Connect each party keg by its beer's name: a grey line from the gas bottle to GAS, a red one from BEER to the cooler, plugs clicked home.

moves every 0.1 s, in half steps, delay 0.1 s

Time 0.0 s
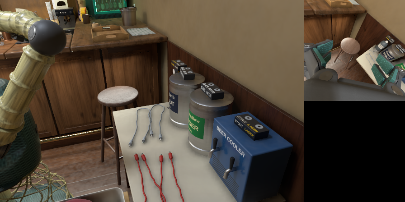C528 R350558552553555565581491442112e412534439

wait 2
R504504504
R507512509498498500500e498498498
R514522516494498499500e497496494
R520528520494498497500e495496493
R526536525492496497500e495498491
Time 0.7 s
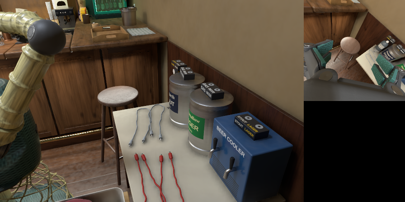C528 R352562555552557564581490443112e412533438

R533544528492496499500e495496489
R539552530490496499500e495494487
R547558531488494499500e495494487
R555564530488494499500e496496483
R564568525488494501500e494496479
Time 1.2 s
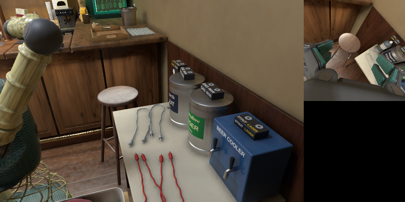C528 R364577563550562560584483448112e410532435

R568574521488494501500e492494477
R575576518488494501500e492494477
R581580512488492503500e492494477
R586582503490492503500e492494475
R589582495490494503500e493494473
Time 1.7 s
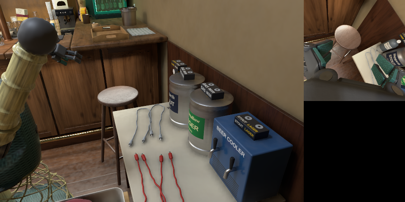C528 R385598568545570556587479456112e408530430

R590582487491494505500e491496473
R591580479491494505500e491496473
R591576471493496505500e491494473
R588574465493496505500e489494473
R585570458495496506500e489496473
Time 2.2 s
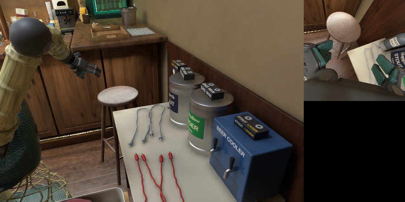C528 R409620562539576553590480462112e406529423

R579564456498496504500e491496473
R575556453498498504500e491496475
R567552451498498504500e490496477
R559548450500498504500e490496479
R553540453500498504500e490496481
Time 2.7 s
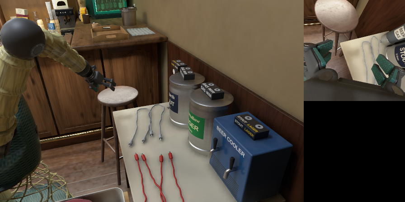C528 R428635549533578553592484465112e404529416

R547536457500500504500e492498483
R540530460e491498485
R532524465502500502500e491496487
R525518472e493496489
R518514480e495498493
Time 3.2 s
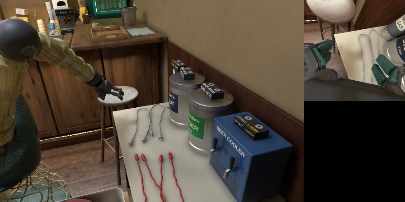C528 R438643539531578555593487466112e403529411

R511510487e496498496
R505504492500500500500e498498498
Re498498500
hold
hold
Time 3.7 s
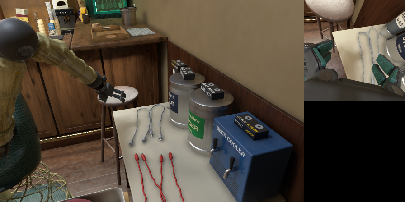C528 R440644537531578555593488466112e402529411

hold
R498496484496500502460
R499494466492502503460
R508504439483502504460
R520522420475502506460
R533540415469498507473
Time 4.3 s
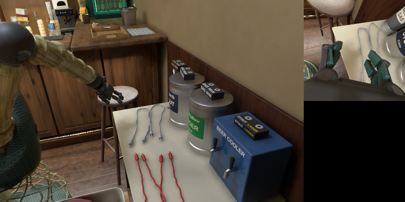C528 R441644528529583547593487466063e404533400

R541552418467494507500
R544562426465490506500
R547566430465488504500
R547570436466488502500
R546570440466490503500
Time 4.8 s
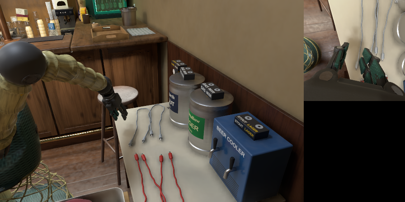C528 R452659507522595523596483478042e415543395

R542568446466492501500
R535564455470494499500e525502555
R523554468478498500500e519500554
R516540482484500498500e515500546
R507522493490502499500
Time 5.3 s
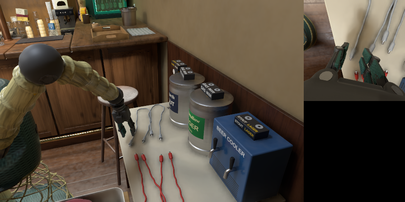C528 R461676495520598500597480488042e421545407

R502506498
hold
hold
R500500500500500500492
R500504502
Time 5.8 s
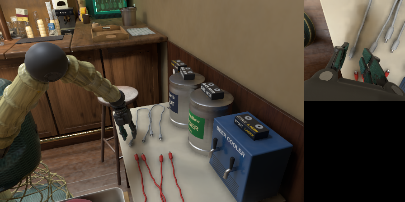C528 R462677495520598497597480488042e422545408

R500508502500502500500
R500512500500504500500
R500512500500504498500
R500510500500504498500
R500510502500504500500
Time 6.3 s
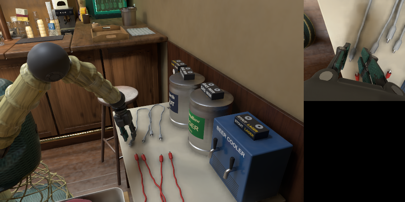C528 R462680495521598496597479485034e423545410

R502512502500504500500
R502512500
R502510500500502500500
R500510500
R502510500
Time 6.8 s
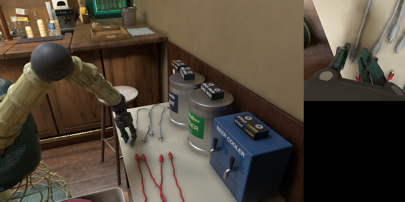C528 R462683495520598496596479482034e424547412

R502510500
R502510500
R502512500
R502512500
R500500500
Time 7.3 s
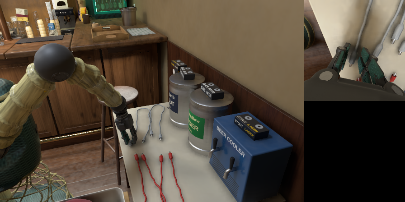C528 R463685495520598496596479482034e425548413

hold
hold
hold
hold
hold
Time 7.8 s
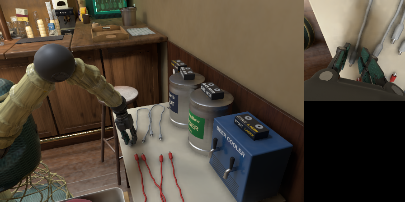C528 R463685495520598496596479482034e425548413

R500502502500500500466
hold
R502504500
hold
hold
hold
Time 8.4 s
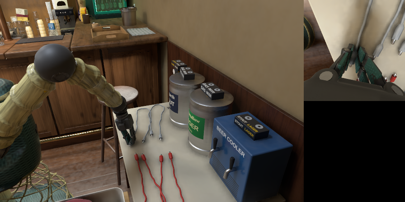C528 R463686495520598496596479482018e425548413

hold
R504486504508504499500
R509468511516508498500
R516444520524514496500
R523428530529516495500
R529418535533518493500
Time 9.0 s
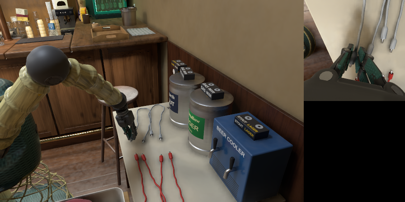C528 R466675499523597510594481470018e422547403

R533416535533518493500
R537414536533518491500
R539414536531518489500e471482473
R541414536531518487500
R542412537529518487500
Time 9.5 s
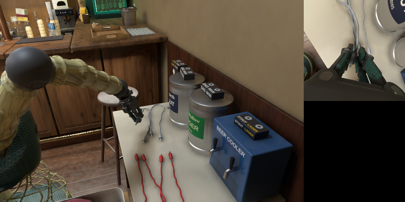C528 R476652509535588533585485450018e415543394

R547414535530518485500
R550412537530518483500
R552414540528518483500
R552416538528518483500e466458541
R551428533524514482500
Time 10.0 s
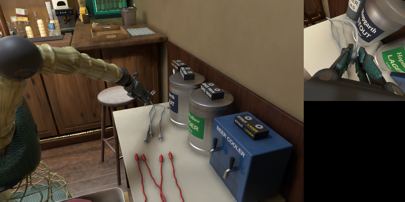C528 R490629519552571546574490433018e407535398

R547434531522512482500
R549440533520512484500
R553440534520514482500
R560438538520514480500
R568434539522514478500
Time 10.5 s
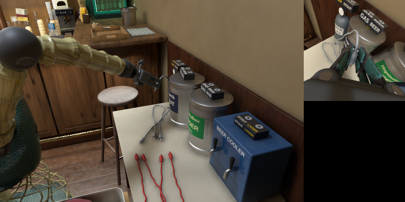C528 R504612528568553551563492423018e409535404

R576434544525512476500
R578436546525512474500
R579442548523510474500
R583448551521508474500
R585456553521504476500
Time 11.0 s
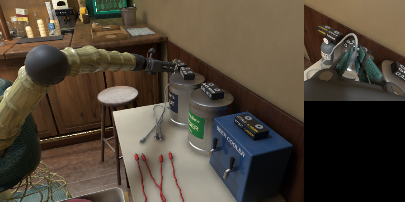C528 R523597539580530551555496417018e422547406

R585464553523502476500
R579474548521500476500
R570486541518500478500e559580532
R547496529514500481500
R524502519509500487500
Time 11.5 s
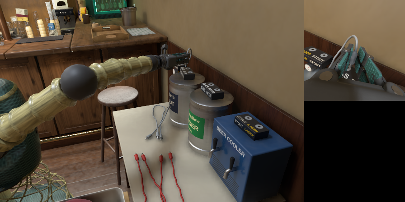C528 R544590553585503553553500415018e441568417

R509502507505500492500
R502502502502500496500
hold
hold
R500498500
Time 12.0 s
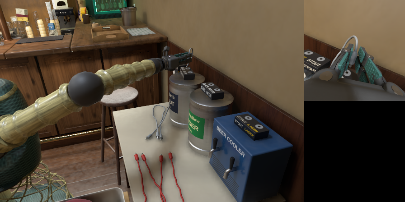C528 R546590554585499553553500415018e443572417

hold
hold
R498498500
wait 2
R500498502
hold
R496506502
R490522503
R489528505
R496524504
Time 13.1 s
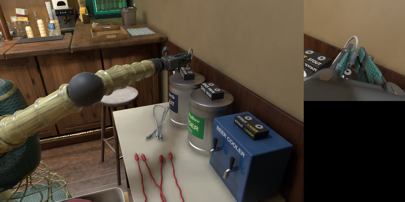C528 R544593554585499553553500415018e444574417

R502516502
R506512503
R506512503
R502514500
R502516500
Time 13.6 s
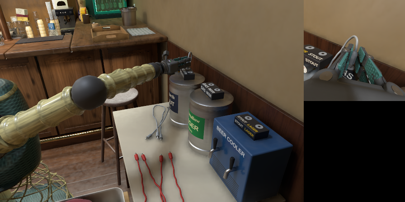C528 R545597554585499553553500415018e445576417

hold
hold
R502512502
R500518500
R500526500
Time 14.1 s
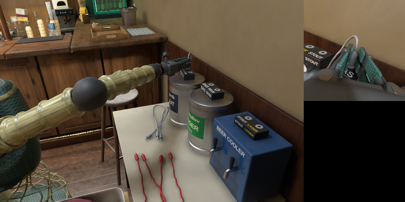C528 R545599554585498553553500415018e446577417

R500528500
R500534502498500504500
R502540502
R502536502
R502532502
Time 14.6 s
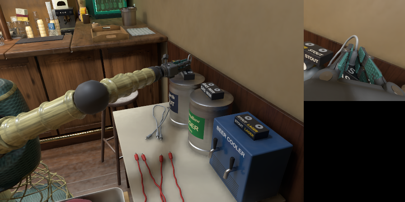C528 R545600554585496553553500415018e447580417

hold
hold
R502514502
R502500502
R500496502
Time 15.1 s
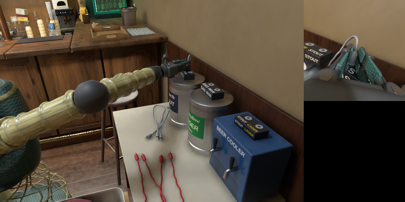C528 R545600554585499553553500415018e446578417

hold
hold
R500496500500500500517
hold
hold
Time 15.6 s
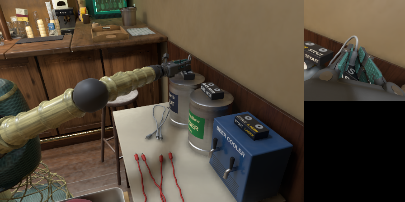C528 R545600554585499553553500415032e446578417

hold
R488500497498500504500
R469496487493500507500e477458488
R442492474487500513500
R419490466482500518500
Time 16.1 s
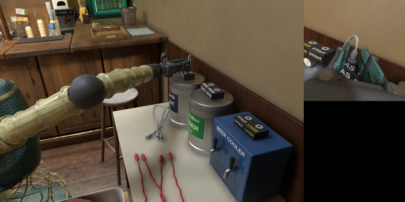C528 R539599551584506553553499416035e442570414

R408500458479502524500
R406512454477502526500
R408524452475502528500
R415536449475502530500
R421548448475500530508
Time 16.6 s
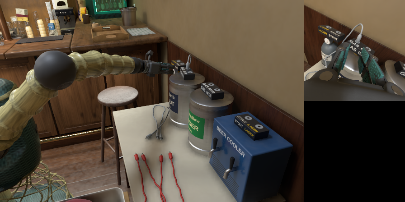C528 R514604539580535548553494416035e423547406

R429560448473494527500
R439568451473490527500
R448568455473486525500
R458566461476484522500
R465566464478484520500
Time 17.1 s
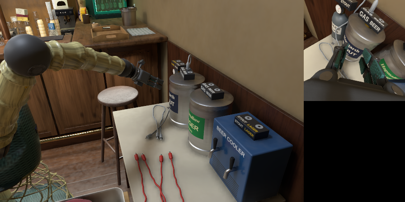C528 R499621526565562544563488424043e412538402

R473568465478482518500
R477568468476482518500
R481570468476480516500
R485572468476478516500
R489576467474476513500
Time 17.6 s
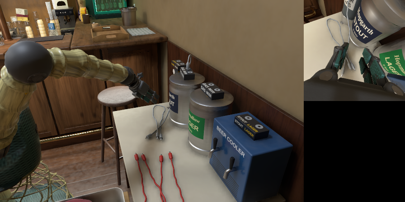C528 R493639517547579539578484439043e417544396

R495576469473476511500
R497574474473474511500
R502572476473474509500
R506570477473474507500
R510568481473474505500
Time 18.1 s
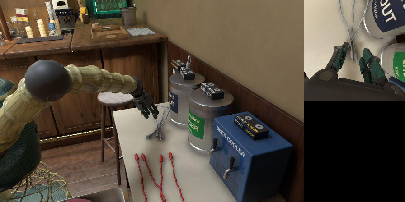C528 R493659509531591528591480464043e427556396

R514562483474474503500
R515554489476476502500
R515546495482480500500
R512538501488484499500
R508526501492490499500
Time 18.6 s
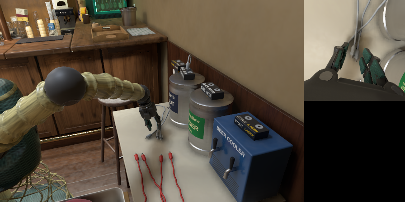C528 R497673507525596516596477488043e435563403

hold
R500500500
hold
hold
R498504482495498508486
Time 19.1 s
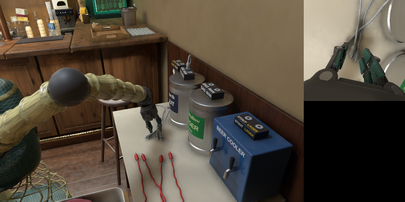C528 R497675507525596515597476490043e435564404

R494508461488496517500
R493512451486496523500
R495512451486494523500
R495512453486494523500
R495512455488496521500
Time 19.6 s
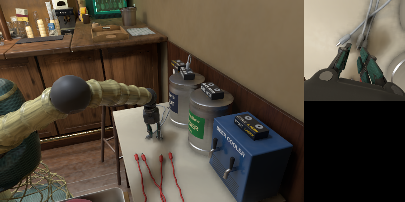C528 R496677495506600504600494497029e438569399

R497526474493498513500
R499536490
R498534500
R500526502498500500500
R506514501
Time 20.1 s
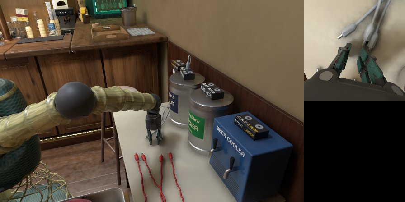C528 R495685491500600500600500498029e440574399

R512506501
R520500502
R528500501
R530500501e505504511
R526500499
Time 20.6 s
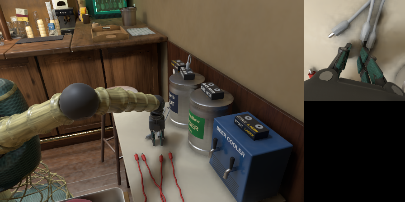C528 R501686491500600500600500498029e442575402

R516496500
hold
hold
hold
hold
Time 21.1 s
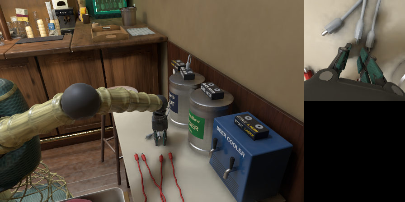C528 R503686491500600500600500498029e442576402

R488500499500486500508
R480502496500474500500
R484500500500480500500
R493500507
R497500514
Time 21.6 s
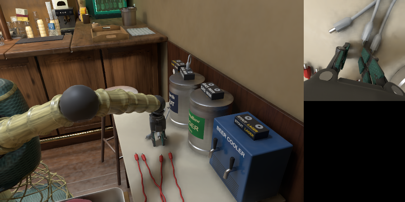C528 R501686491500600500599500510037e442576400

R501498514
R507498513
R513500513
R513502515
R510500517
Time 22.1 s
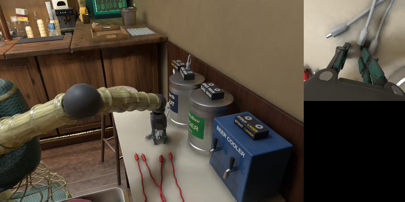C528 R503686495500600500599500510037e443577404

R505498527
R498498538
R496500544
R495500546
R496500544
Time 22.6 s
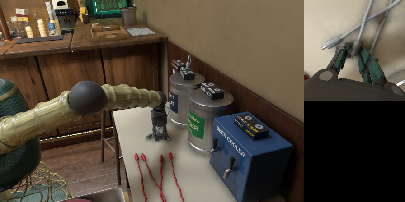C528 R503686504500600500599500510037e445577410

R494500538
R495502528
R498504518
hold
R500504504
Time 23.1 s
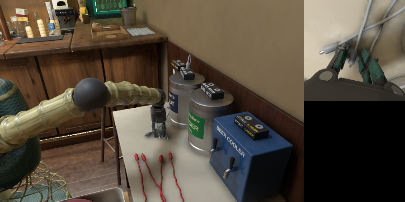C528 R502686511500600500599500510037e446578418

R498504502500500500463
hold
hold
hold
hold
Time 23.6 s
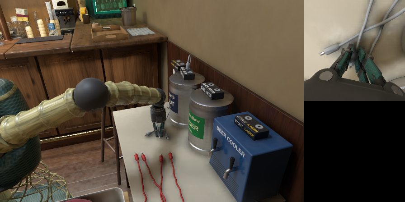C528 R502686511500600500599500510017e447578418

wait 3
R499478506508500501500
R498450516516502500500e489486471
R495422528524506500500e484480462
R492408541530510503500
R491406549532512503500
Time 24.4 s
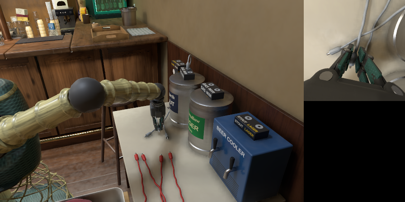C528 R501672517499599516600500506017e444575411

R493408552534512501500
R492410556534512499500
R492410557534512499500
R494410560534512499500
R498412560536514498500e492492483
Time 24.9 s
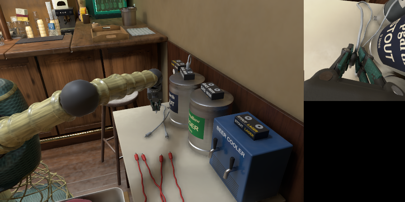C528 R499648532503589545600500494017e441573403

R504412563537514496500
R506416563535512496500
R511418567535512496500
R517422568535512496500
R525422571535512494500
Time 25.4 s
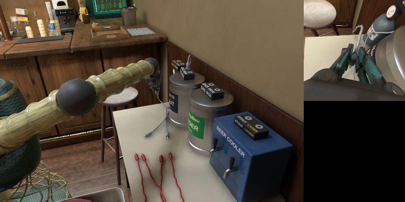C528 R501625549512571569598500482017e440572403

R531426572533512491500
R537430574533512491500e504494537
R541432575531512491500e507496545
R547438575529512491500
R551446574529512491500
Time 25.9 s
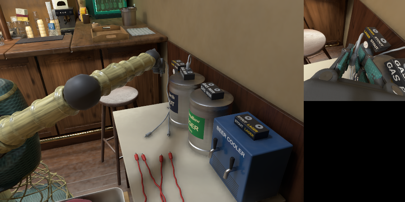C528 R511606569525548584596500472017e443572414

R557450574529510491500
R561454573527508491500
R565458575525508489500
R567466573525508489500
R563474569523506490500
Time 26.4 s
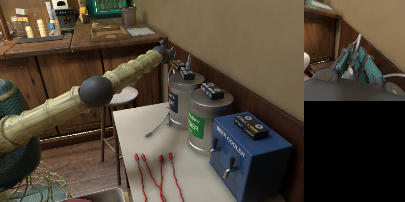C528 R528593588534525591594500465017e450583432

R558484560521504490500
R545496547519504492500
R531504531515502493500
R514504516509502495500
hold
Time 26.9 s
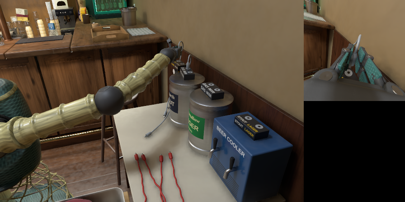C528 R539592599537511592593500463017e455599444

hold
hold
hold
hold
R498500502
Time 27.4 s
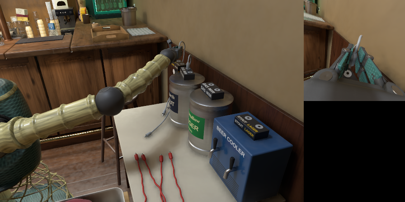C528 R538592599537510592593500463017e455598444

R498502502
hold
hold
hold
hold
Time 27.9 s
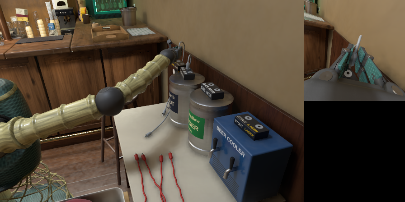C528 R538592599537510592593500463017e455598444

hold
R497510494504500498500
R493522487508500497500
R497524490
R498518498
R499514506
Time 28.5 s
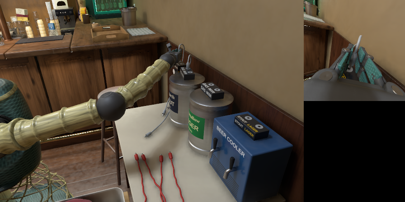C528 R538597598537507593593500463017e456603441

R501512506
R502514504
R500514502
R500510500
hold
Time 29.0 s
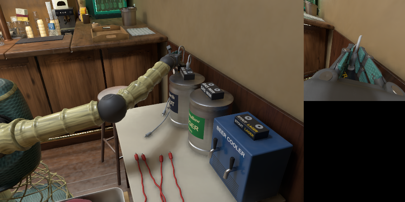C528 R538599598537506593593500463017e457605441

hold
hold
R500512500498500502500
R500518500e500498500
R500526500e500502498
R500524500498498502500e502506500
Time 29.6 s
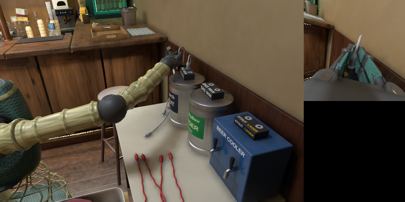C528 R538600598537506593593500463017e457606441

R500532500e502510498
R500538500e502510496
R500538500e502504498
Re500500498
hold
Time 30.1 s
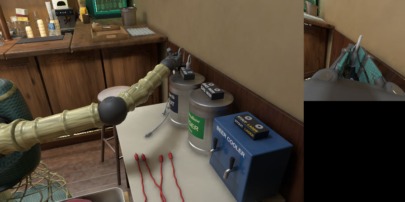C528 R538602598537505593593500463017e457608441

hold
R500514502
R500500500
R500496500
hold
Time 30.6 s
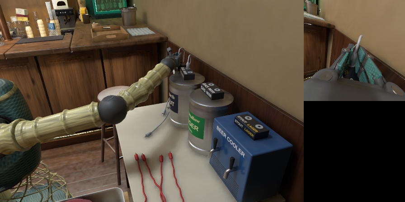C528 R538602598536507593593501463017e457606441

hold
R498496498500500500517
hold
hold
hold
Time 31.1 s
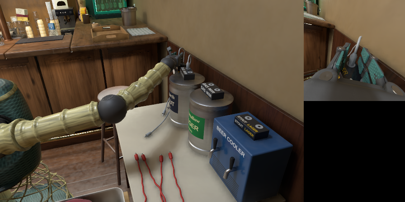C528 R538601598536507593593501463034e457605441

R493500493496500500500
R479496474490500503500
R460494456483500504500
R442496442477500508500e466394438
R428508436471500509500e458392435
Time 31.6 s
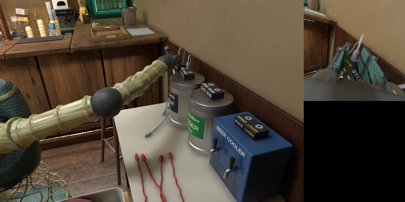C528 R530601590536518591593500463034e452589432

R425516432467502511500e452394441
R425526432463504512508e445394452
R429534432463506512500e439398466
R433544431463508512500
R439552429464510514500
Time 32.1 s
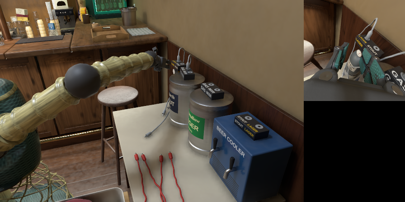C528 R513608573537545581592497460042e440566421

R445556430464510514500
R449562428464510514500
R455564431464512514500
R459570429466512517500e467462505
R463574430466512517500e475470508
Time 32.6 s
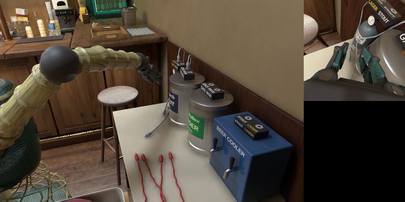C528 R499626551536574557587495451042e426548416

R467576430466512517500
R473578431466514517500
R477580433468514517500
R479582433468514517500
R481586434468512519500e507504529
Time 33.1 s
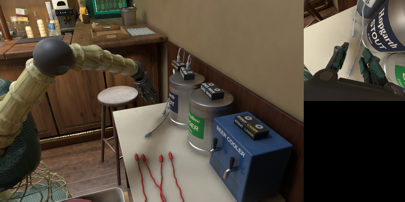C528 R492645534530590532582493443042e423544418

R484586438470514521500
R488586442470514521500
R493582447472512519500
R496574457474510517500
R497560468478508516500
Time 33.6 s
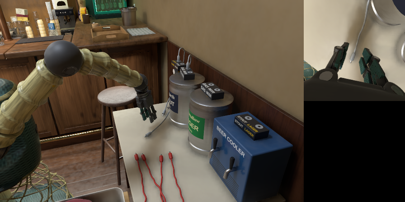C528 R489667517516599505576491436042e427548425

R498544482483506512500
R499526490487502507500e511512529
R498510498494500503500e502502518
hold
hold
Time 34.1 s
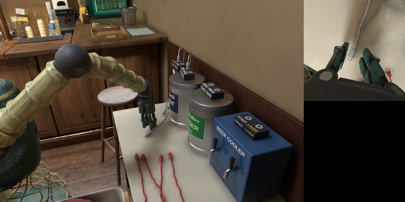C528 R489675514508599493575489434042e431553432

hold
R502522496504504504492
R503542492507508507500
R505548492
R502536498504502502500
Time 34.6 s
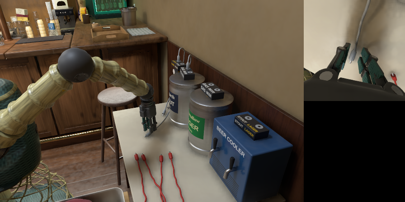C528 R490681512504600496573494432034e434556431

R498524502
R500518500
R500512500
hold
R500504500500500500466
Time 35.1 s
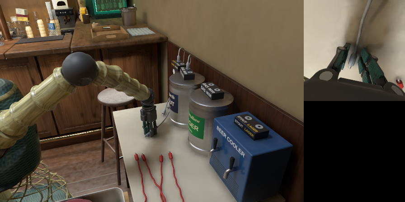C528 R489686513504600497573495431034e437559431

hold
hold
R500502500
hold
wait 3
Re505506494
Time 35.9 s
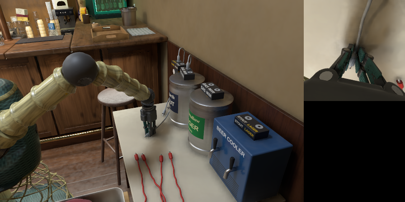C528 R489686513503600497573495431017e437560431

Re515522475
Re524538458
Re527548452
R500504500e527552452
Re527554454
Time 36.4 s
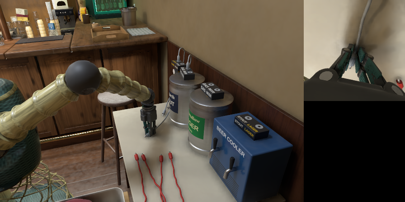C528 R490686512504600496573495431017e442569421

Re522546464
hold
hold
R499478508505502494500
R500452516511502487500
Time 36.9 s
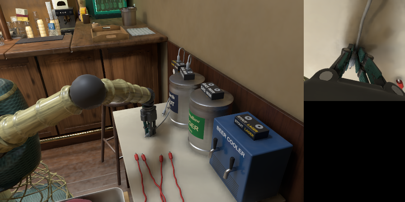C528 R490686513504600497573495431017e444574416

R503420530520504482500
R503406545524506478500
R507400551525506476500
R509402553525506474500
R512400556527506473500
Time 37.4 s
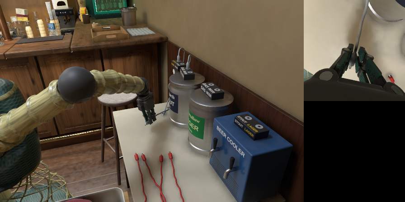C528 R491664523523596515568495427017e436562411

R516402556527506473500
R521404554525506474500
R525404555525506472500
R526406557525506470500
R528408557523506470500
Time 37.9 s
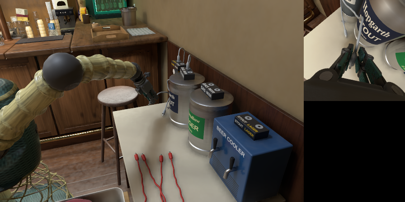C528 R496638537546582534563497422017e428551413

R536410558523508470500
R540412558523508470500
R544416559523506470500
R550418559523506470500
R556424562523508470500
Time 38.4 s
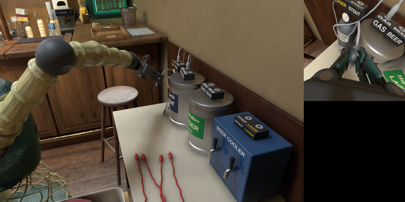C528 R507614553568558545557498418017e423544423

R560430564521508468500
R564438565519508468500
R568442565519508468500
R573450568521508468500
R573460568519508468500
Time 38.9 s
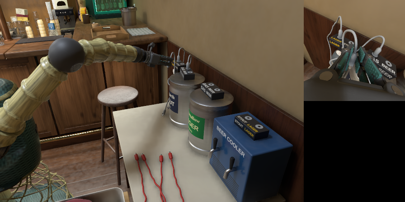C528 R524596570583529547550499413017e430551438

R572472562517508470500
R565482555517506472500
R546494539512506477500
R530504521510504483500
R513502509
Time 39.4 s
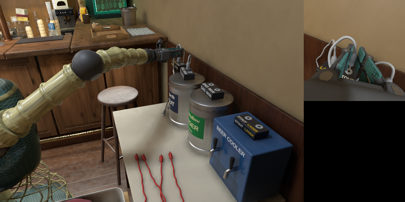C528 R540591584589503545545499411017e439566453

hold
hold
hold
R500502500
R500504498
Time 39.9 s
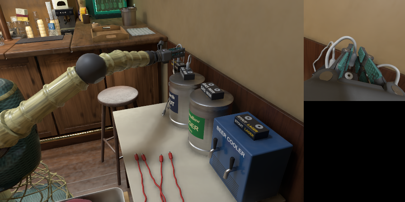C528 R541591585590500545545500410017e440567453

R497516494
R493530489
R495530491
R500520496
R504512502
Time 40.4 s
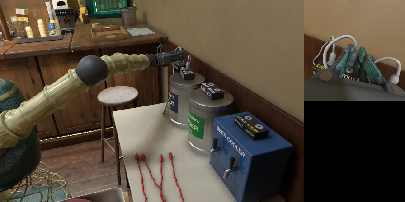C528 R540597583589500545545500411017e441569451

R506510503
R504514502
R500516500
R498514500
hold
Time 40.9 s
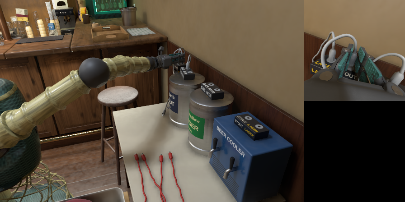C528 R541599584589499545545500411017e443571451

hold
R500514500
R500520500498502504500
R500526500
R498528500
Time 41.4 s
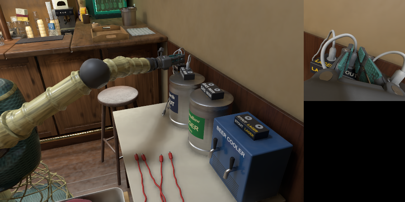C528 R541600584590499544544500410017e443572452

R500536500
R500542500
hold
hold
R500516500
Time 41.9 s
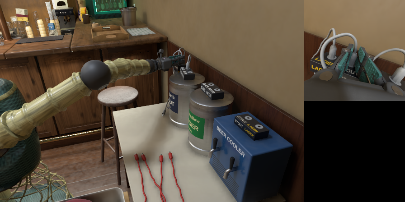C528 R541602584590497544544501410017e444573452

R500504500e488482503
R500500500e490482503
hold
hold
R498500500498500502500
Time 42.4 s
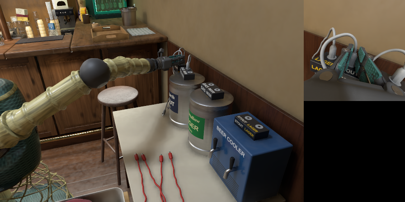C528 R541602584590500544544500410017e443571452

R498500500498500502517
hold
hold
hold
R498498498
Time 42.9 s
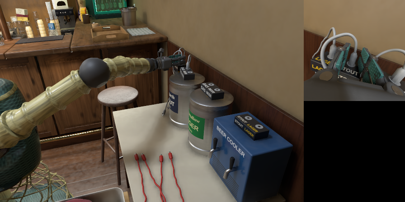C528 R541602584590501544544500410034e442571452

R485496492497506506500
R468494483497512512500
R449490473498520518500
R440488460498526524500
R439492451497530526500
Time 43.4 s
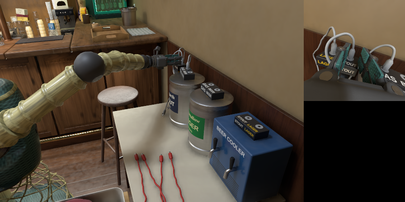C528 R533601579593510534534502406034e439565451

R439496444497532526500
R446504438499532528500
R451506431501532528500
R457510425501530526500
R460518423503530526508e485480472
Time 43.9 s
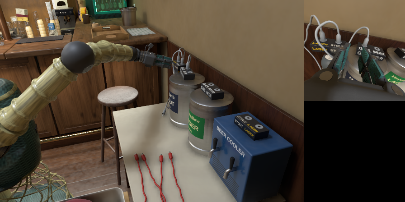C528 R517601560593535506504507400034e431553445

R464522420505532527500
R466526416507532527500
R473530411509532525500
R475534409509532525500
R479538409511530525500
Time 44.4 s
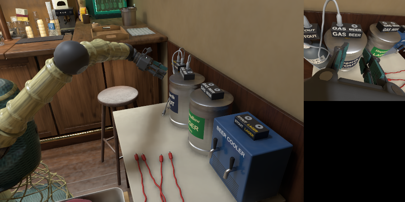C528 R509609537581556485474512404042e430551433

R481544408514530524500
R488548402514532524500
R490552402514532522500
R492554405516530522500
R494556405518530520500
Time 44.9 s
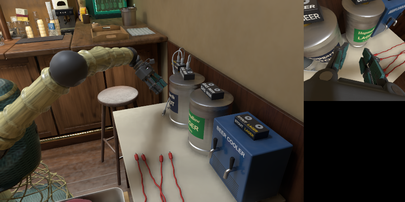C528 R505622512563574474447516417042e433556415

R497554411518528518500
R500550424517524514500
R500540442513520511500
R500528460509514509500
R500516480506508505500
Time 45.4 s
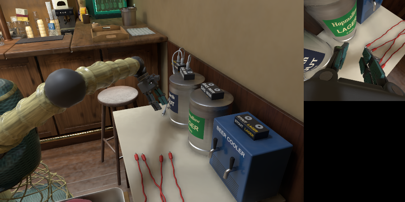C528 R505633495549583474430519431042e434563401

hold
hold
hold
hold
R486492484504500502500
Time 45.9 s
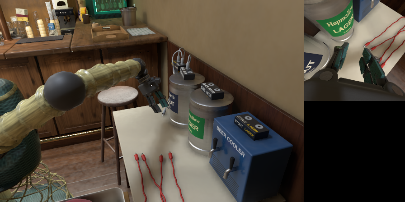C528 R505634493547584474429519433042e434564398

R471486465511502507500
R470500437519510510500
R480526420523520512500
R497554415523526512500e491560407
R510568423523528510500
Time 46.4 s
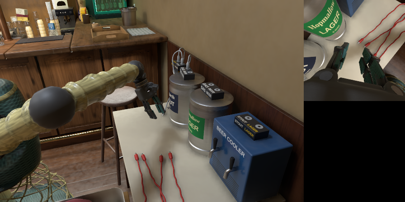C528 R500638477537591484419523446042e430573377

R521578432523528508500
R526584440521528506500
R531586449522528504500
R533590457522528502500
R530586465520526502500
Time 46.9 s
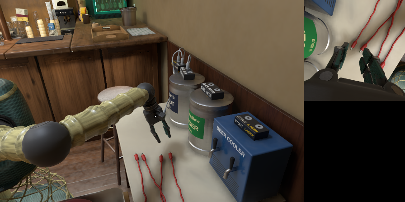C528 R507661462529596495407527474042e429589362

R527578473518522500500
R520560484514518497500
R511542491510514499500
R504522498
R502506502502502498500
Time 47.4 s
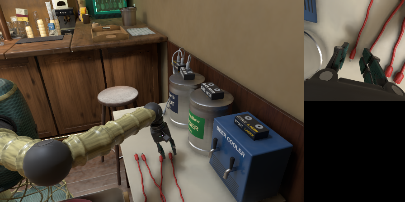C528 R512676457528596502405528491042e430596359

hold
hold
R498498500
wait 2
R498496502
hold
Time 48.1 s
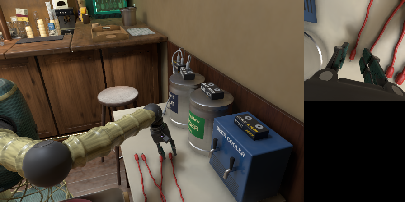C528 R512676457529596502405529492042e430596358

hold
hold
R503518506500500500487
R507536513
R509540511
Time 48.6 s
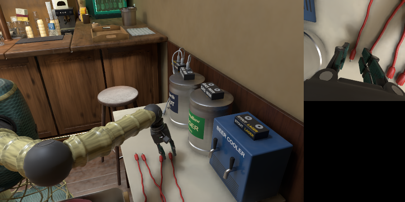C528 R512678458529596502405529492031e430596359

R510532505
R508524499
R506520501
R502510502
R502508502500502500471e502510498
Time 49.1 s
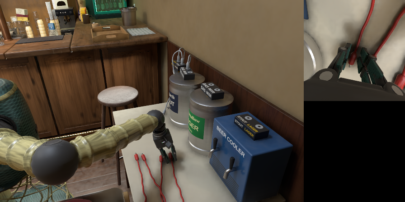C528 R514685459529596502405529492029e433598362

hold
R502506500500500500500
R500504500
hold
hold
R502476500
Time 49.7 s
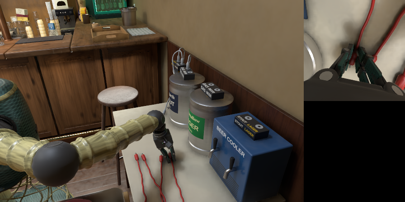C528 R514685459529596502405529492018e433600361

R504446498496498500500
R504412496494496501500
R507392495492494501500
R509386493488492501500
R509388491486490501500
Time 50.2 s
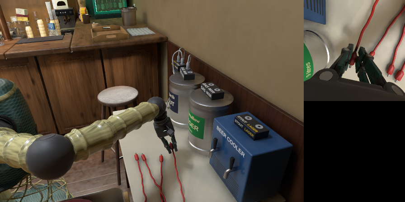C528 R516663457528596498405528486018e430591362

R507388493482488500500
R507388493478486500500e495454526
R509390495474482497500
R508394499470478497500
R507404507468476495500
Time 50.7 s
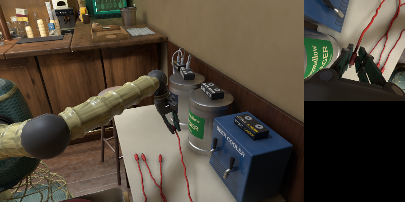C528 R519634455531594484409524466018e428578369

R507416515469476493500
R508430519471476489500
R508438525471476489500
R509444533471476487500
R510444541473476485500
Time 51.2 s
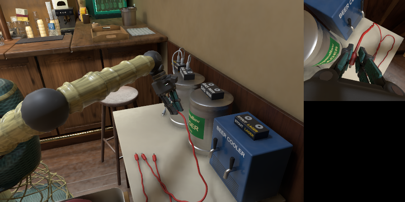C528 R521615461544584468421519441018e427566380

R509450545473476485500
R511452549476474483500
R512456556476474481500
R512458560478474480500
R513460566478474480500
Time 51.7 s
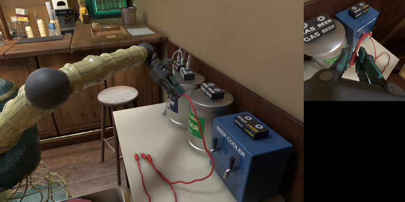C528 R524603474564567464440514421018e426557392

R515462570480474480500
R519464574482474478500e504486543
R520466578482472476500
R522470583484472476500
R523470587485472474500
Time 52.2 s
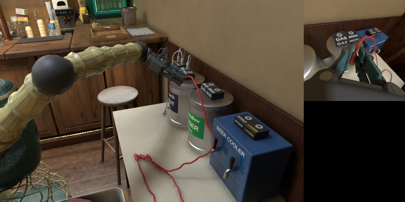C528 R530594495584547472464509407018e427552405

R525472589487474473500
R527476593489472473500
R528482595491472473500
R530484596491472473500
R532488596493472473500
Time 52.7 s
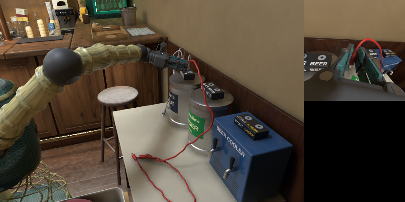C528 R537588519597523490489505401018e430552419

R533494594495472473500
R532500582495472473500
R529506567496474476500
R524508545500480482500
R516508522499486488500
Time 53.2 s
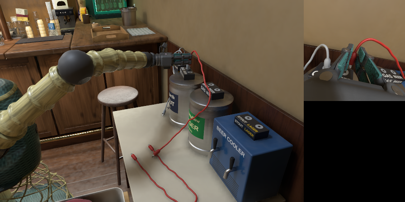C528 R545588539599503510510501401018e435557428

R507504507499492492500
hold
hold
hold
hold
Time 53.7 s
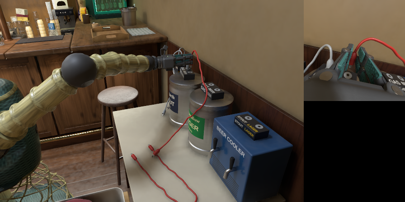C528 R546589540599498515515500401018e437560428

hold
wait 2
R490514499
R480528498
R486528499
R496520500
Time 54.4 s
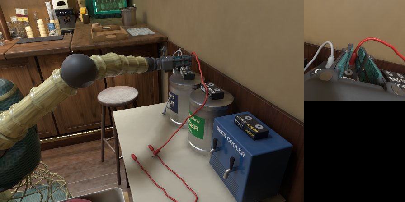C528 R544593540599498515515500401018e437560428

R504514502
R506512501
R504514500
R502514500
R500512502
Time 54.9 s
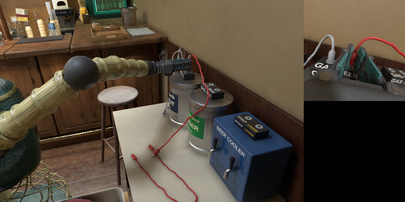C528 R545596540599498515515500401018e439562428

hold
hold
R500510500
R500516500500500504500
R500522500
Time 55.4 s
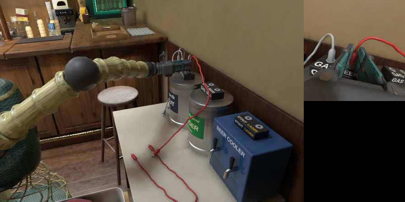C528 R545598540599498515515500401018e439563428

R498524500
R500532502
R500536502
hold
R500530502
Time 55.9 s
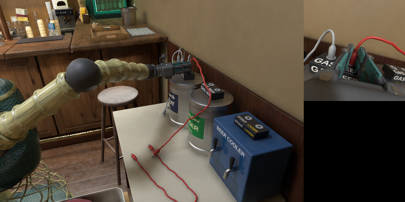C528 R545600540599497515515501401018e440564428

hold
hold
R500512502
R500498502
R498496500
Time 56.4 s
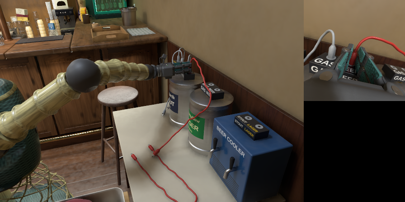C528 R545600540599497515515501401018e440564428

R498496500
hold
hold
R498496502498500500517
hold
R498496500500500500500
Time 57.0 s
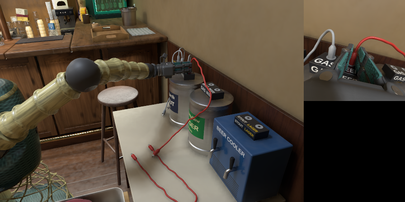C528 R545600540599499515515500401018e439564428

R498500500
R489500493500500504500
R469498485499500512500e482476478
R449496467496500522500
R433500447495500528500
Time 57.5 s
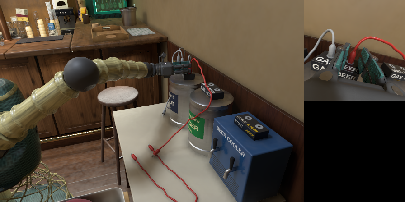C528 R541599537599505515515500401035e436559423

R427510430495498534500
R429524424494496536500
R437538425494496536507
R445552428494496536500
R453560429492494535500
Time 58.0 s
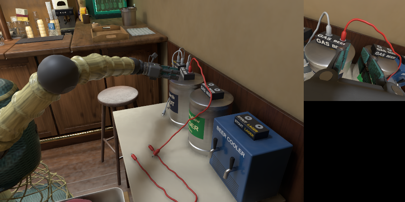C528 R522605519592534517518500402042e427554399

R457566429492494535500
R463574430492494535500
R467580432493494533500
R471584435493494531500
R472584437493494529500
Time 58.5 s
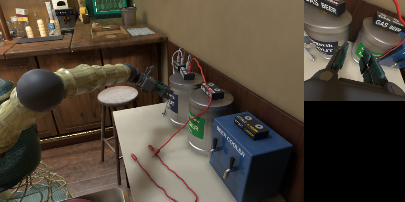C528 R512624500577561519524500403042e423560381

R474584439491494529500
R476584437491494529500
R478584439491494527500
R476586439491494527500
R476586441491494525500
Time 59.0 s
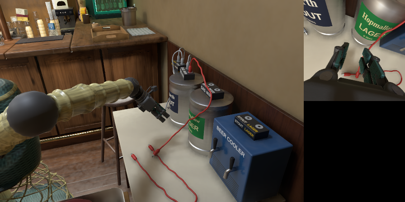C528 R505647484558580518530500405042e423570368

R476586441491494525500
R478582443491496525500
R479572450492496523500
R482562460492496521500
R489546475494498516500
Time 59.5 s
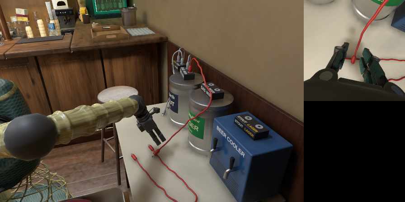C528 R499668469538592514535500406042e423579361

R495530485495500512500
hold
hold
R498498502
hold
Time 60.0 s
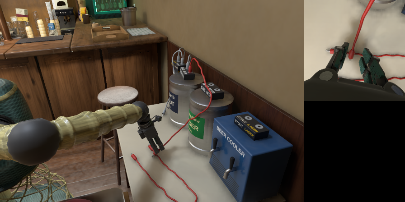C528 R498674466531594511535500406042e424580361

hold
hold
R502500502
hold
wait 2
R497512506498494496489
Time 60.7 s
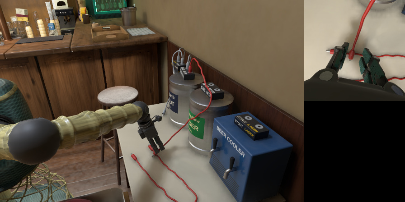C528 R498674466531594511535500406042e424580361

R499526512495490491500
R503532510
R507528507498498498500
R508520505
R506516503
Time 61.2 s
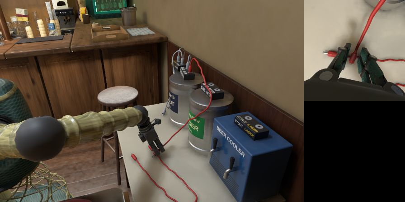C528 R500681468534593510539496408031e427581365

hold
hold
R500500502500500500469
hold
hold
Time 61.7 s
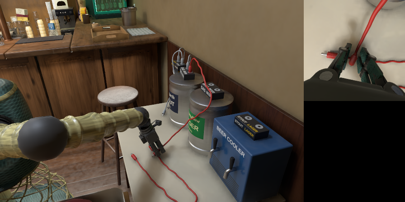C528 R500682469534593511539496408018e428581365

hold
hold
hold
hold
R509476495503500494500
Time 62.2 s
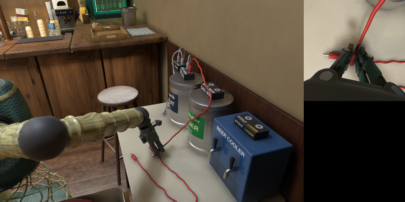C528 R500682469534593511539496408017e428581365

R519450492505498488500
R531424487508498485500
R542412482508500481500
R548406481508504481500
R550404481508508481500e477496473
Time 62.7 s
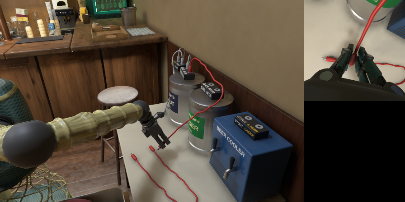C528 R509663465547587517538497408017e421580357

R550406481508512481500
R552408481508514479500
R554406481506514479500
R556408482506516479500
R558410480506518477500
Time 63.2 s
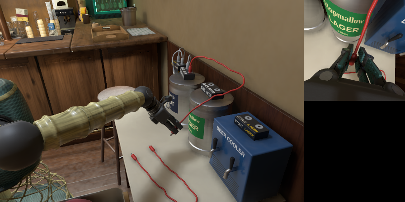C528 R524638459564576516526498404017e417577355

R563412476504520476500
R565418476504522476500
R569422477504522476500
R575426474502520476500
R579432470500520476500
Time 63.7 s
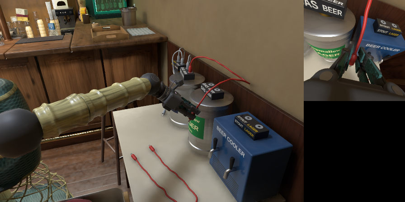C528 R542616452580560505507499400017e417571360

R583440470500520476500
R586446469500518476500
R590452469498518478500
R594458465498516478500
R594468467498514480500
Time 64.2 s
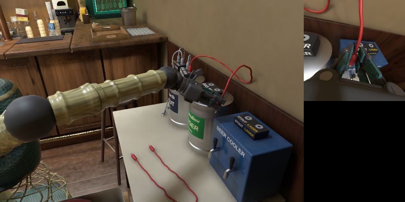C528 R567602444590543491490499401017e424568371

R594474465498512480500
R588482469498508482500
R579492472498504484500
R561500478497500486500
R542508486497500488500
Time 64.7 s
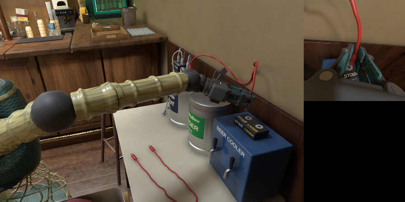C528 R589598435594529484484500401017e432572381

R521506494499500492500
hold
hold
hold
hold
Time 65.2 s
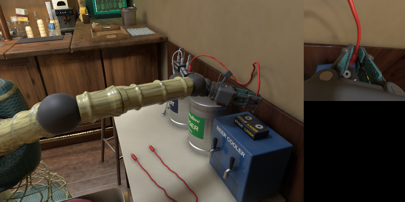C528 R592599434595526484484500401017e434574382

R483514506500500496500
R469526509501500494500
R475526506
R492518501
R502514502
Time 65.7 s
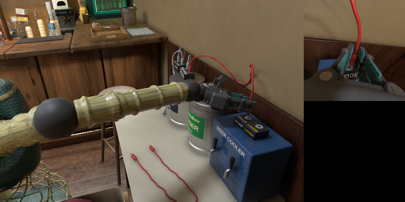C528 R587604435596523484484501401017e433576378

R504510500
R502512500
R500514500
R498512502
hold
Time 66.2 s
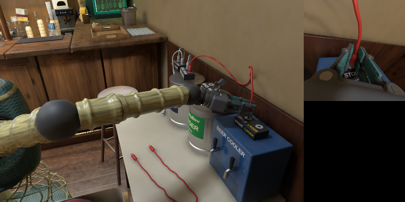C528 R588607435596522484484501401017e434577379

hold
R498504500
hold
R498506500
R498512500500500502500
R498520500
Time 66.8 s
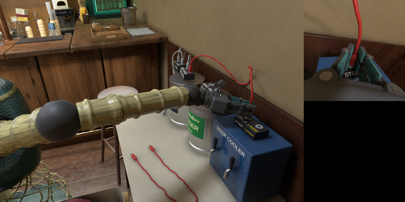C528 R588608435596522484484501401017e434578378

R498524500
R500530500500500504500
R500536500
R500538500
hold
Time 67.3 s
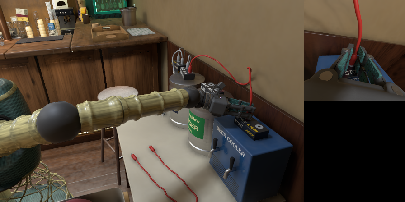C528 R588609435596521484484501401017e434579378

hold
R500514500
R500500500
R498498500
hold
hold
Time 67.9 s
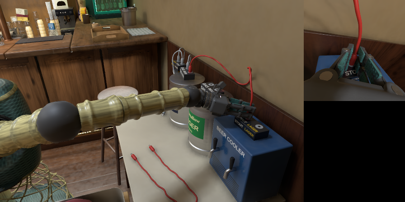C528 R588609435596523484484500401017e434578378

R498498502500500500500
hold
hold
hold
R498498500500500500517
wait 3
R489498505500502504500
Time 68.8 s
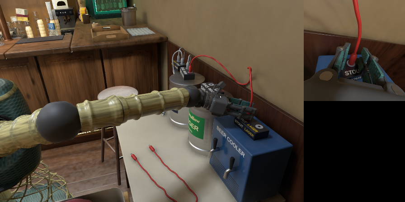C528 R588609435596523484484500401034e434578378

R467494509503504510500
R438490514506508517500
R411494521510514523500
R396504530513518529500
R392516533515520532500
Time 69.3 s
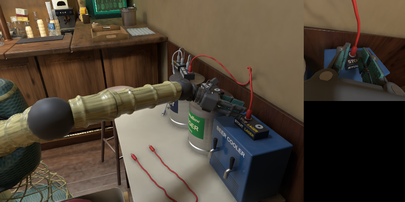C528 R573609439590537479476503403034e428571375

R394524533517520532508
R396532536517520532500
R400538536519520530500
R402546536519522530500
R404552536521522530500
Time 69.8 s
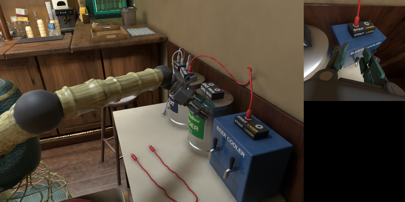C528 R545616448573563473458509410042e425567374

R408558537521520528500
R410562537523518527500
R412568535525518527500
R418572536526518525500
R420578536526518525500
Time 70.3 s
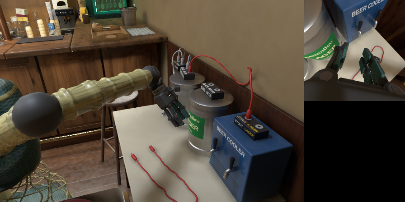C528 R521633457550583478441515421042e425570371

R424582534526518523500
R428584533528518521500
R430586533530516521500
R434590531530516519500
R439590530528516517500
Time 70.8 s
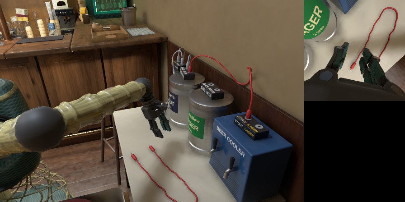C528 R504652465533594491428519434042e427577367

R449588525527514515500
R462576520525512513500
R476560514521510510500
R489540509516506506500
R496518504
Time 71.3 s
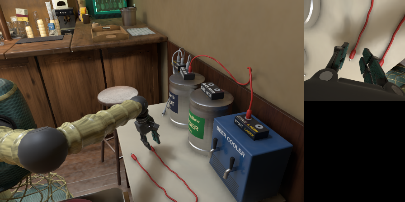C528 R491674471521597511417524449042e428590360

hold
R500500502
hold
R500500500
R500500500500500500492
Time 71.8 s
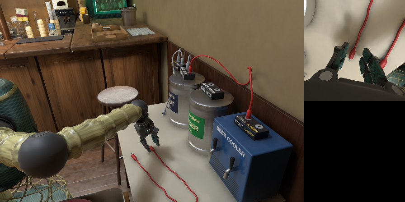C528 R491676471521597513417524450042e428590359

R501514508500506500500
R502532516498514500500e518504522
R505538515498512500500e518506522
R505534509
R504526502
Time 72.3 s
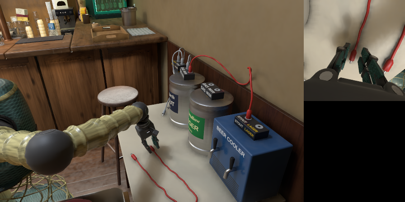C528 R492681474521597511414524455034e431591363

R504520502
R502512502
hold
hold
R500506502500500500466
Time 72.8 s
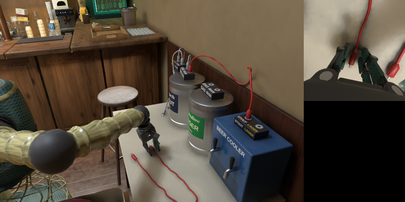C528 R493685474521597511414524456034e432592364

hold
R500504502
hold
hold
hold
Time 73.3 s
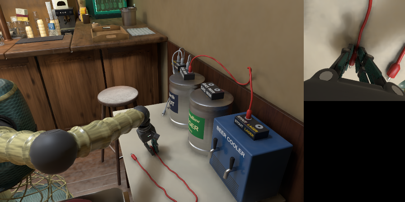C528 R493685474521597511414524456017e432592365

R504478502492498497500
R510452501484494494500
R516424504475492489500
R524408504469490487500
R529400507467488487500
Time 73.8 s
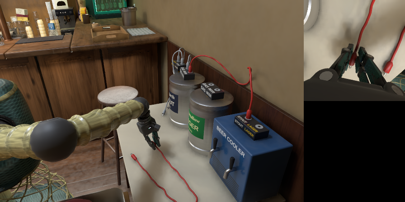C528 R496672474527596497418522447017e432582372

R529400507469488485500
R531398507470488483500e491440549
R532400505470488481500
R534404505470486481500
R534404505470486479500
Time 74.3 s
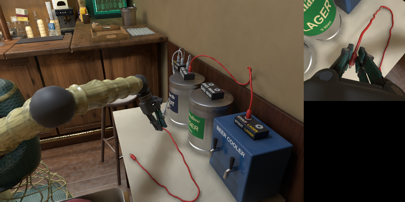C528 R505646476543587476428517433017e429566385

R538404506472486479500
R539408508472486477500
R542412506474486477500
R546416507474486475500
R550418507476486475500
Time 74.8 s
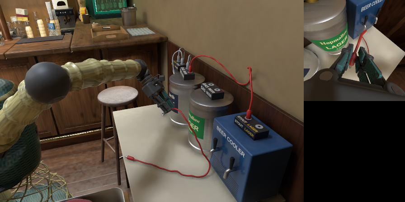C528 R516622477563569464441512420017e425554395

R554420507477486473500
R557426508477484473500
R561428508479484474500
R567434509481484472500
R571438509481482472500
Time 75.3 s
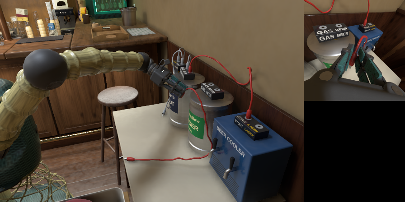C528 R532602479581545462454507411017e423548403

R577446510481482470500
R581452510481482470500
R588460509483482470500
R590468509485482470500
R586480509487482471500
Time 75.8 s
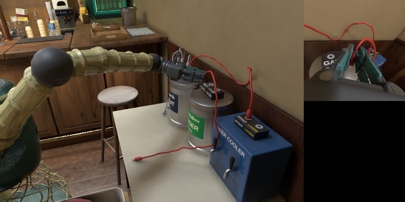C528 R555590481594517470469503405017e426550410

R574490508489484475500
R552500505492488481500
R532504503493490485500
R514504501
hold
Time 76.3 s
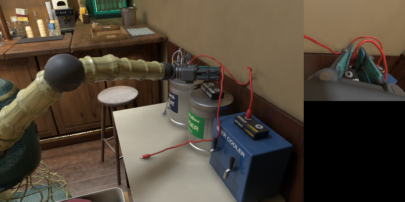C528 R568589483598499479479500402017e431555412

hold
hold
hold
R494516497
R488530495
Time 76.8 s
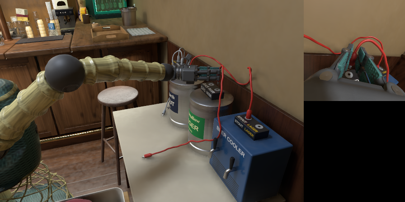C528 R567590482598500479479500402017e431556411

R492530495
R498518498
R502512500
R504510498
R504514498
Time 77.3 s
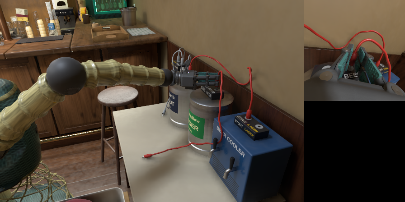C528 R567596481598500479479500402017e433558411

R502516500
hold
R500506500
hold
hold
R500508500
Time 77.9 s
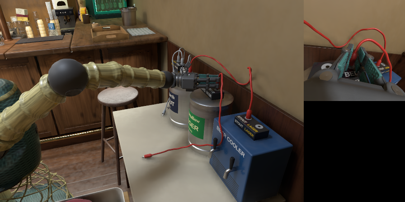C528 R567598481598499479479500402017e433559411

R500516500
R500522500
R500526500
R500532500
R500530500
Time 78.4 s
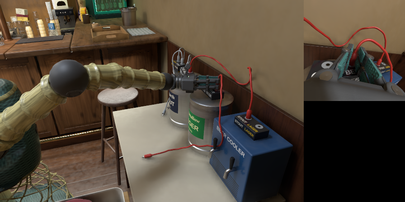C528 R567600481598498479479501402018e435560411

R500532500
hold
hold
R500514500
R500500500
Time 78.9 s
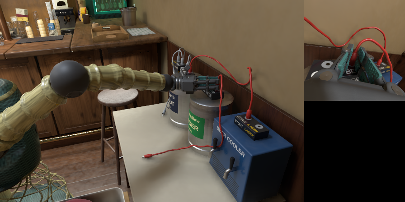C528 R567600481598496479479501402017e435560411

R500498500
hold
hold
R498498500500500500517
hold
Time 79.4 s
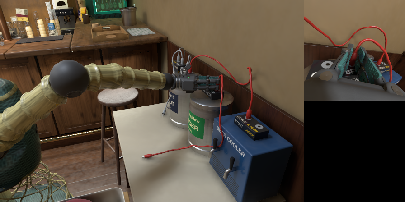C528 R567600481598499479479500402017e434560410

hold
hold
R487498507500496504500
R465496512499492508500
R437490522499488514500
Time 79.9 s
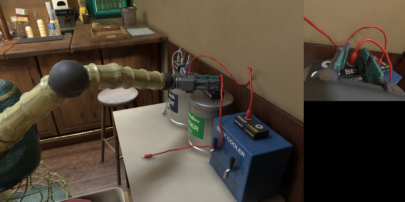C528 R565600482598501481481500402035e432558408

R418490536500482522500
R411498547499476528500e456460459
R417508550497476530500
R424522551495476530500
R428536553493474529500
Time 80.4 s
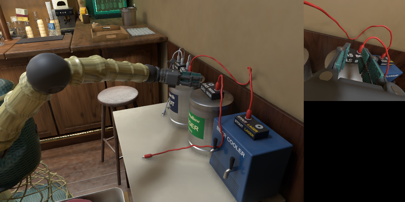C528 R544600493598522499500496400035e422549399

R428544553493474529508
R430554555491476531500
R434564558489476531500
R436574558489476529500
R438580554489476527500
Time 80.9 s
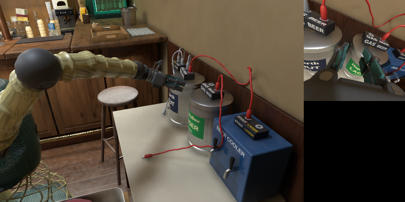C528 R525613507586547517524491403043e420546399

R442582552487476525500
R446584555485476525500
R448586555485476525500
R450586553484478522500
R453586551484478520500
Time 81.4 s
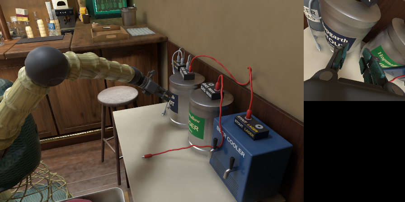C528 R510636521569568527547487413043e424548408

R454588554484476518500
R458588554482476518500
R460588556482476518500
R462586560480476516500
R469582563480474514500
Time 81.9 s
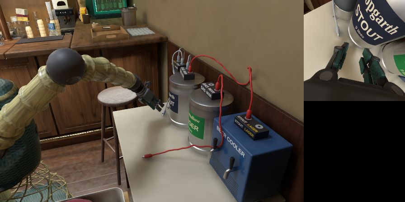C528 R499660536550582527567483428043e433556424

R479576570480472514500
R496558578485470511500
R517536586491466505500
R540512580498472502500
R557498568500484500500
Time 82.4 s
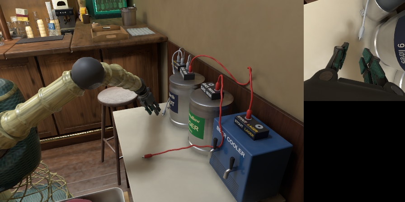C528 R498675557535590526585481451043e444571441

R559492550500492498500
R549494535
R534498520502500498500
hold
R504498500
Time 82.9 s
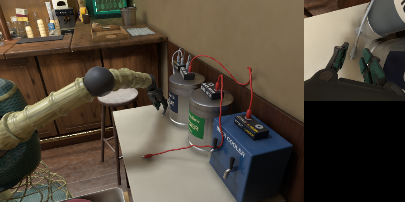C528 R510675567534590528588481456043e447579448

hold
hold
R503518506500500498492
R507532515502502498500
R508538517
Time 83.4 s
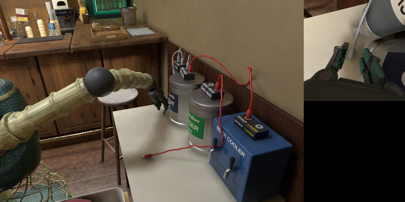C528 R511677568535589529588480456038e448581450

R511528511
R509522507
R506518505
R504510504
R502504502500500498465
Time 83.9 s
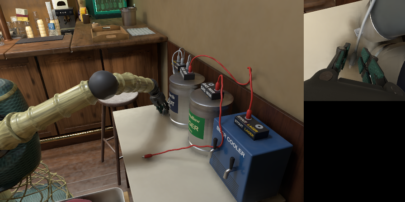C528 R513683570535589529587481455035e449585453

hold
hold
R502502500500500500500
hold
hold
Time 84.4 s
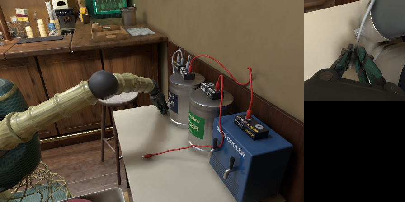C528 R513684570535589529587480455017e449585453

hold
R478488502
R451474505
R425454510
R412444517
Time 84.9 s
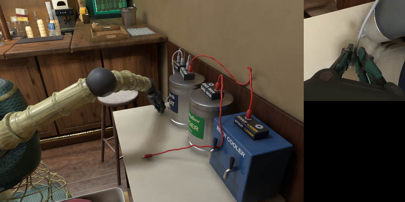C528 R504679571535589529587480455017e446578452

R413436527e463436510
R420430538e464442518
R432424553504498500500e468454521
R445420563510498497500
R461418566517496496500
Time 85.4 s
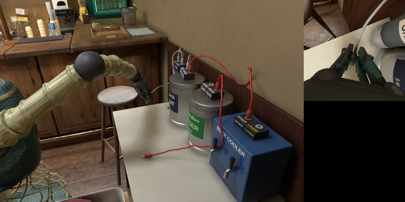C528 R484660583536588532587481455017e437563457

R471414571523494492500
R481414568531494491500
R485410567535494490500
R492410559537494488500
R497412552537494488500
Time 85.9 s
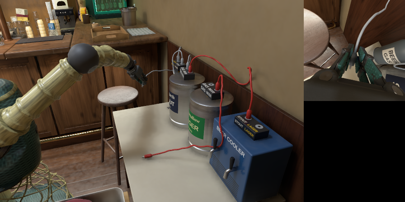C528 R479636601541572556588486454017e431556458

R500414542537494488500
R503416534537494488500
R503424526533496489500
R506434521529498491500
R509436515529498491500
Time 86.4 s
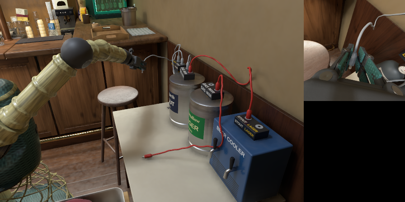C528 R480615610544548576588491454017e429553454

R511432511529500489500
R515422508531502489500
R519414506533504487500
R524402496536506486500
R534396485536510486500
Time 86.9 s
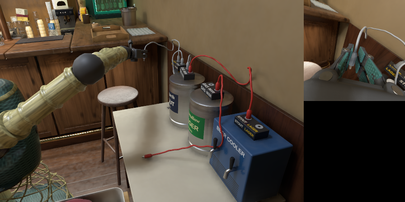C528 R483594612550520584586496450017e442569445

R539396474531512487500
R542398466527516487500
R547406455521518490500
R550410445515520493500
R553418437506520497500
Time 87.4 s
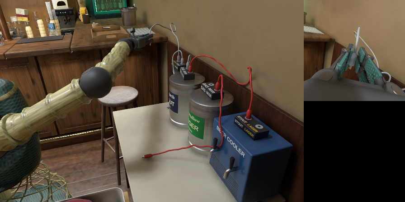C528 R495567601562497578578500438017e446575437

R553426431502522498500
R556434425500524498500
R556442419500524500500
R557450415500524500500
R555460411500524500500
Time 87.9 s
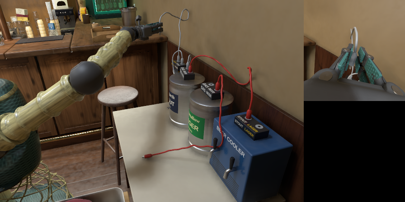C528 R510550581577496564564500423017e441566428

R558468407500526500500
R558476403500526500500
R556486403500524500500
R556498405500524500500
R558506401500524500500
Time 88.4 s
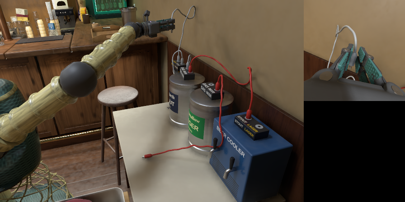C528 R526545555589496545545500411017e438564416

R556512403500524500500
R556516403500522500500
R556524405500522500500
R556532407500520500500
R556536409500518500500
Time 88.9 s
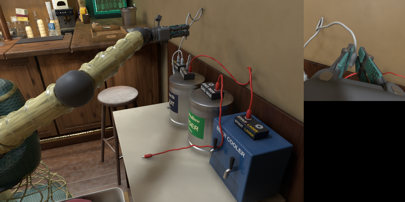C528 R541551529596497527527500404017e438568405

R555540411500516498500
R555548413500514498500
R552556421500510500500
R552566425502510500500
R547576434502508500500
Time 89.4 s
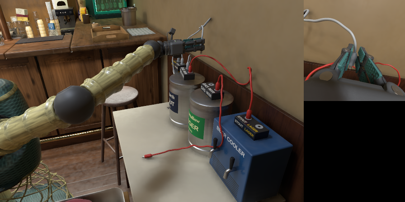C528 R556565507599496515515500401017e440577394

R542584448
R534586461500502500500
R527582475
R518566486
R509548491
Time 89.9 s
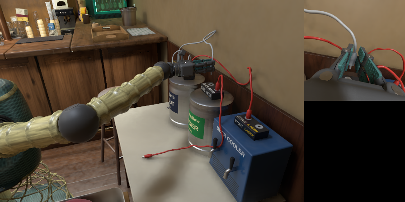C528 R565587497599496513513500401017e443588388

R502522496
R500506500
hold
hold
R492510499
R488522497
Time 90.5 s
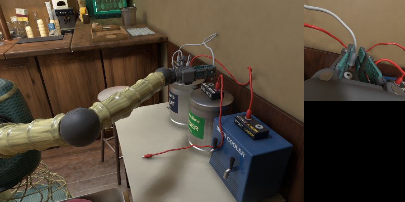C528 R565590496599496513513500401017e443590387

R492524497
R498518500
R502512502
R506510503
R506514501
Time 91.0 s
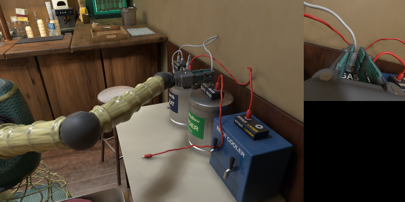C528 R564595496599496513513500401017e444592387

R502516500
R502514500
hold
hold
R500508500
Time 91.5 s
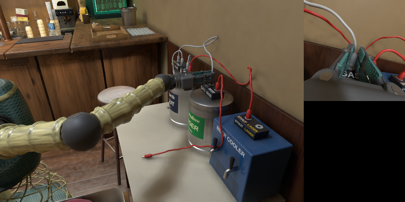C528 R565597496599496513513500401017e444593386

R500514500
R500520500
R500526500
R500532500
R500538500
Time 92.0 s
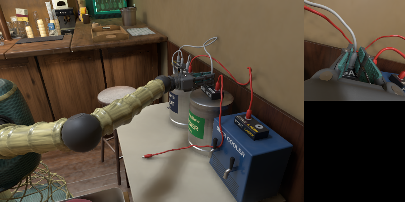C528 R564599496599494513513500401017e445594386

R500532500497500506500
hold
hold
R502514500
R502500500
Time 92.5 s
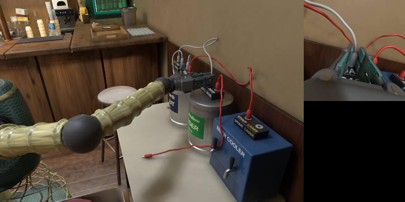C528 R564600496599493513513500401017e445595386

R502496500
hold
hold
R500496500500500500517
hold
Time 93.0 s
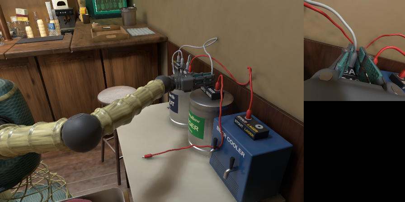C528 R565600496599497514514500401017e444594386

hold
hold
R486498499500500504500
R467496493499500512500
R442494480498500520500
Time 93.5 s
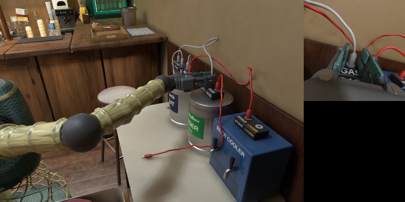C528 R563599495599499514514500401035e443592384

R419498470497500528500
R407508462497500534500
R406522460496500536500
R411536465496500538508
R415548465496500538500
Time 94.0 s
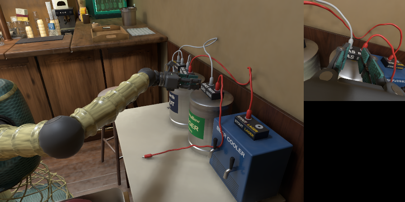C528 R541602486596526514514501401035e433586369

R419558466496500536500
R425566468497500534500
R429574471496502536500
R433576471497504534500
R436580473497506532500
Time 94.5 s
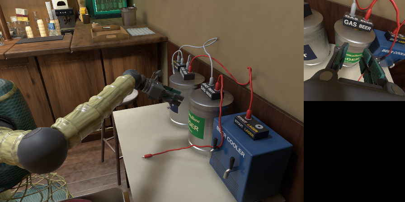C528 R520619478583554512513502401043e427589359

R440586474497508532500
R442590476497508532500
R444590474499510532500
R446590474499510532500e501528486
R450588475499512530500
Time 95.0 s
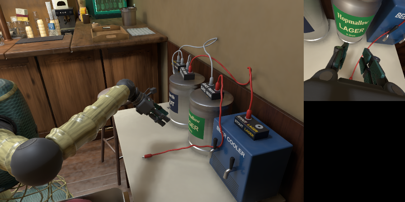C528 R504642470565575506505503400043e425594354

R450592475501512530500
R452590475501512528500
R454586473501512528500
R460582476503512528500
R472566481504508524500
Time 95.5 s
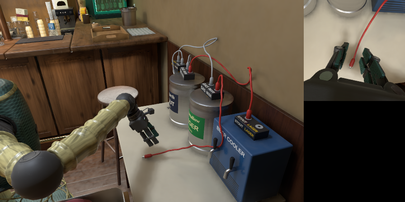C528 R491666464544590501494504400043e425601351

R483546488502504520500
R492528495501502514500
hold
hold
hold
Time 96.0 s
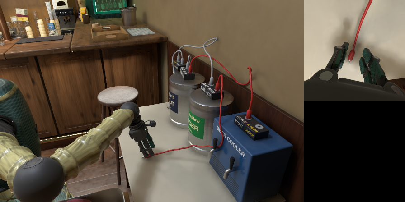C528 R488675461532595501490505401043e426603350

R498516504506496499492
R497534506510494499500
R502538504508496499500
R508532505
R508522505
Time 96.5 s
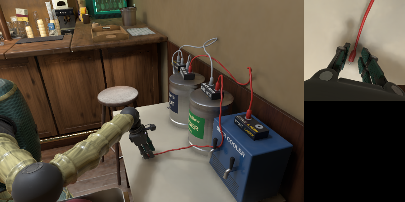C528 R489681462532594507493510401034e426607349

R506518503
hold
hold
R500504500500500500466
hold
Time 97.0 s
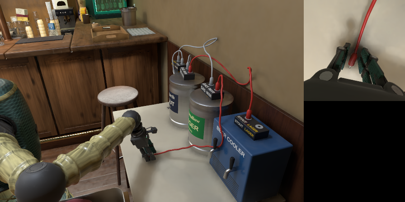C528 R490684463532594507493510401034e426607350

hold
hold
hold
hold
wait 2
R512478497500500496500e496504496
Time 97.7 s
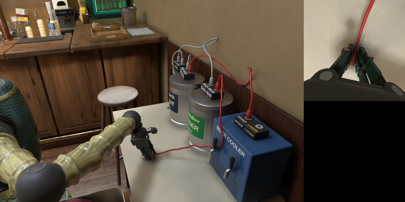C528 R490684462532594507493510401017e426607349

R525454492499502490500
R542432486498502482500
R556420482496502476500
R563416478495502471500
R563416474495504469500
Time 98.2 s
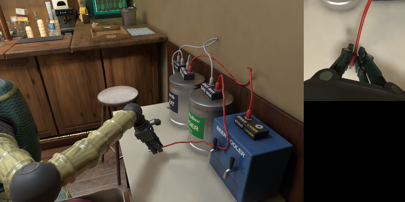C528 R502667458548588505493509401017e424604348

R563418474495504467500
R565418472493502467500
R567420473493502467500
R567420471494502465500
R566422469496502465500e493504491
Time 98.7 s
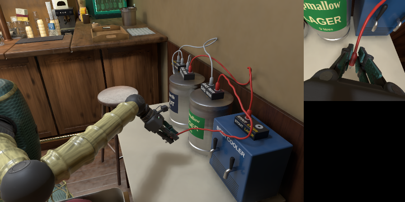C528 R520645450571570499493506400017e421601346

R566424469496502465500
R568426467494502465500
R568426467494500463500
R570426467496500463500
R572428463496500463500
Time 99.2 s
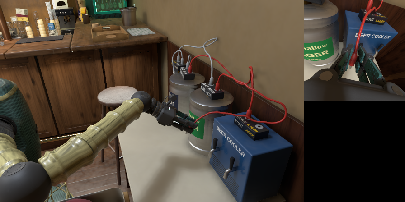C528 R538625441589545496493504400017e420602344

R574432463494500465500
R574436463494500465500
R576438466496500465500
R580442466495500467500
R584448466497500472500
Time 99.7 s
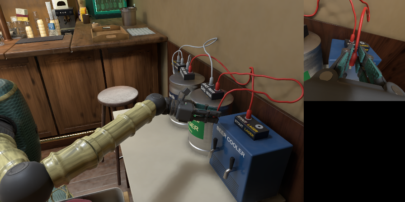C528 R557610432598518494494502400017e421602345

R586452467497500474500
R588460469496500479500
R590468469497500486500
R587478475
R578488480
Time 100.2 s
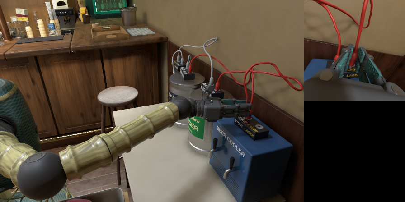C528 R583598423600500493493500400017e429601355

R562500486
R543508494
R520508498
R506502501
hold
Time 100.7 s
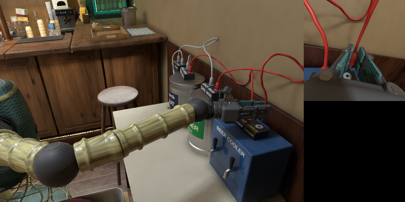C528 R593599420600500493493500400017e433600362

hold
hold
R490512503
R481524504
R485526505
R496520504
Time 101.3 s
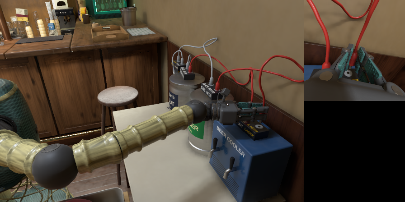C528 R591603420600500493493500400017e433602359

R502514502
R504510500
R504510500
R502512500
R500508502
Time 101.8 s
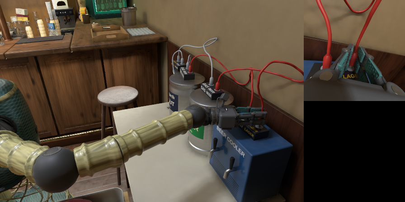C528 R592607420600500493493500400017e433604360

hold
hold
R500510502
R498514502
R498520502
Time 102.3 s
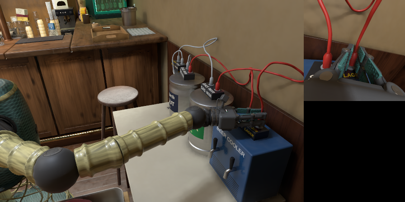C528 R592608421600499493493500400017e433604360

R500524502
R500530502
R500532502
R500530502499498506500
hold
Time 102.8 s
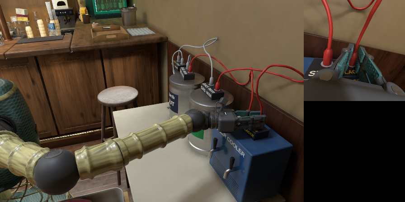C528 R592610420600497493493501400017e434606360

hold
R500512502
R500498502
R500496502
hold
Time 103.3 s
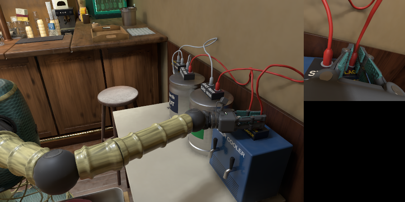C528 R592610420600500494494500400017e433605359

R498494502
hold
R498496502500500500517
hold
hold
hold
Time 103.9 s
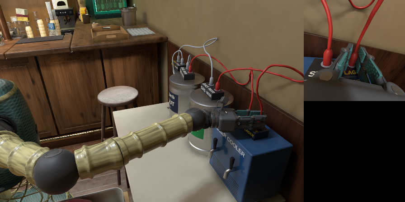C528 R592609421600500494494500400035e433604359

R498500502
R486496501501500506500
R472494501501500512500
R458488500500500518500
R452486501502502524526
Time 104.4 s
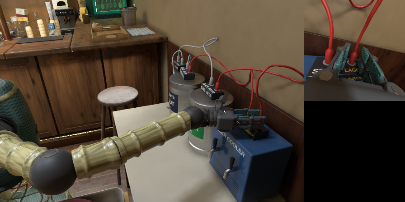C528 R588609420600506494494500400034e430602356

R443484502501500528500e472474475
R435486505501500530500
R429490505503500532500
R425490508503500532500
R421490508503500534500
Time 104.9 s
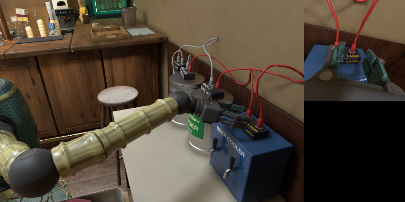C528 R571606421595532494494500400060e422595349

R421492508503500534500
R423492508503502534500
R427494511501502534500
R433492509501500532500
R441492506501500530500
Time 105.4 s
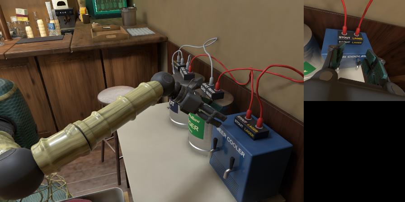C528 R550604423581559495494500400060e417591346

R454494501502500524500
R468494503502502516500
R482496502501502508500
R494498501500500504500
R500498500
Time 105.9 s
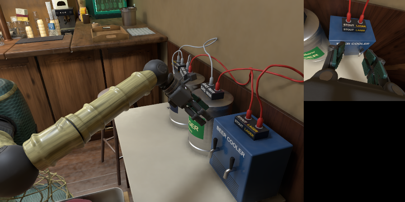C528 R541603424571570496494500400060e415589346

hold
hold
hold
hold
hold
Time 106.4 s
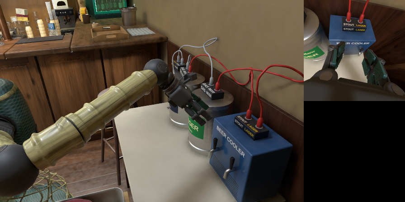C528 R541603424570571496494500400060e415589346

hold
hold
hold
hold
hold
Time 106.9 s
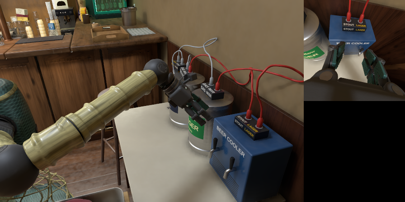C528 R541603424570571496494500400060e415589346

done
